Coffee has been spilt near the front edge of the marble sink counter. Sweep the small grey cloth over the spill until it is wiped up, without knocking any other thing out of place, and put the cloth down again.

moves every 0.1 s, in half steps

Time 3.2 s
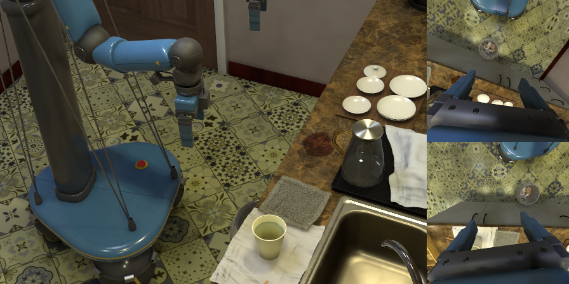C542 R470791582500600500524500597094e408754628 L516780687500600500524500597094e451746726

R500500500500500500476
R517496497498502497500 L502500503
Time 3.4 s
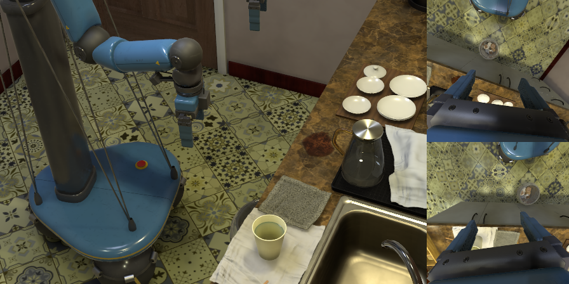C542 R470791582500600500524500597094e408754628 L516780687500600500524500597094e451746726

R543490490497504490500 L502500508500498500500
R571484485494506483500 L506500513500496500500
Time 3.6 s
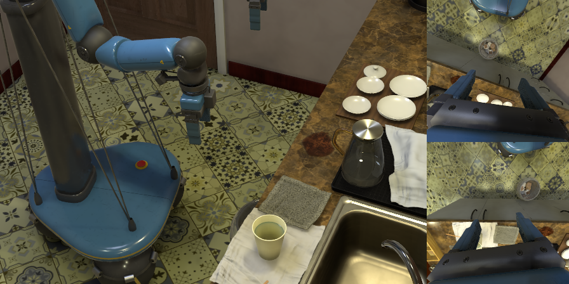C542 R476790581505600498526500597070e410753627 L516780688500600500523500597094e451746726

R592480482491510477500 L509500515500496500500
R604476479490512476500 L511498519500494500500
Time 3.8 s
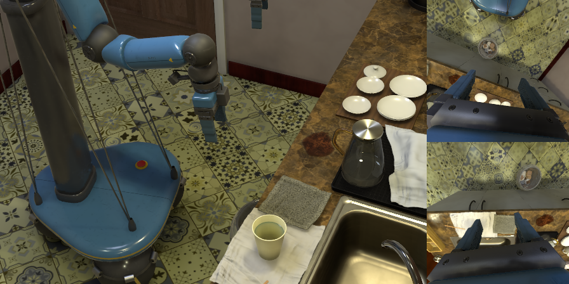C542 R488787578514599494530501595070e414751625 L517780690500600500521500598094e451746727

R608476477492510475500 L514498522500494500500
R606474475491510473500 L513500525500494500500
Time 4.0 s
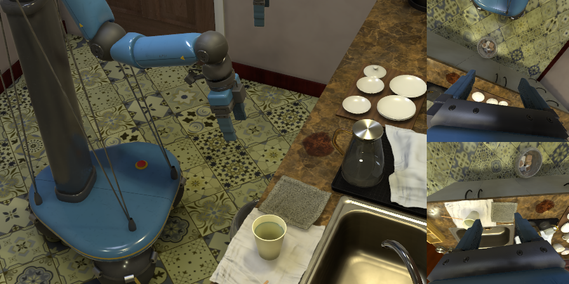C542 R500785576523597490534501594070e419749623 L519779693500600500519500598094e452746728

R605474476489512474500 L512500523500494500500
R603474477489512474500 L511500522500494500500
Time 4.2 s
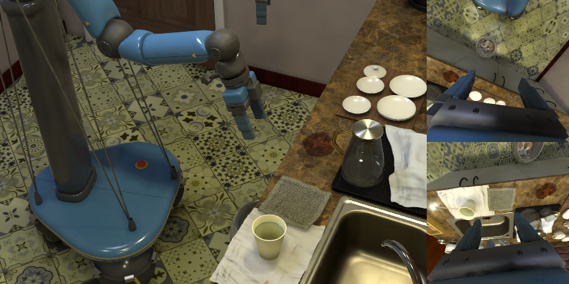C542 R511782573531594485539502592070e424746621 L520780696500600500516500599094e452746729

R603474477491510473500 L509500518500496500500
R591476480491508477500 L507500515500496500500
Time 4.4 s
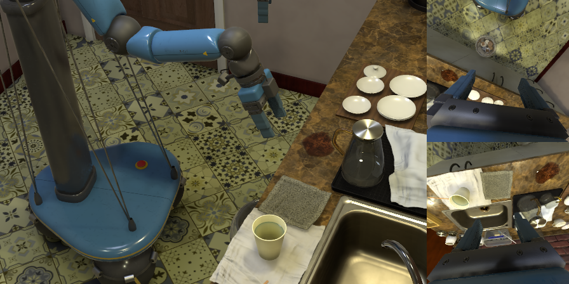C542 R523779571539590481542501591070e429743620 L521780697500600500515500599094e453746730

R568482484494508483500 L505498511
R541488491495504489500 L502498508
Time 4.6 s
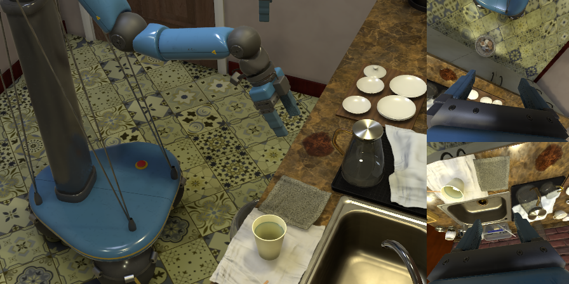C542 R529778570544587478545500590070e433740619 L522780699500600500514500599094e453746730

hold
R500498500
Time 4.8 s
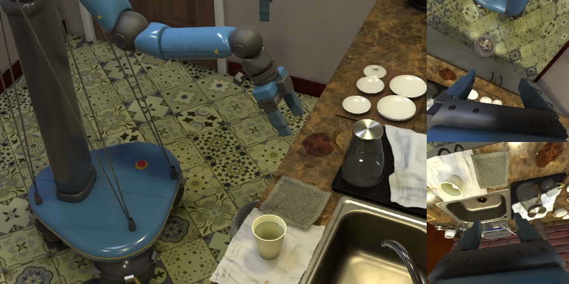C542 R530778570544587478544500590070e434739619 L522780699500600500514500599094e453746730

hold
hold
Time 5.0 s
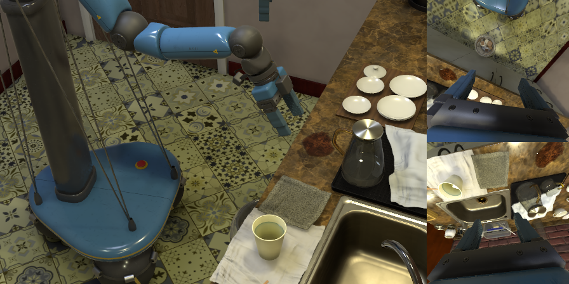C542 R530777570545587478544500590070e434740619 L522779699500600500514500599094e453746730

R500504500 L500504500
R500512500e500510500 L500512500e500512500
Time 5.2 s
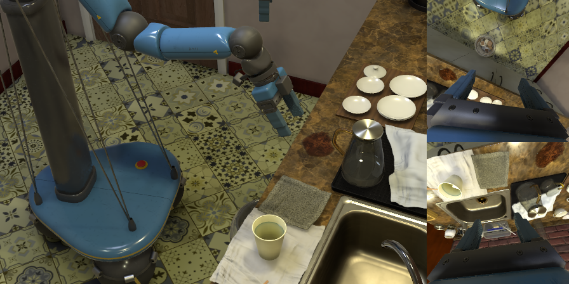C542 R530778570545587478544500590070e434740619 L522780699500600500514500599094e453746730

R500520500e500524500 L500522500e500524500
R500530500e500534500 L500530500e500534500
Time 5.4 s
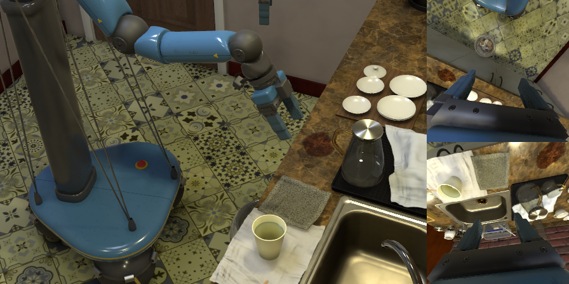C542 R530781570545587478544500590070e434742619 L522783699500600500514500599094e453749730

R500538500e500538500 L500538500e500538500
R500548500e498540501 L500548500e498542501
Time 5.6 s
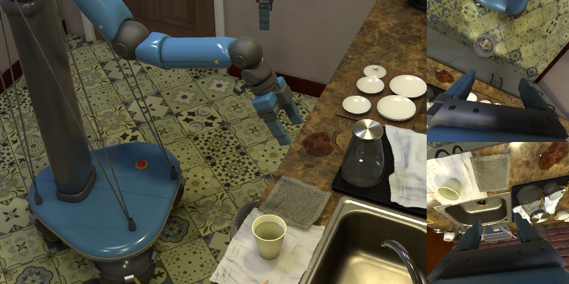C542 R530786570545587478544500590070e434746619 L522788699500600500514500599094e453753730

R500550500e498542501 L498550501e497542502
R500544500e500540500 L498542501e498542501
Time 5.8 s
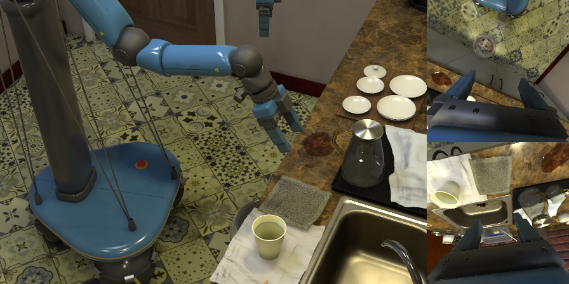C542 R530792570545587478544500590070e434751619 L522794699500600500514500599094e452758730

R498538501e500540500 L500536500e500540500
R497536499e500540500 L500538500e502540499
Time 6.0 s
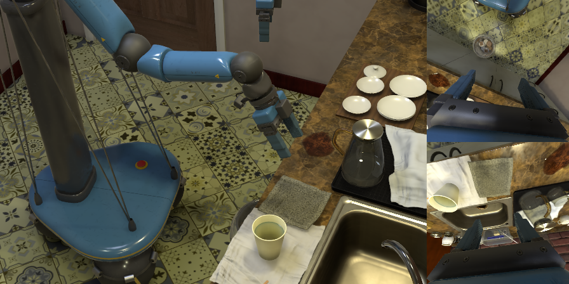C542 R530796570545587478544500590070e434756619 L522798699500600500514500599094e452762730

R499540498e500540500 L500540500e500540500
R500542500e500540500 L500540500e500540500
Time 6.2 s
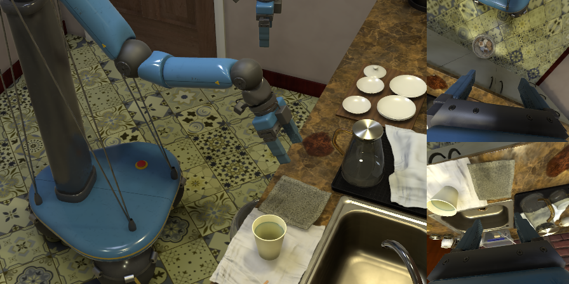C542 R530801569545587478544500590070e434760619 L522803699500600500514500599094e452767730

R500538500e500540500 L500538500e500540500
R500538500e500540500 L500538500e500540500
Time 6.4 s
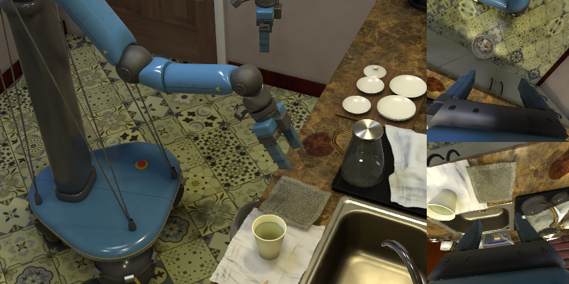C542 R530805569545587478544500590070e434765619 L522807699500600500514500599094e452771730

R500538500e500540500 L500538500e500540500
R498540501e500540500 L499540498e500540500
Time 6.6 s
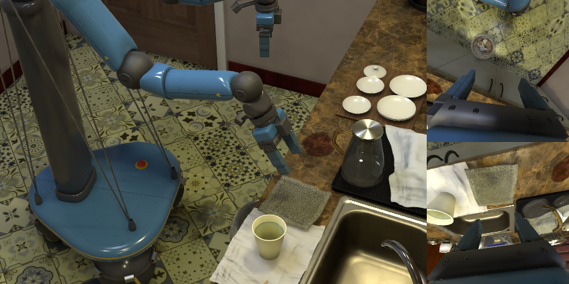C542 R530810569545587478544500590070e434769619 L522812699500600500514500599094e452776730

R498536501e500540500 L499536498e500540500
R500538500e500540500 L498538501e500540500
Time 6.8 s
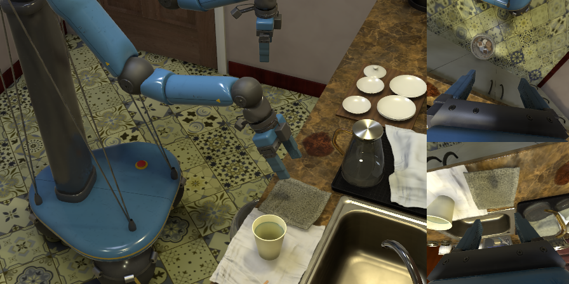C542 R530814569545587478544500590070e434774619 L522816699500600500514500599094e452780730

R500540500e500540500 L500540500e500540500
R500538500e500540500 L500540500e500540500
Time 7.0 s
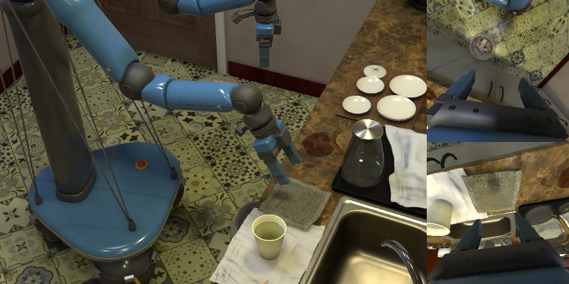C542 R530819569545587478544500590070e434778619 L522821699500600500514500599094e452785730

R500538500e500540500 L500538500e500540500
R500538500e500540500 L498536501e500540500
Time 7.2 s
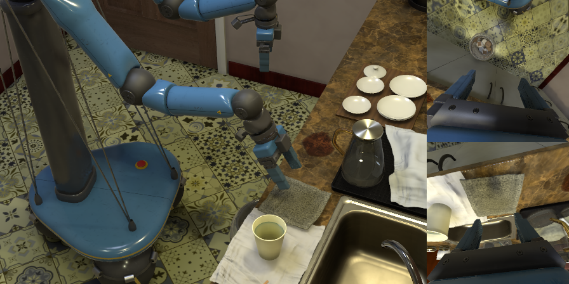C542 R530823569545587478544500590070e434783619 L522825699500600500514500599094e452789730

R498534501e500540500 L498534501e500540500
R498526501e502540499 L500528500e502538499
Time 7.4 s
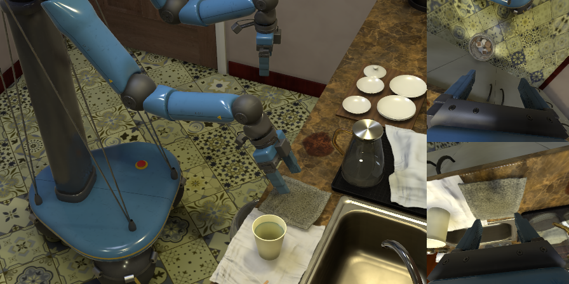C542 R530827569545587478544500590070e434787619 L522829699500600500514500599094e452794730

R500518500e502528499 L500518500e503526498
L500508500
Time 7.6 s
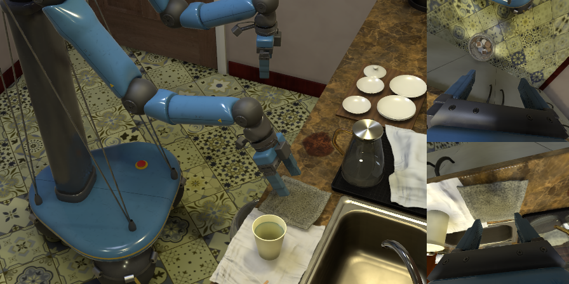C542 R530829569545587478544500590070e434791619 L522831699500600500514500599094e453797730

R500500500
hold
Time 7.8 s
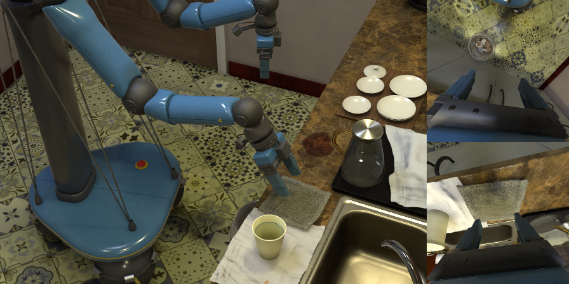C542 R530828569545587478544500590070e434791619 L522831699500600500514500599094e453797730

hold
hold
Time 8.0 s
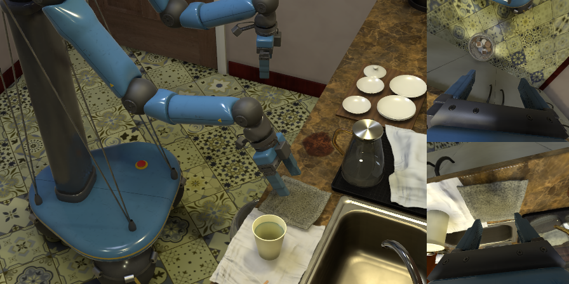C542 R530829569545587478544500590070e434791619 L522831699500600500514500599094e453797730

R505520497
R511538495
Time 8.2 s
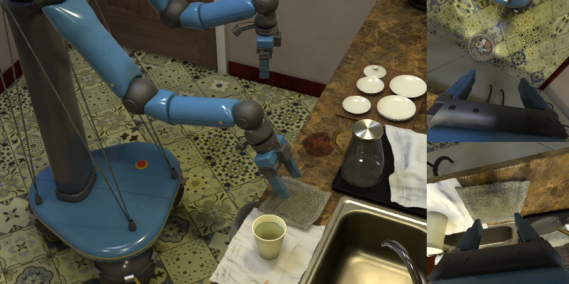C542 R531832569544587478544500590070e434790619 L522831699500600500514500599094e453797730

R511542495
R511540495
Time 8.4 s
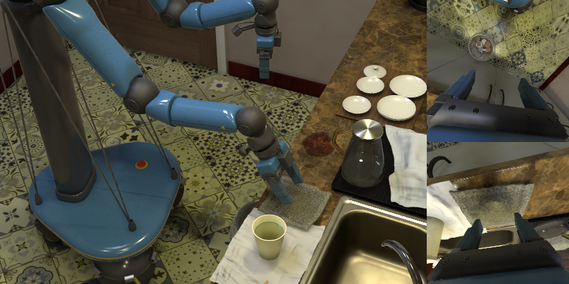C542 R532836569544587478544500590070e435790619 L522831699500600500514500599094e453797730

R508532498
R503522501
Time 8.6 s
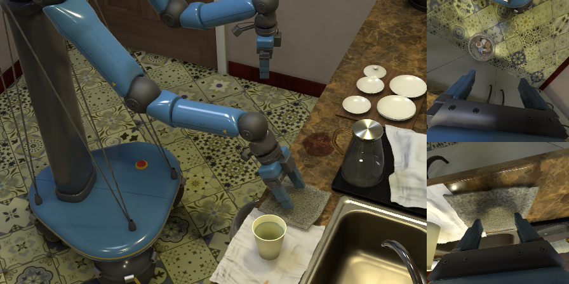C542 R533840568545587478544500590070e436789618 L522831699500600500514500599094e453797730

R500518500
R500516500
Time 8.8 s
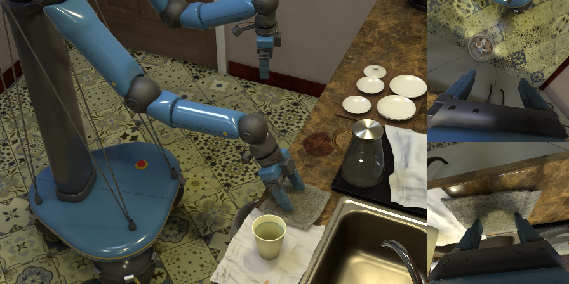C542 R533842568545587478544500590070e436789618 L522831699500600500514500599094e453797730

R500508500
hold
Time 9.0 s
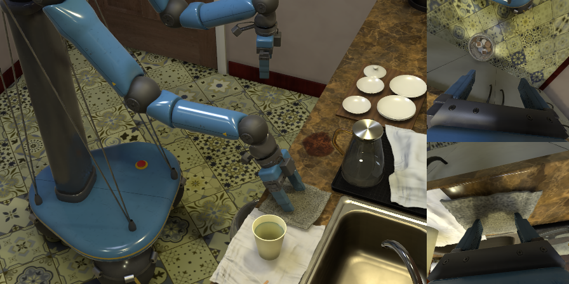C542 R533842568545587478544500590070e436789618 L522831699500600500514500599094e453797730

R498504501500500500490
R498504501500500500490
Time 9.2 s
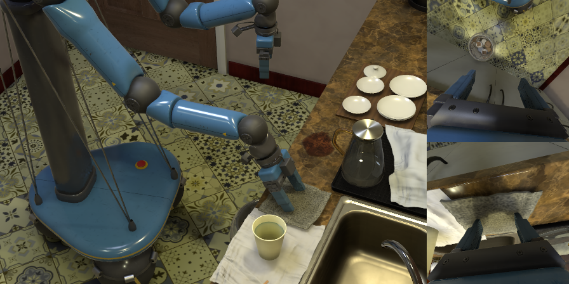C542 R533842568545586477544500590070e436789618 L522831699500600500514500599094e453797730

R500504500500500500490
hold
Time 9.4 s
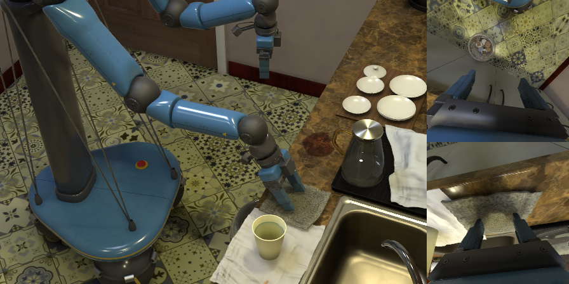C542 R533842568545586477544500590060e436789618 L522831699500600500514500599094e453797730

R498504501501500502490
hold
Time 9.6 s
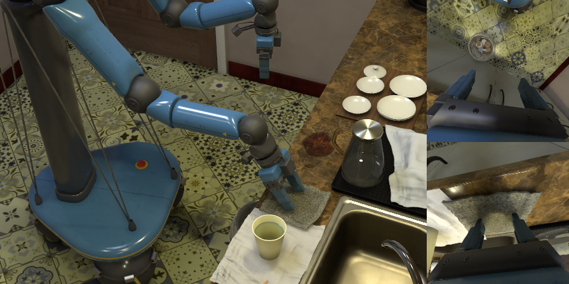C542 R533842568545587478544500590060e436789618 L522831699500600500514500599094e453797730

hold
hold
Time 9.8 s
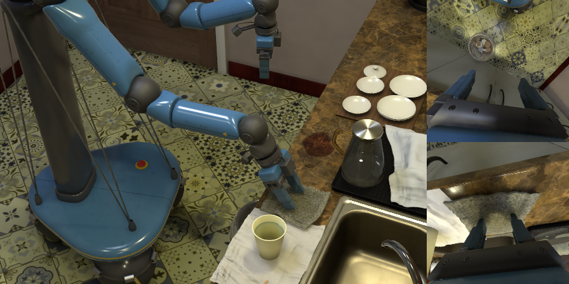C542 R533842568545587478544500590053e436789618 L522831699500600500514500599094e453797730

hold
hold
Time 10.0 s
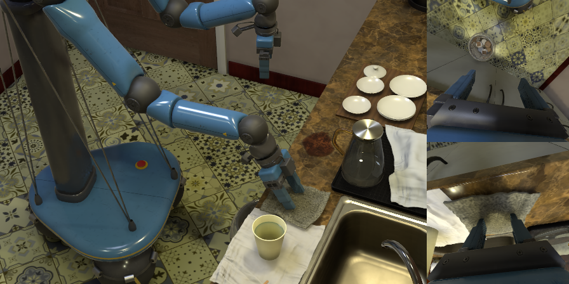C542 R533842568545587478544500590053e436789618 L522831699500600500514500599094e453797730

R498504501500500500490
hold
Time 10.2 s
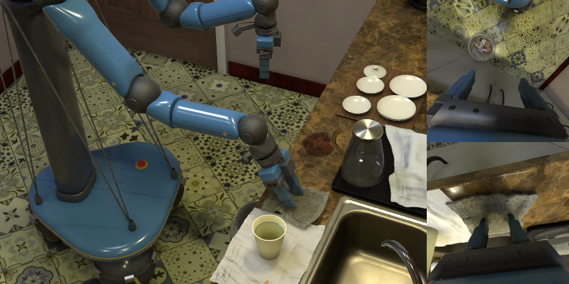C542 R533842568545586477544500590043e436789618 L522831699500600500514500599094e453797730

R497504499500500500497
hold
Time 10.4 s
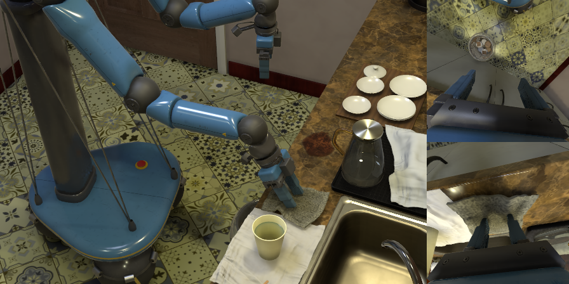C542 R533842568545586477544500590040e436789618 L522831699500600500514500599094e453797730

hold
R500504500501500502490
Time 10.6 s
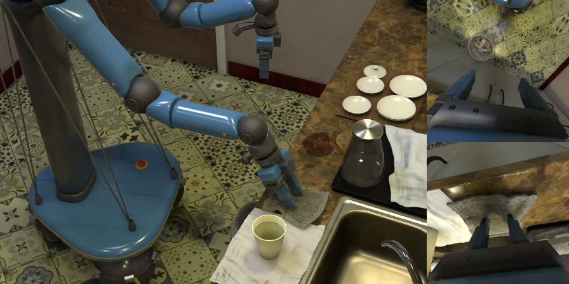C542 R533842568545586477544500590034e436789618 L522831699500600500514500599094e453797730

R500504500501500502490
R498504501501500502496 L500500500
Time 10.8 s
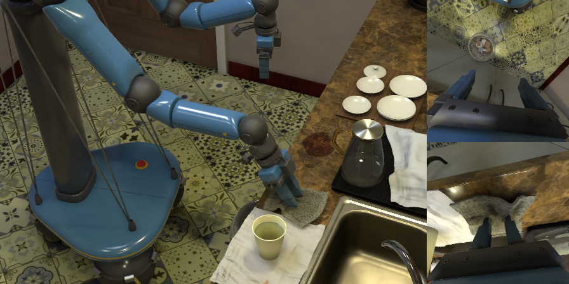C542 R533842568545587478544500590030e436789618 L522831699500600500514500599094e453797730

hold
hold
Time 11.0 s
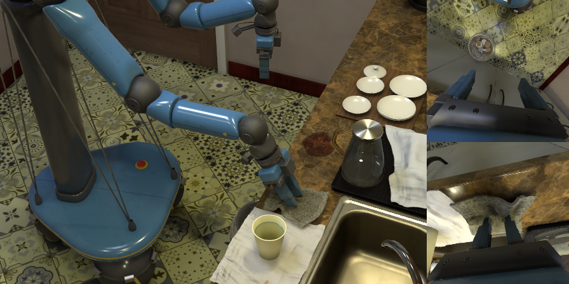C542 R533842568545587478544500590030e436789618 L522831699500600500514500599094e453797730

hold
hold
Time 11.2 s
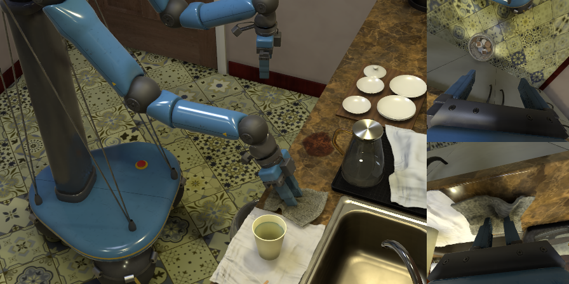C542 R533842568545587478544500590027e436789618 L522831699500600500514500599094e453797730

hold
R500504500500500500490
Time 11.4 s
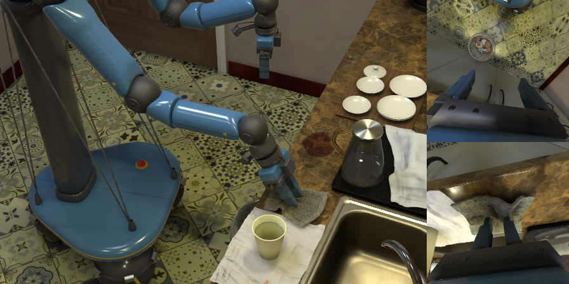C542 R533842568545587478544500590020e436789618 L522831699500600500514500599094e453797730

R498504501500500500490
R498504501500500500496
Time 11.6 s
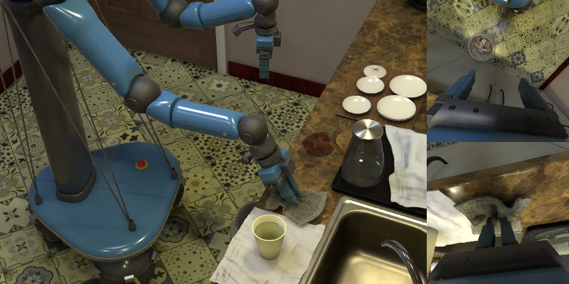C542 R533842568545586478544500590017e436789618 L522831699500600500514500599094e453797730

hold
R498504501501500502496
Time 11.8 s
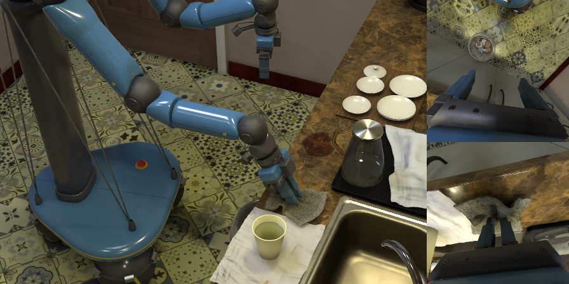C542 R533842568545586477544500590017e436789618 L522831699500600500514500599094e453797730

hold
hold
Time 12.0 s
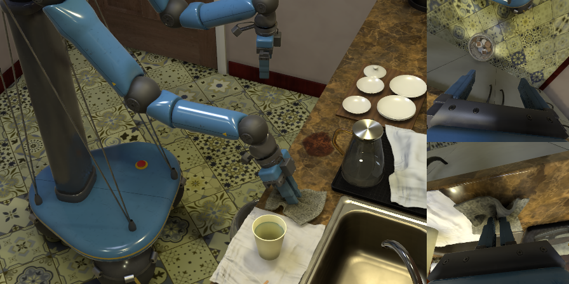C542 R533842568545587478544500590014e436789618 L522831699500600500514500599094e453797730

hold
R500504500500500500493
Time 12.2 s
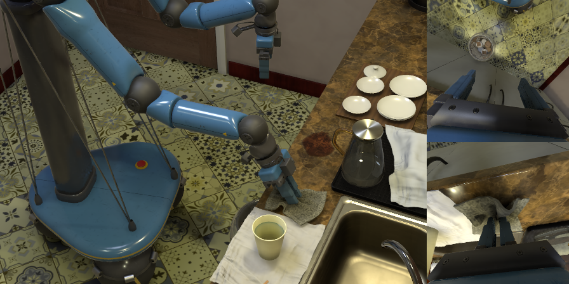C542 R533842568545587478544500590008e436789618 L522831699500600500514500599094e453797730

R500504500500500500493
hold
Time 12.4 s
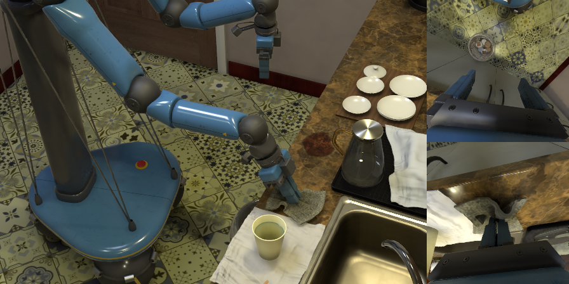C542 R533842568545586478544500590008e436789618 L522831699500600500514500599094e453797730

hold
hold
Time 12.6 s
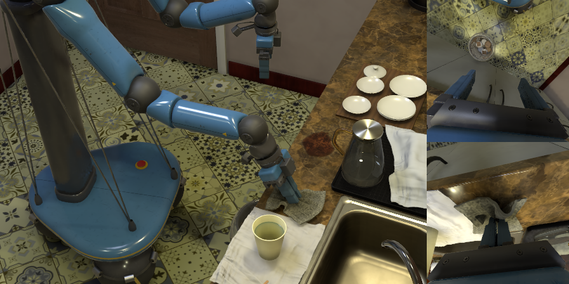C542 R533842568545586478545500590008e436789618 L522831699500600500514500599094e453797730

hold
hold
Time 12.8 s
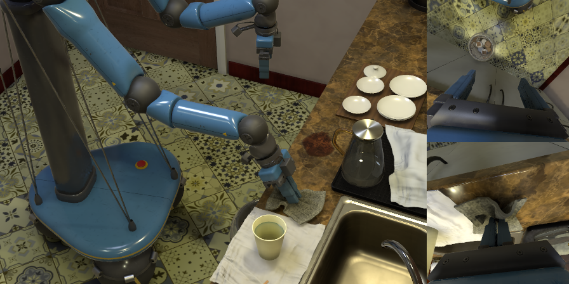C542 R533842568545586478545500590008e436789618 L522831699500600500514500599094e453797730

hold
hold
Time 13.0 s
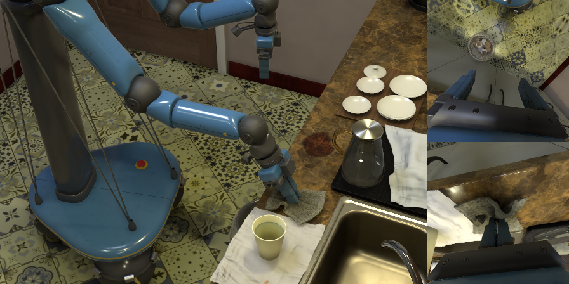C542 R533842568545586478545500590008e436789618 L522831699500600500514500599094e453797730

hold
hold
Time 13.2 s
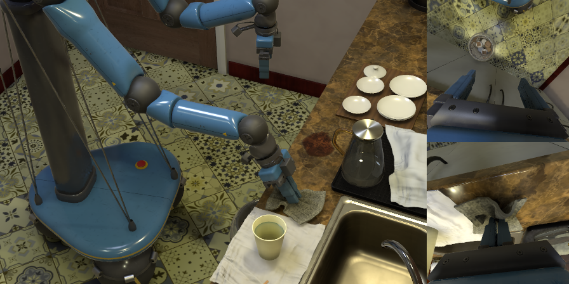C542 R533842568545586478545500590008e436789618 L522831699500600500514500599094e453797730

hold
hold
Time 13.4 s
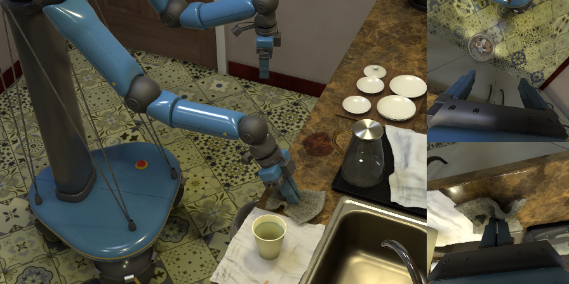C542 R533842568545586478545500590008e436789618 L522831699500600500514500599094e453797730

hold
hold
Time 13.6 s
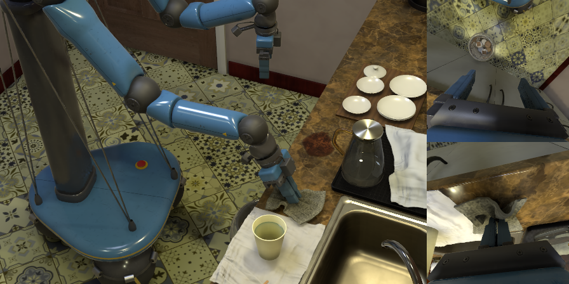C542 R533842568545586478545500590008e436789618 L522831699500600500514500599094e453797730

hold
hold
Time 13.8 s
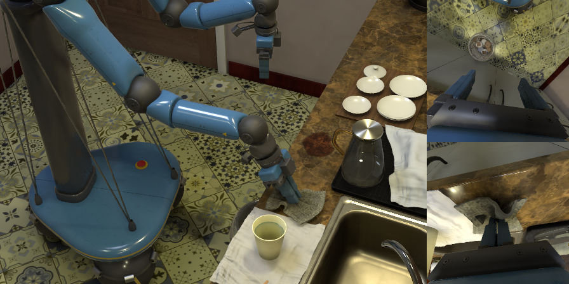C542 R533842568545586478545500590008e436789618 L522831699500600500514500599094e453797730

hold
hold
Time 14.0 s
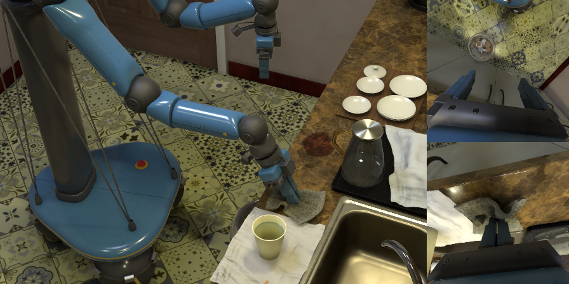C542 R533842568545586478545500590008e436789618 L522831699500600500514500599094e453797730

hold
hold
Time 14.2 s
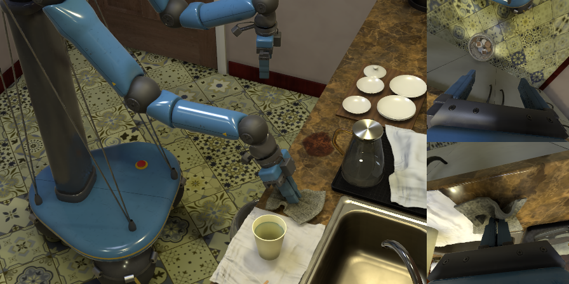C542 R533842568545586478545500590008e436789618 L522831699500600500514500599094e453797730

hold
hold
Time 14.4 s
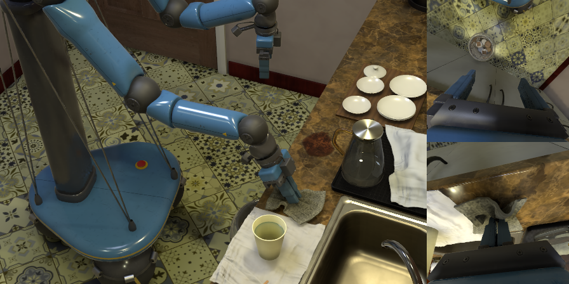C542 R533842568545586478545500590008e436789618 L522831699500600500514500599094e453797730

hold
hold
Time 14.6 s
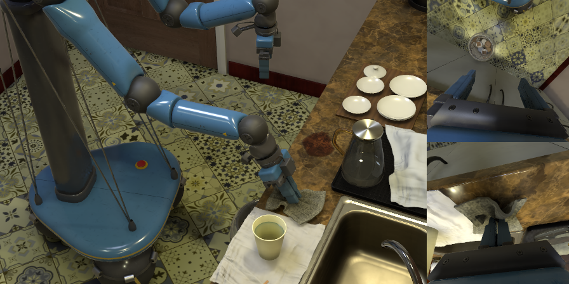C542 R533842568545586478545500590008e436789618 L522831699500600500514500599094e453797730

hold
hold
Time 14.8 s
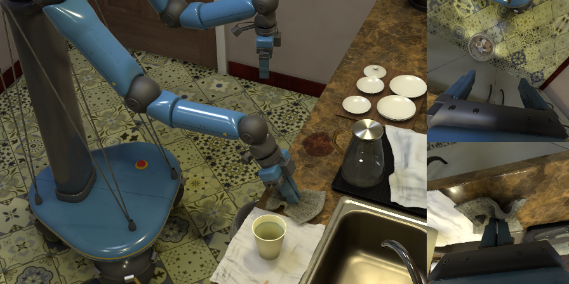C542 R533842568545586478545500590008e436789618 L522831699500600500514500599094e453797730

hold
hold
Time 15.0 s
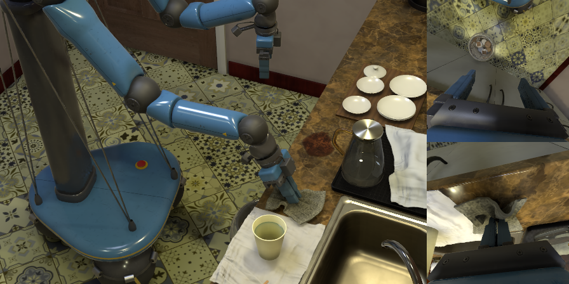C542 R533842568545586478545500590008e436789618 L522831699500600500514500599094e453797730

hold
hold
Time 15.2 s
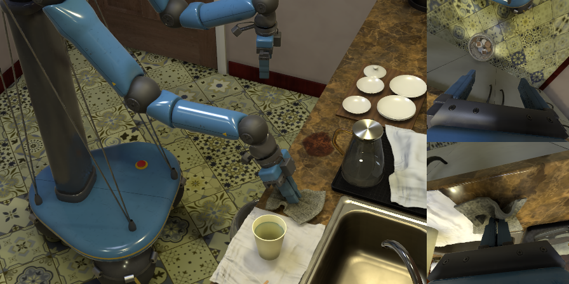C542 R533842568545586478545500590008e436789618 L522831699500600500514500599094e453797730

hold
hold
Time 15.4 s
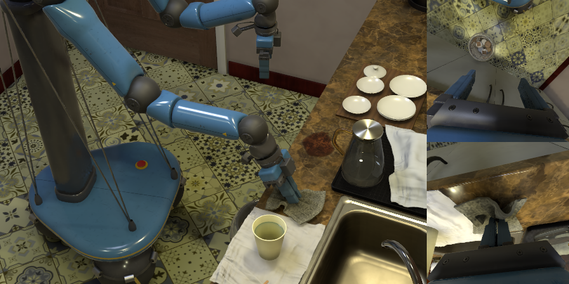C542 R533842568545586478545500590008e436789618 L522831699500600500514500599094e453797730

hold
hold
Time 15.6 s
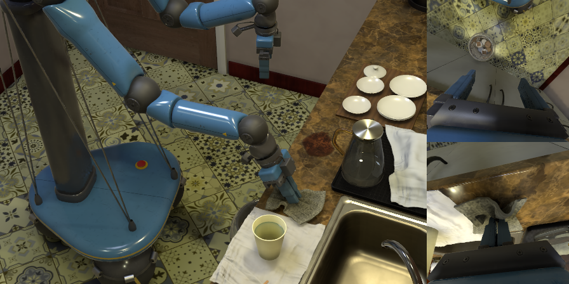C542 R533842568545586478545500590008e436789618 L522831699500600500514500599094e453797730

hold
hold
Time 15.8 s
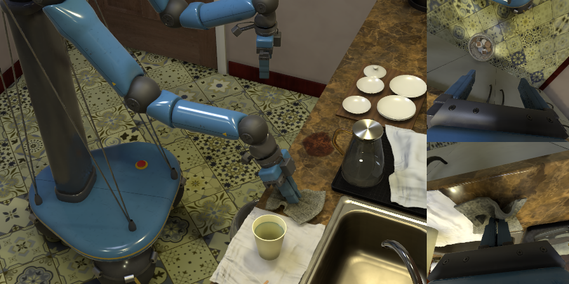C542 R533842568545586478545500590008e436789618 L522831699500600500514500599094e453797730

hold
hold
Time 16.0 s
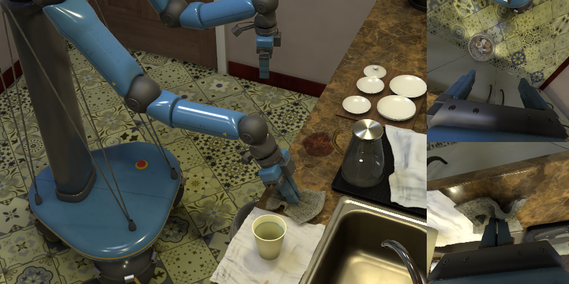C542 R533842568545586478545500590008e436789618 L522831699500600500514500599094e453797730

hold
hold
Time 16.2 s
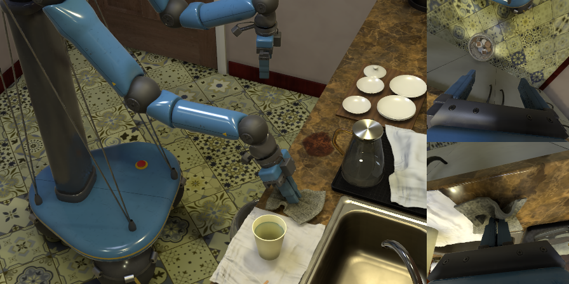C542 R533842568545586478545500590008e436789618 L522831699500600500514500599094e453797730

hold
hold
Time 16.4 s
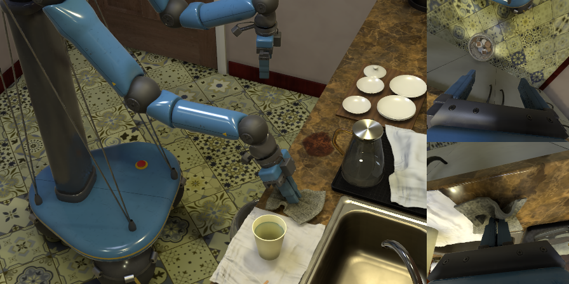C542 R533842568545586478545500590008e436789618 L522831699500600500514500599094e453797730

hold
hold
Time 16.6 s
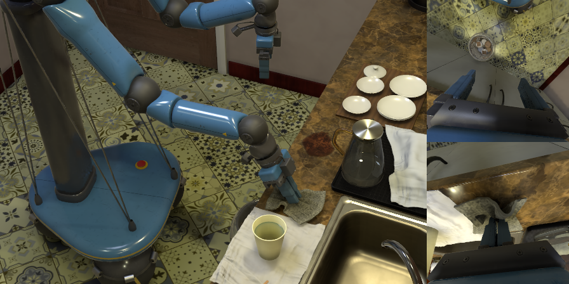C542 R533842568545586478545500590008e436789618 L522831699500600500514500599094e453797730

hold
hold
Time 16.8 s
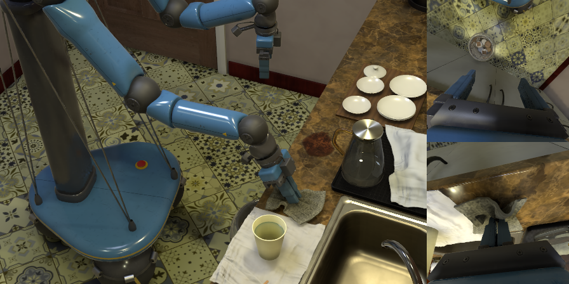C542 R533842568545586478545500590008e436789618 L522831699500600500514500599094e453797730

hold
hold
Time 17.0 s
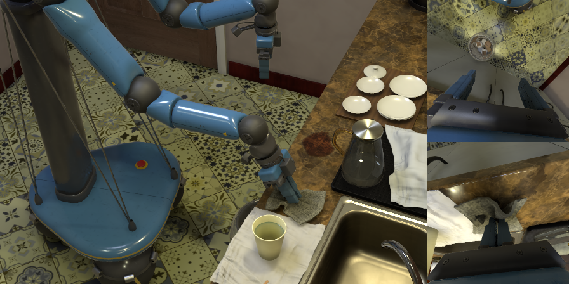C542 R533842568545586478545500590008e436789618 L522831699500600500514500599094e453797730

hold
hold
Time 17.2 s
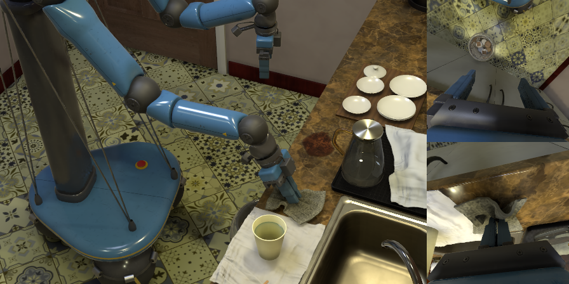C542 R533842568545586478545500590008e436789618 L522831699500600500514500599094e453797730

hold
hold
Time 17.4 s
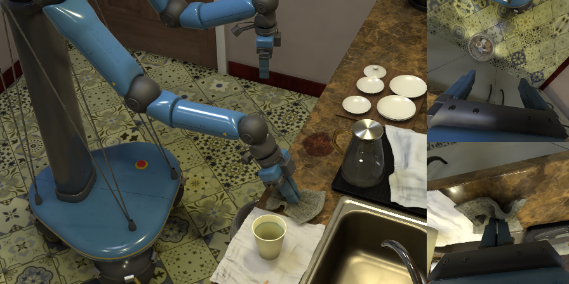C542 R533842568545586478545500590008e436789618 L522831699500600500514500599094e453797730

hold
R500482507
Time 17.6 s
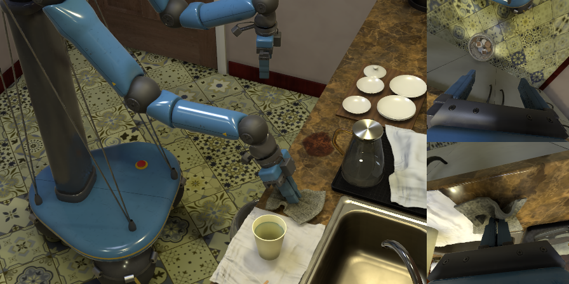C542 R533841568545587478545500590008e436789618 L522831699500600500514500599094e453797730

R501460518
R509444534499496498500
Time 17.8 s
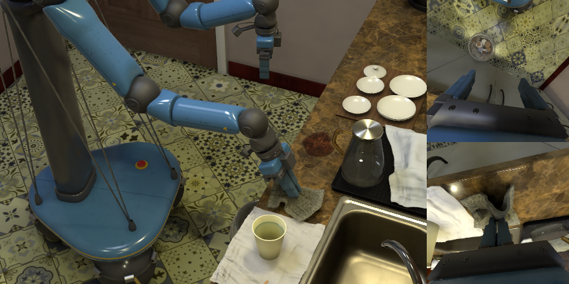C542 R534836571545587478544500590008e436789619 L522831699500600500514500599094e453797730

R515440552499490494500
R519454570497484490500
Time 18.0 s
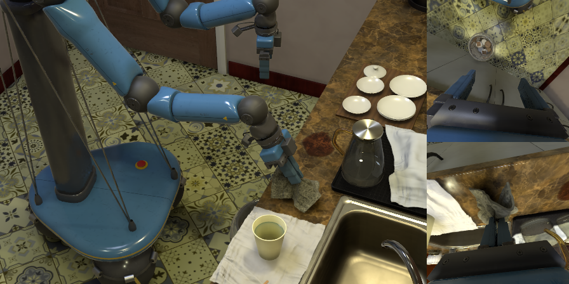C542 R536830578549585479540500592008e435791621 L522831699500600500514500599094e453797730

R523476587495478489500
R524498593495478489500
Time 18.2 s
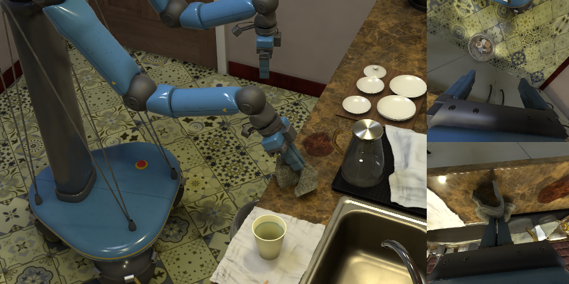C542 R538828588554582482532500595007e433793625 L522831699500600500514500599094e453797730

R524514589495480489500
R519526577498484492500
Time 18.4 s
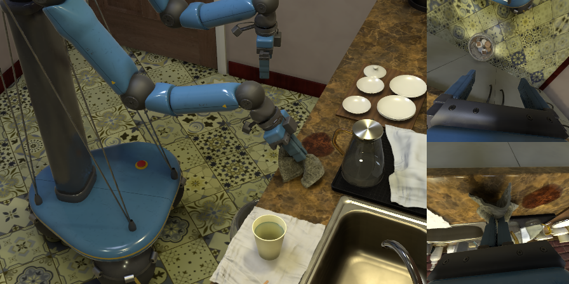C542 R541830597558580485525500597007e431795629 L522831699500600500514500599094e453797730

R516534565500490496500
R512536551501496497500
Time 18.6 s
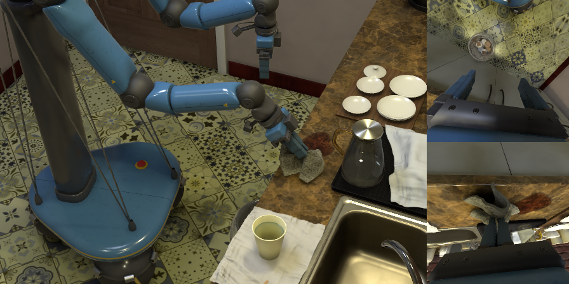C542 R542834604559579486522500597007e431796632 L522831699500600500514500599094e453797730

R510530539
R505518520
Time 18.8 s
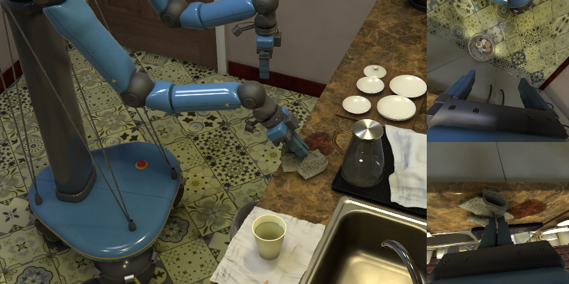C542 R543838608560579486522500597007e430797634 L522831699500600500514500599094e453797730

hold
R500500500
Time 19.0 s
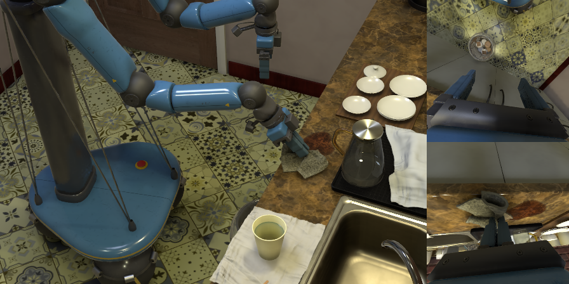C542 R543838608560579486523500597007e430797634 L522831699500600500514500599094e453797730

hold
R499500503
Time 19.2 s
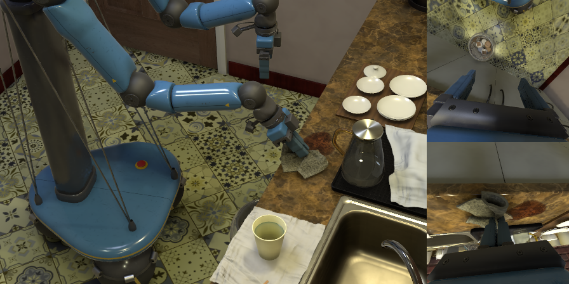C542 R543838608560579486523500597007e430797634 L522831699500600500514500599094e453797730

R505510511
R511520522
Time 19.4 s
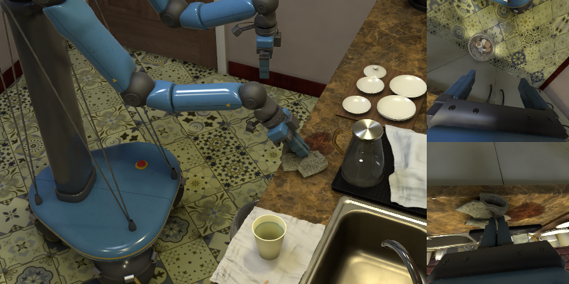C542 R544840610560579486523500597007e431797635 L522831699500600500514500599094e453797730

R517518532
R519510540
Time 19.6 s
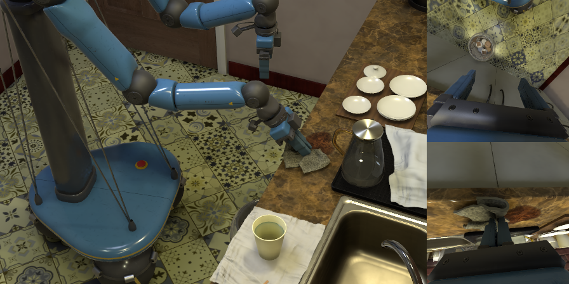C542 R546841613560579486523500597007e432796636 L522831699500600500514500599094e453797730

R522506543
R521506546
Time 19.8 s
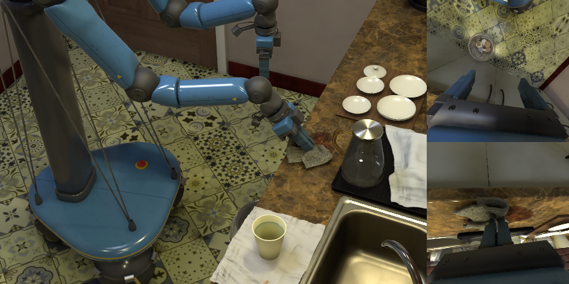C542 R549841618560579486523500597008e434795637 L522831699500600500514500599094e453797730

R522506548
R524504546
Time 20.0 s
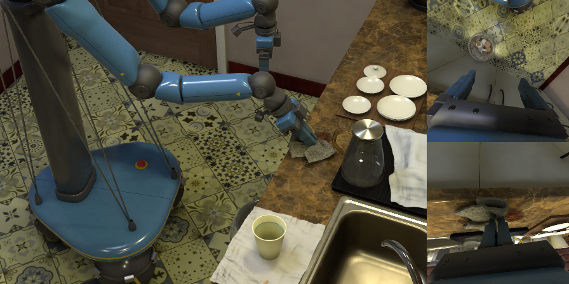C542 R551841623560579486523500597008e436794639 L522831699500600500514500599094e453797730

R524506546
R522506548
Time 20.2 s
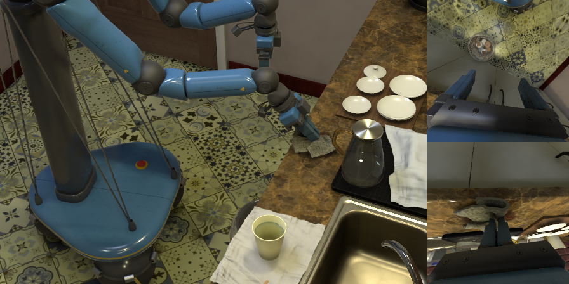C542 R554841628560579486523500597008e438792641 L522831699500600500514500599094e453797730

R521504546
R522504548
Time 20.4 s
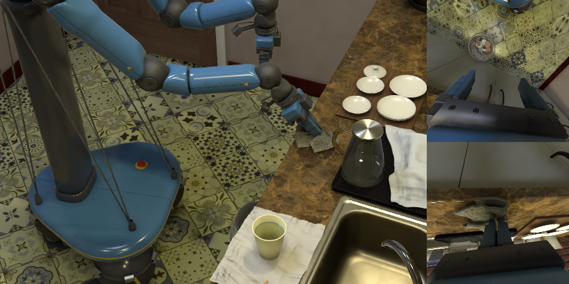C542 R556841633560579486523500597008e440791643 L522831699500600500514500599094e453797730

R524506546
R524504546
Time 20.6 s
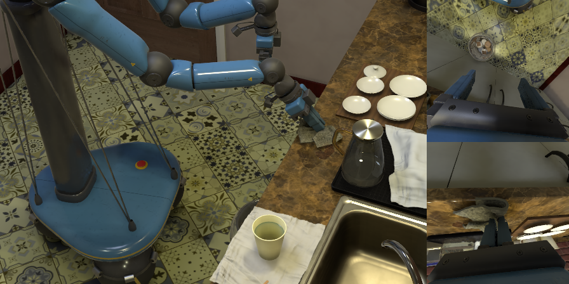C542 R559841638560579486523500597008e443788645 L522831699500600500514500599094e453797730

R524504544
R528504534
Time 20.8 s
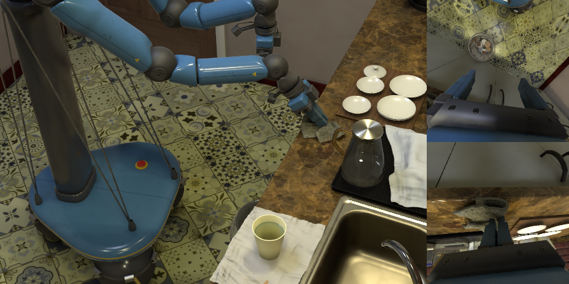C542 R561841643560579486523500597008e446786647 L522831699500600500514500599094e453797730

R534504514
R536506490
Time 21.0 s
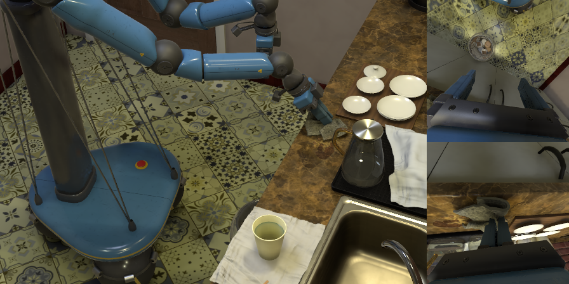C542 R565841644560579486522500597007e450781648 L522831699500600500514500599094e453797730

R521504469
R500504458
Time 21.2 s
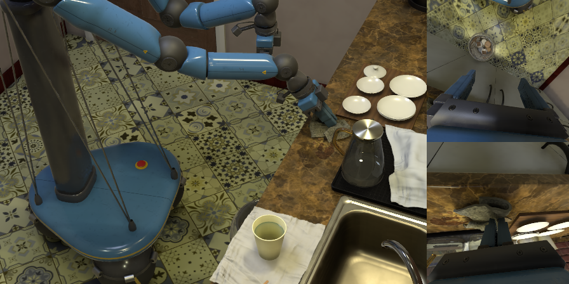C542 R567841640560579486522500597007e454778647 L522831699500600500514500599094e453797730

R485504453
R476504449
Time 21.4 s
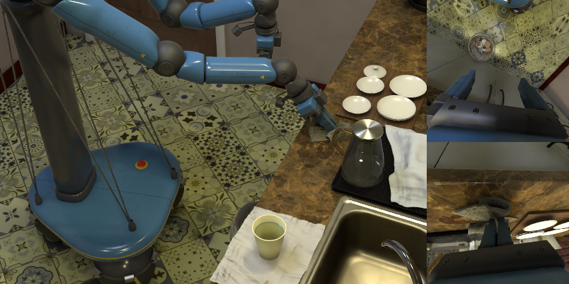C542 R565841635560579487522500597007e452780645 L522831699500600500514500599094e453797730

R473506451
R473506451
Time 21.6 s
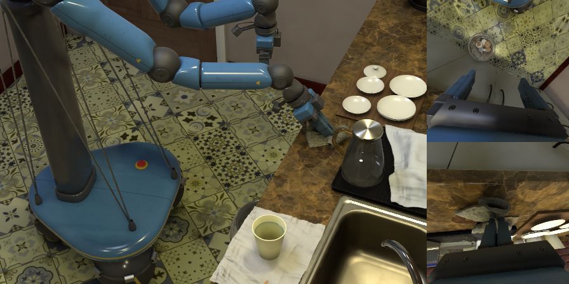C542 R563841630560579487522500597007e449783643 L522831699500600500514500599094e453797730

R475506452
R475506452
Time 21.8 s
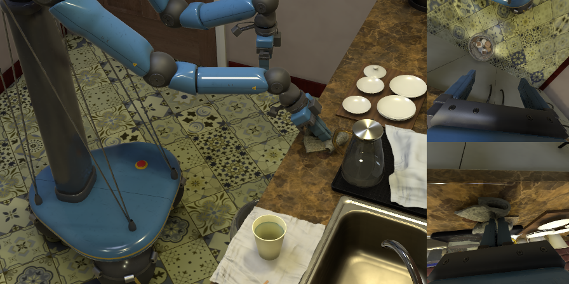C542 R560841625560579487522500598007e446785640 L522831699500600500514500599094e453797730

R474506450
R474504450
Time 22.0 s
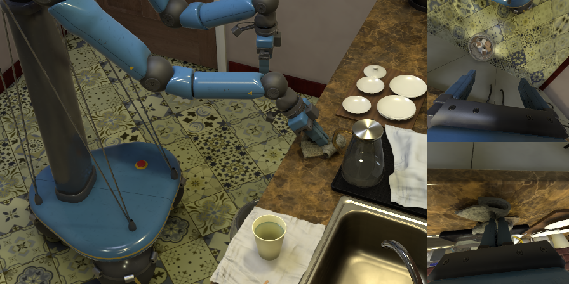C542 R558841620560579487522499597007e444787638 L522831699500600500514500599094e453797730

R473506451
R473506451
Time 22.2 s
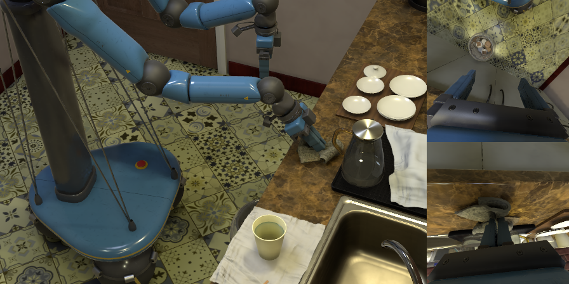C542 R555841615560579487522500597007e442789636 L522831699500600500514500599094e453797730

R474506450
R474502450
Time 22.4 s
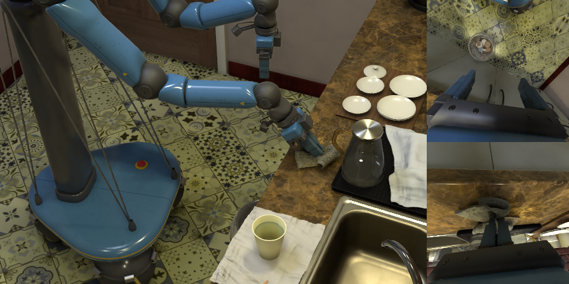C542 R553841610560579487522500597007e440790634 L522831699500600500514500599094e453797730

R472496449
R471484445
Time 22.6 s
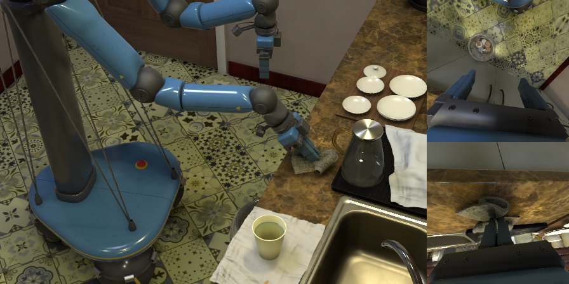C542 R550840604560579487522500597007e437792632 L522831699500600500514500599094e453797730

R470468439
R467458438
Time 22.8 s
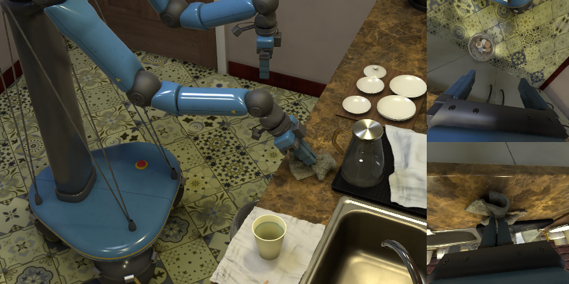C542 R546836597560579487522500597007e435793630 L522831699500600500514500599094e453797730

R469460446
R478468457
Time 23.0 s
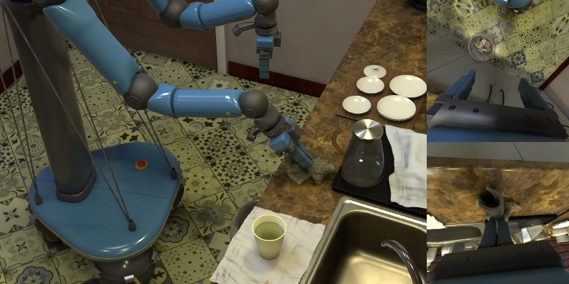C542 R543832592560579487522500597007e434793627 L522831699500600500514500599094e453797730

R487482475
hold
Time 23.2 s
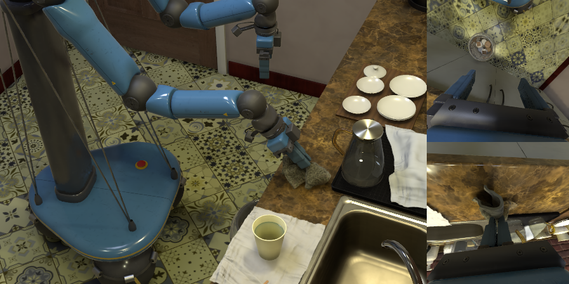C542 R542830590560579487522500597007e433793626 L522831699500600500514500599094e453797730

hold
hold
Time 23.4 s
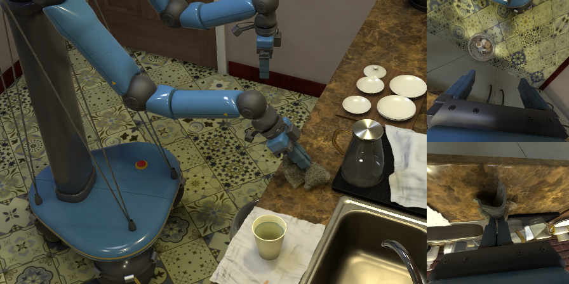C542 R542830590560579486522500597007e433793626 L522831699500600500514500599094e453797730

hold
R500498500
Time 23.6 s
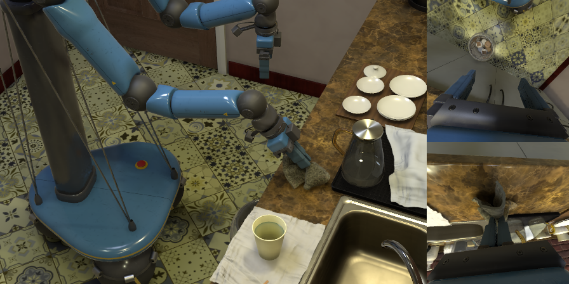C542 R542830590560579486522500597007e433793626 L522831699500600500514500599094e453797730

hold
hold
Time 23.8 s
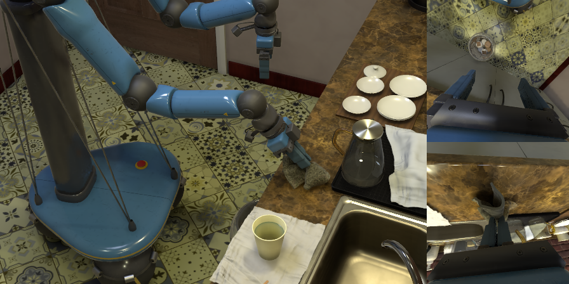C542 R542830590560579486522500597007e433793626 L522831699500600500514500599094e453797730

hold
hold
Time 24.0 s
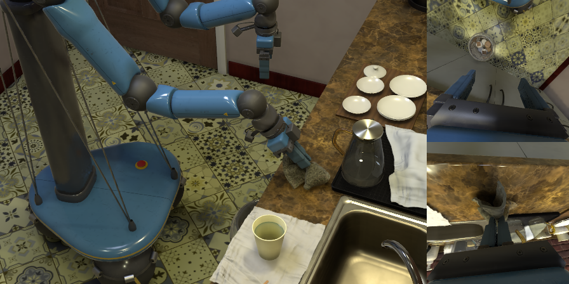C542 R542830590560579486522500597007e433793626 L522831699500600500514500599094e453797730

hold
hold
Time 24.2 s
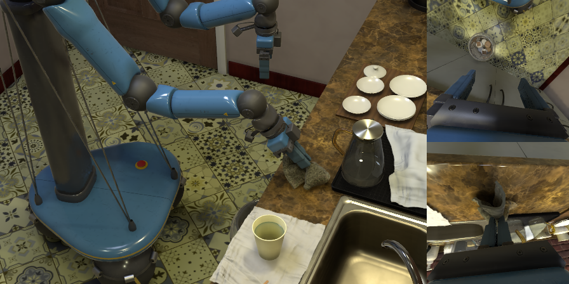C542 R542830590560579486522500597007e433793626 L522831699500600500514500599094e453797730

hold
R492500484502506503500
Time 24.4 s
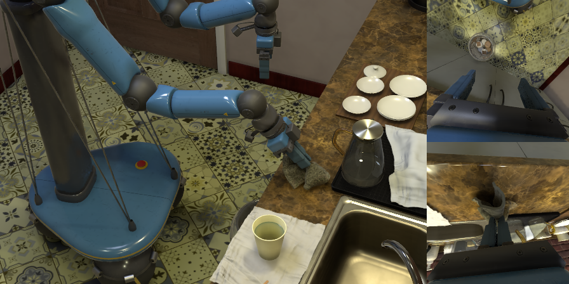C542 R542830589559579486523500597007e433793626 L522831699500600500514500599094e453797730

R484500465502514508500
R477500446503520510500
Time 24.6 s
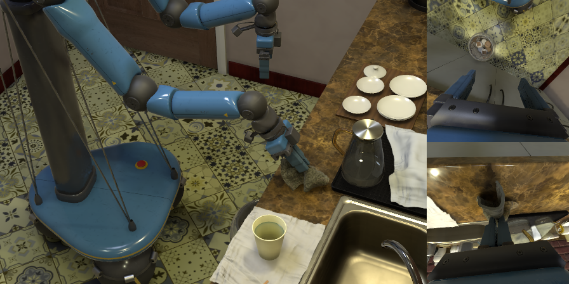C542 R540830585556581483529500596007e434793625 L522831699500600500514500599094e453797730

R470506436504524514500
R471514438504522514500
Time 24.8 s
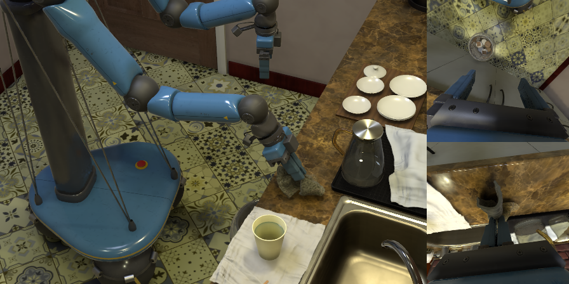C542 R537831577549585480538500592007e435791622 L522831699500600500514500599094e453797730

R474518446503516510500
R477526455503510505500
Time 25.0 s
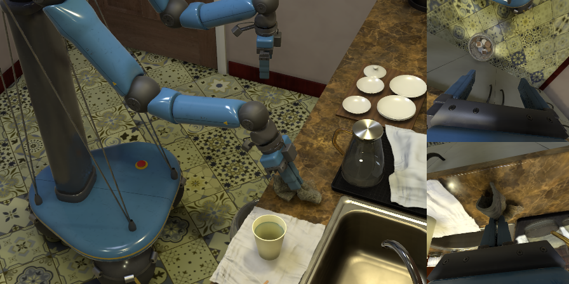C542 R534834571546586479543500590007e436790620 L522831699500600500514500599094e453797730

R482530462501506502500
R486530469
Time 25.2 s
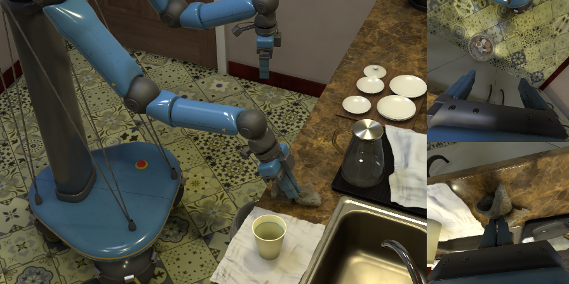C542 R532838567545587478544499590007e436789618 L522831699500600500514500599094e453797730

R488526477
R493514488
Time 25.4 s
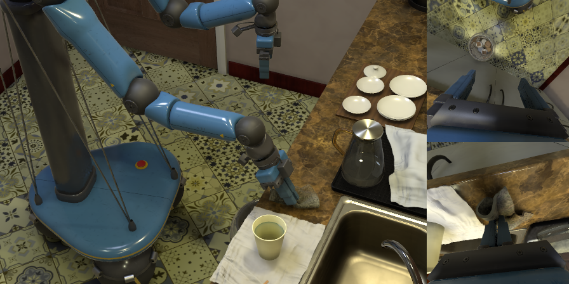C542 R531840565545587478544499590007e435789617 L522831699500600500514500599094e453797730

hold
hold
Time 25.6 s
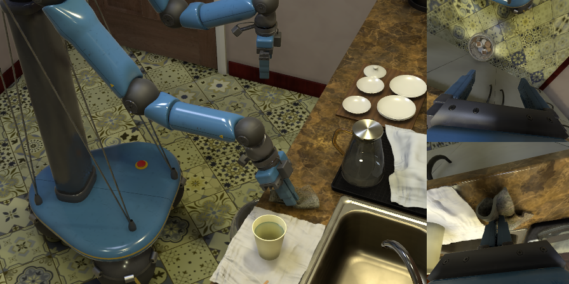C542 R531840565545586478544499590007e435789617 L522831699500600500514500599094e453797730

hold
hold
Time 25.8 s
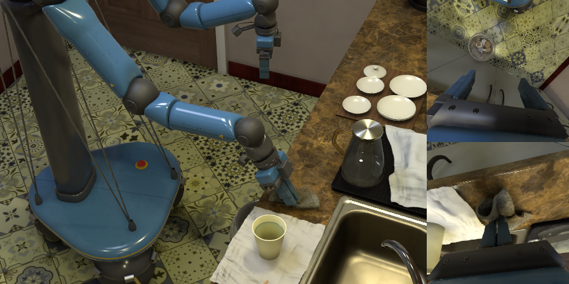C542 R531840565545586478544500590007e435789617 L522831699500600500514500599094e453797730

R500500500500502500540
R500500500500502500540
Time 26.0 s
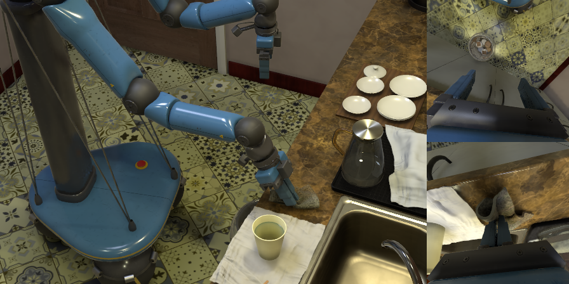C542 R531840565545586478545499589007e435789617 L522831699500600500514500599094e453797730

R500500500498500501540
R500500500498500501539
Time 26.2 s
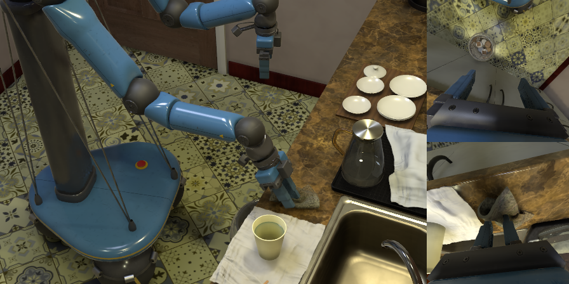C542 R531840565545586477545500589032e435789617 L522831699500600500514500599094e453797730

R501500502500500500500
hold
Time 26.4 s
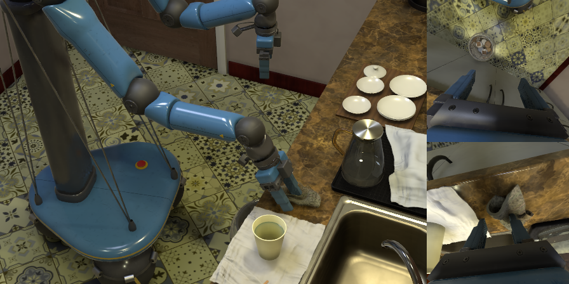C542 R531840565545586477545500589050e435789617 L522831699500600500514500599094e453797730

hold
hold
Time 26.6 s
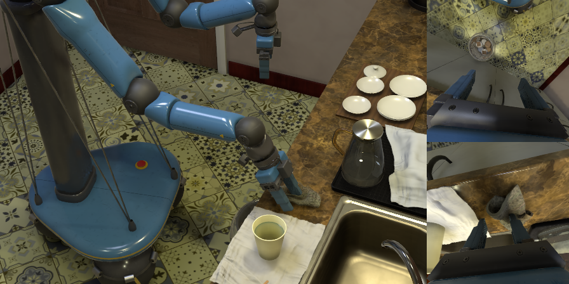C542 R531840565545586477545500589050e435789617 L522831699500600500514500599094e453797730

hold
hold
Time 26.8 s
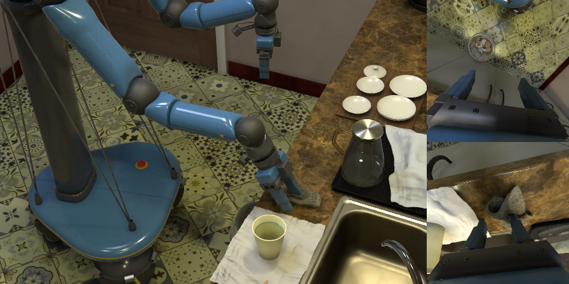C542 R532840565545586477545500589050e435789617 L522831699500600500514500599094e453797730

hold
hold
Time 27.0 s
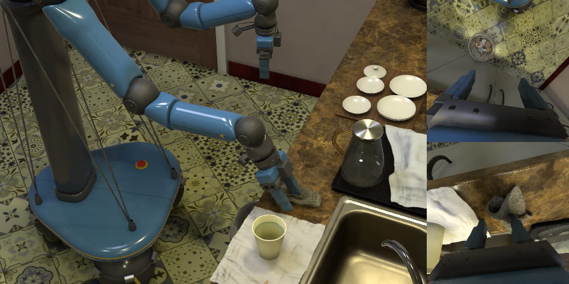C542 R532840565545586477545500589050e435789617 L522831699500600500514500599094e453797730

R495488503
R487468506
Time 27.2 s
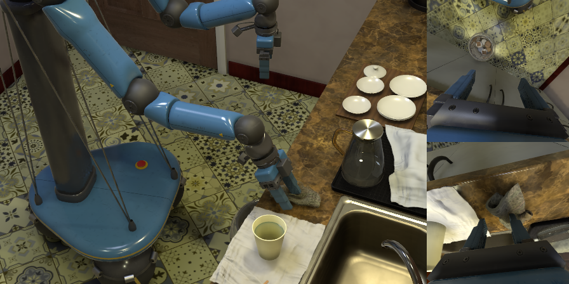C542 R531838566545587478545500589050e435789617 L522831699500600500514500599094e453797730

R478446511
R471424513
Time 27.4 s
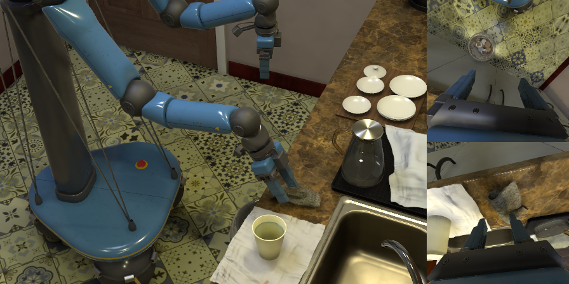C542 R528832567545586477545500589050e433791618 L522831699500600500514500599094e453797730

R469422514
R473434514
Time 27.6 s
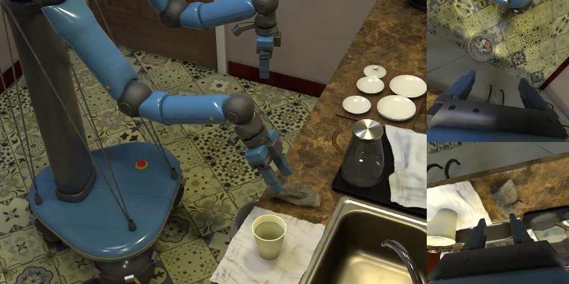C542 R524823569545586477545500589050e431793619 L522831699500600500514500599094e453797730

R483458510
R495482503
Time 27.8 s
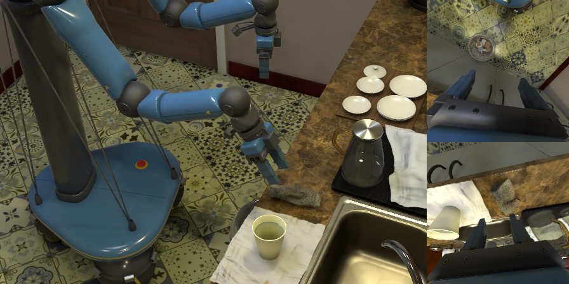C542 R523819569545586477545500589050e430793620 L522831699500600500514500599094e453797730

R500496500
hold
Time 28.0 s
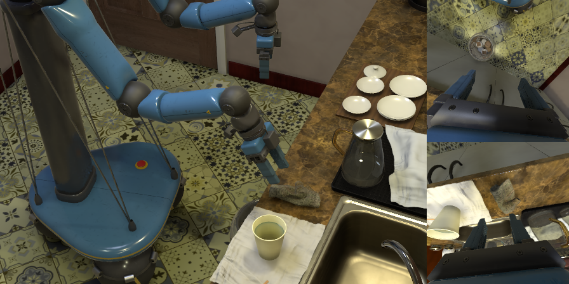C542 R523819569545587477545500589050e430793620 L522831699500600500514500599094e453797730

hold
hold
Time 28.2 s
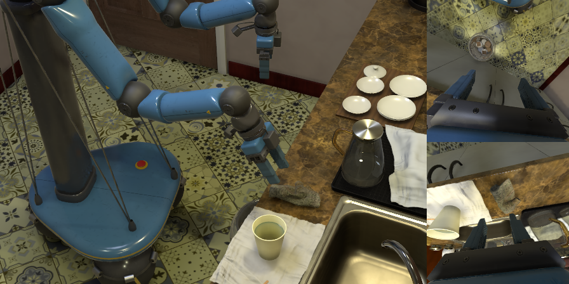C542 R523819569545587477545500589050e430793619 L522831699500600500514500599094e453797730

hold
hold
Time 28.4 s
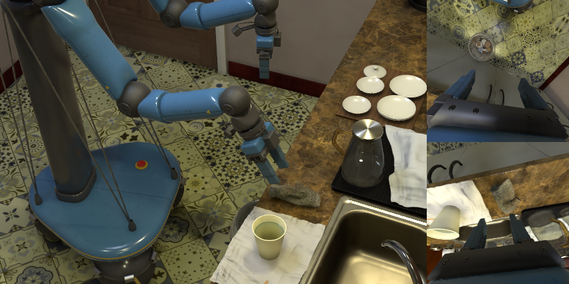C542 R523819569545587477545500589050e430793619 L522831699500600500514500599094e453797730

hold
hold
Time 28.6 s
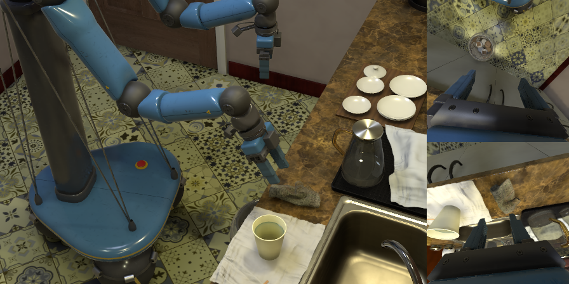C542 R523819569545587477545500589050e430793619 L522831699500600500514500599094e453797730

hold
hold
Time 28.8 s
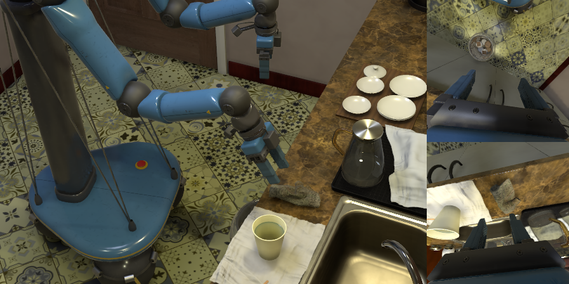C542 R523819569545586477545500589050e430793619 L522831699500600500514500599094e453797730

hold
hold
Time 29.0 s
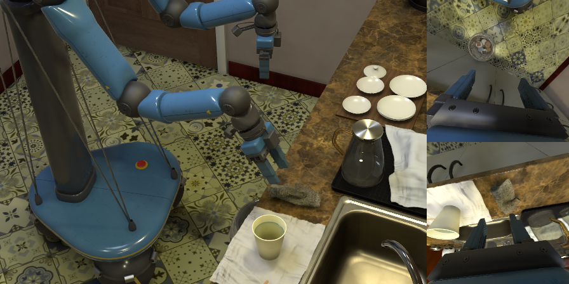C542 R523819569545586477545500589050e430793619 L522831699500600500514500599094e453797730

hold
hold
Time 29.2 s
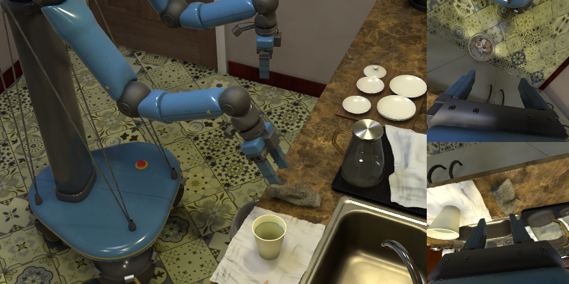C542 R523819569545586477545500589050e430793619 L522831699500600500514500599094e453797730

hold
hold
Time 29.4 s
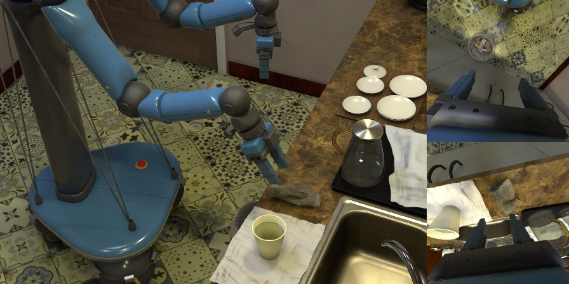C542 R523819569545586477545500589050e430793619 L522831699500600500514500599094e453797730

done
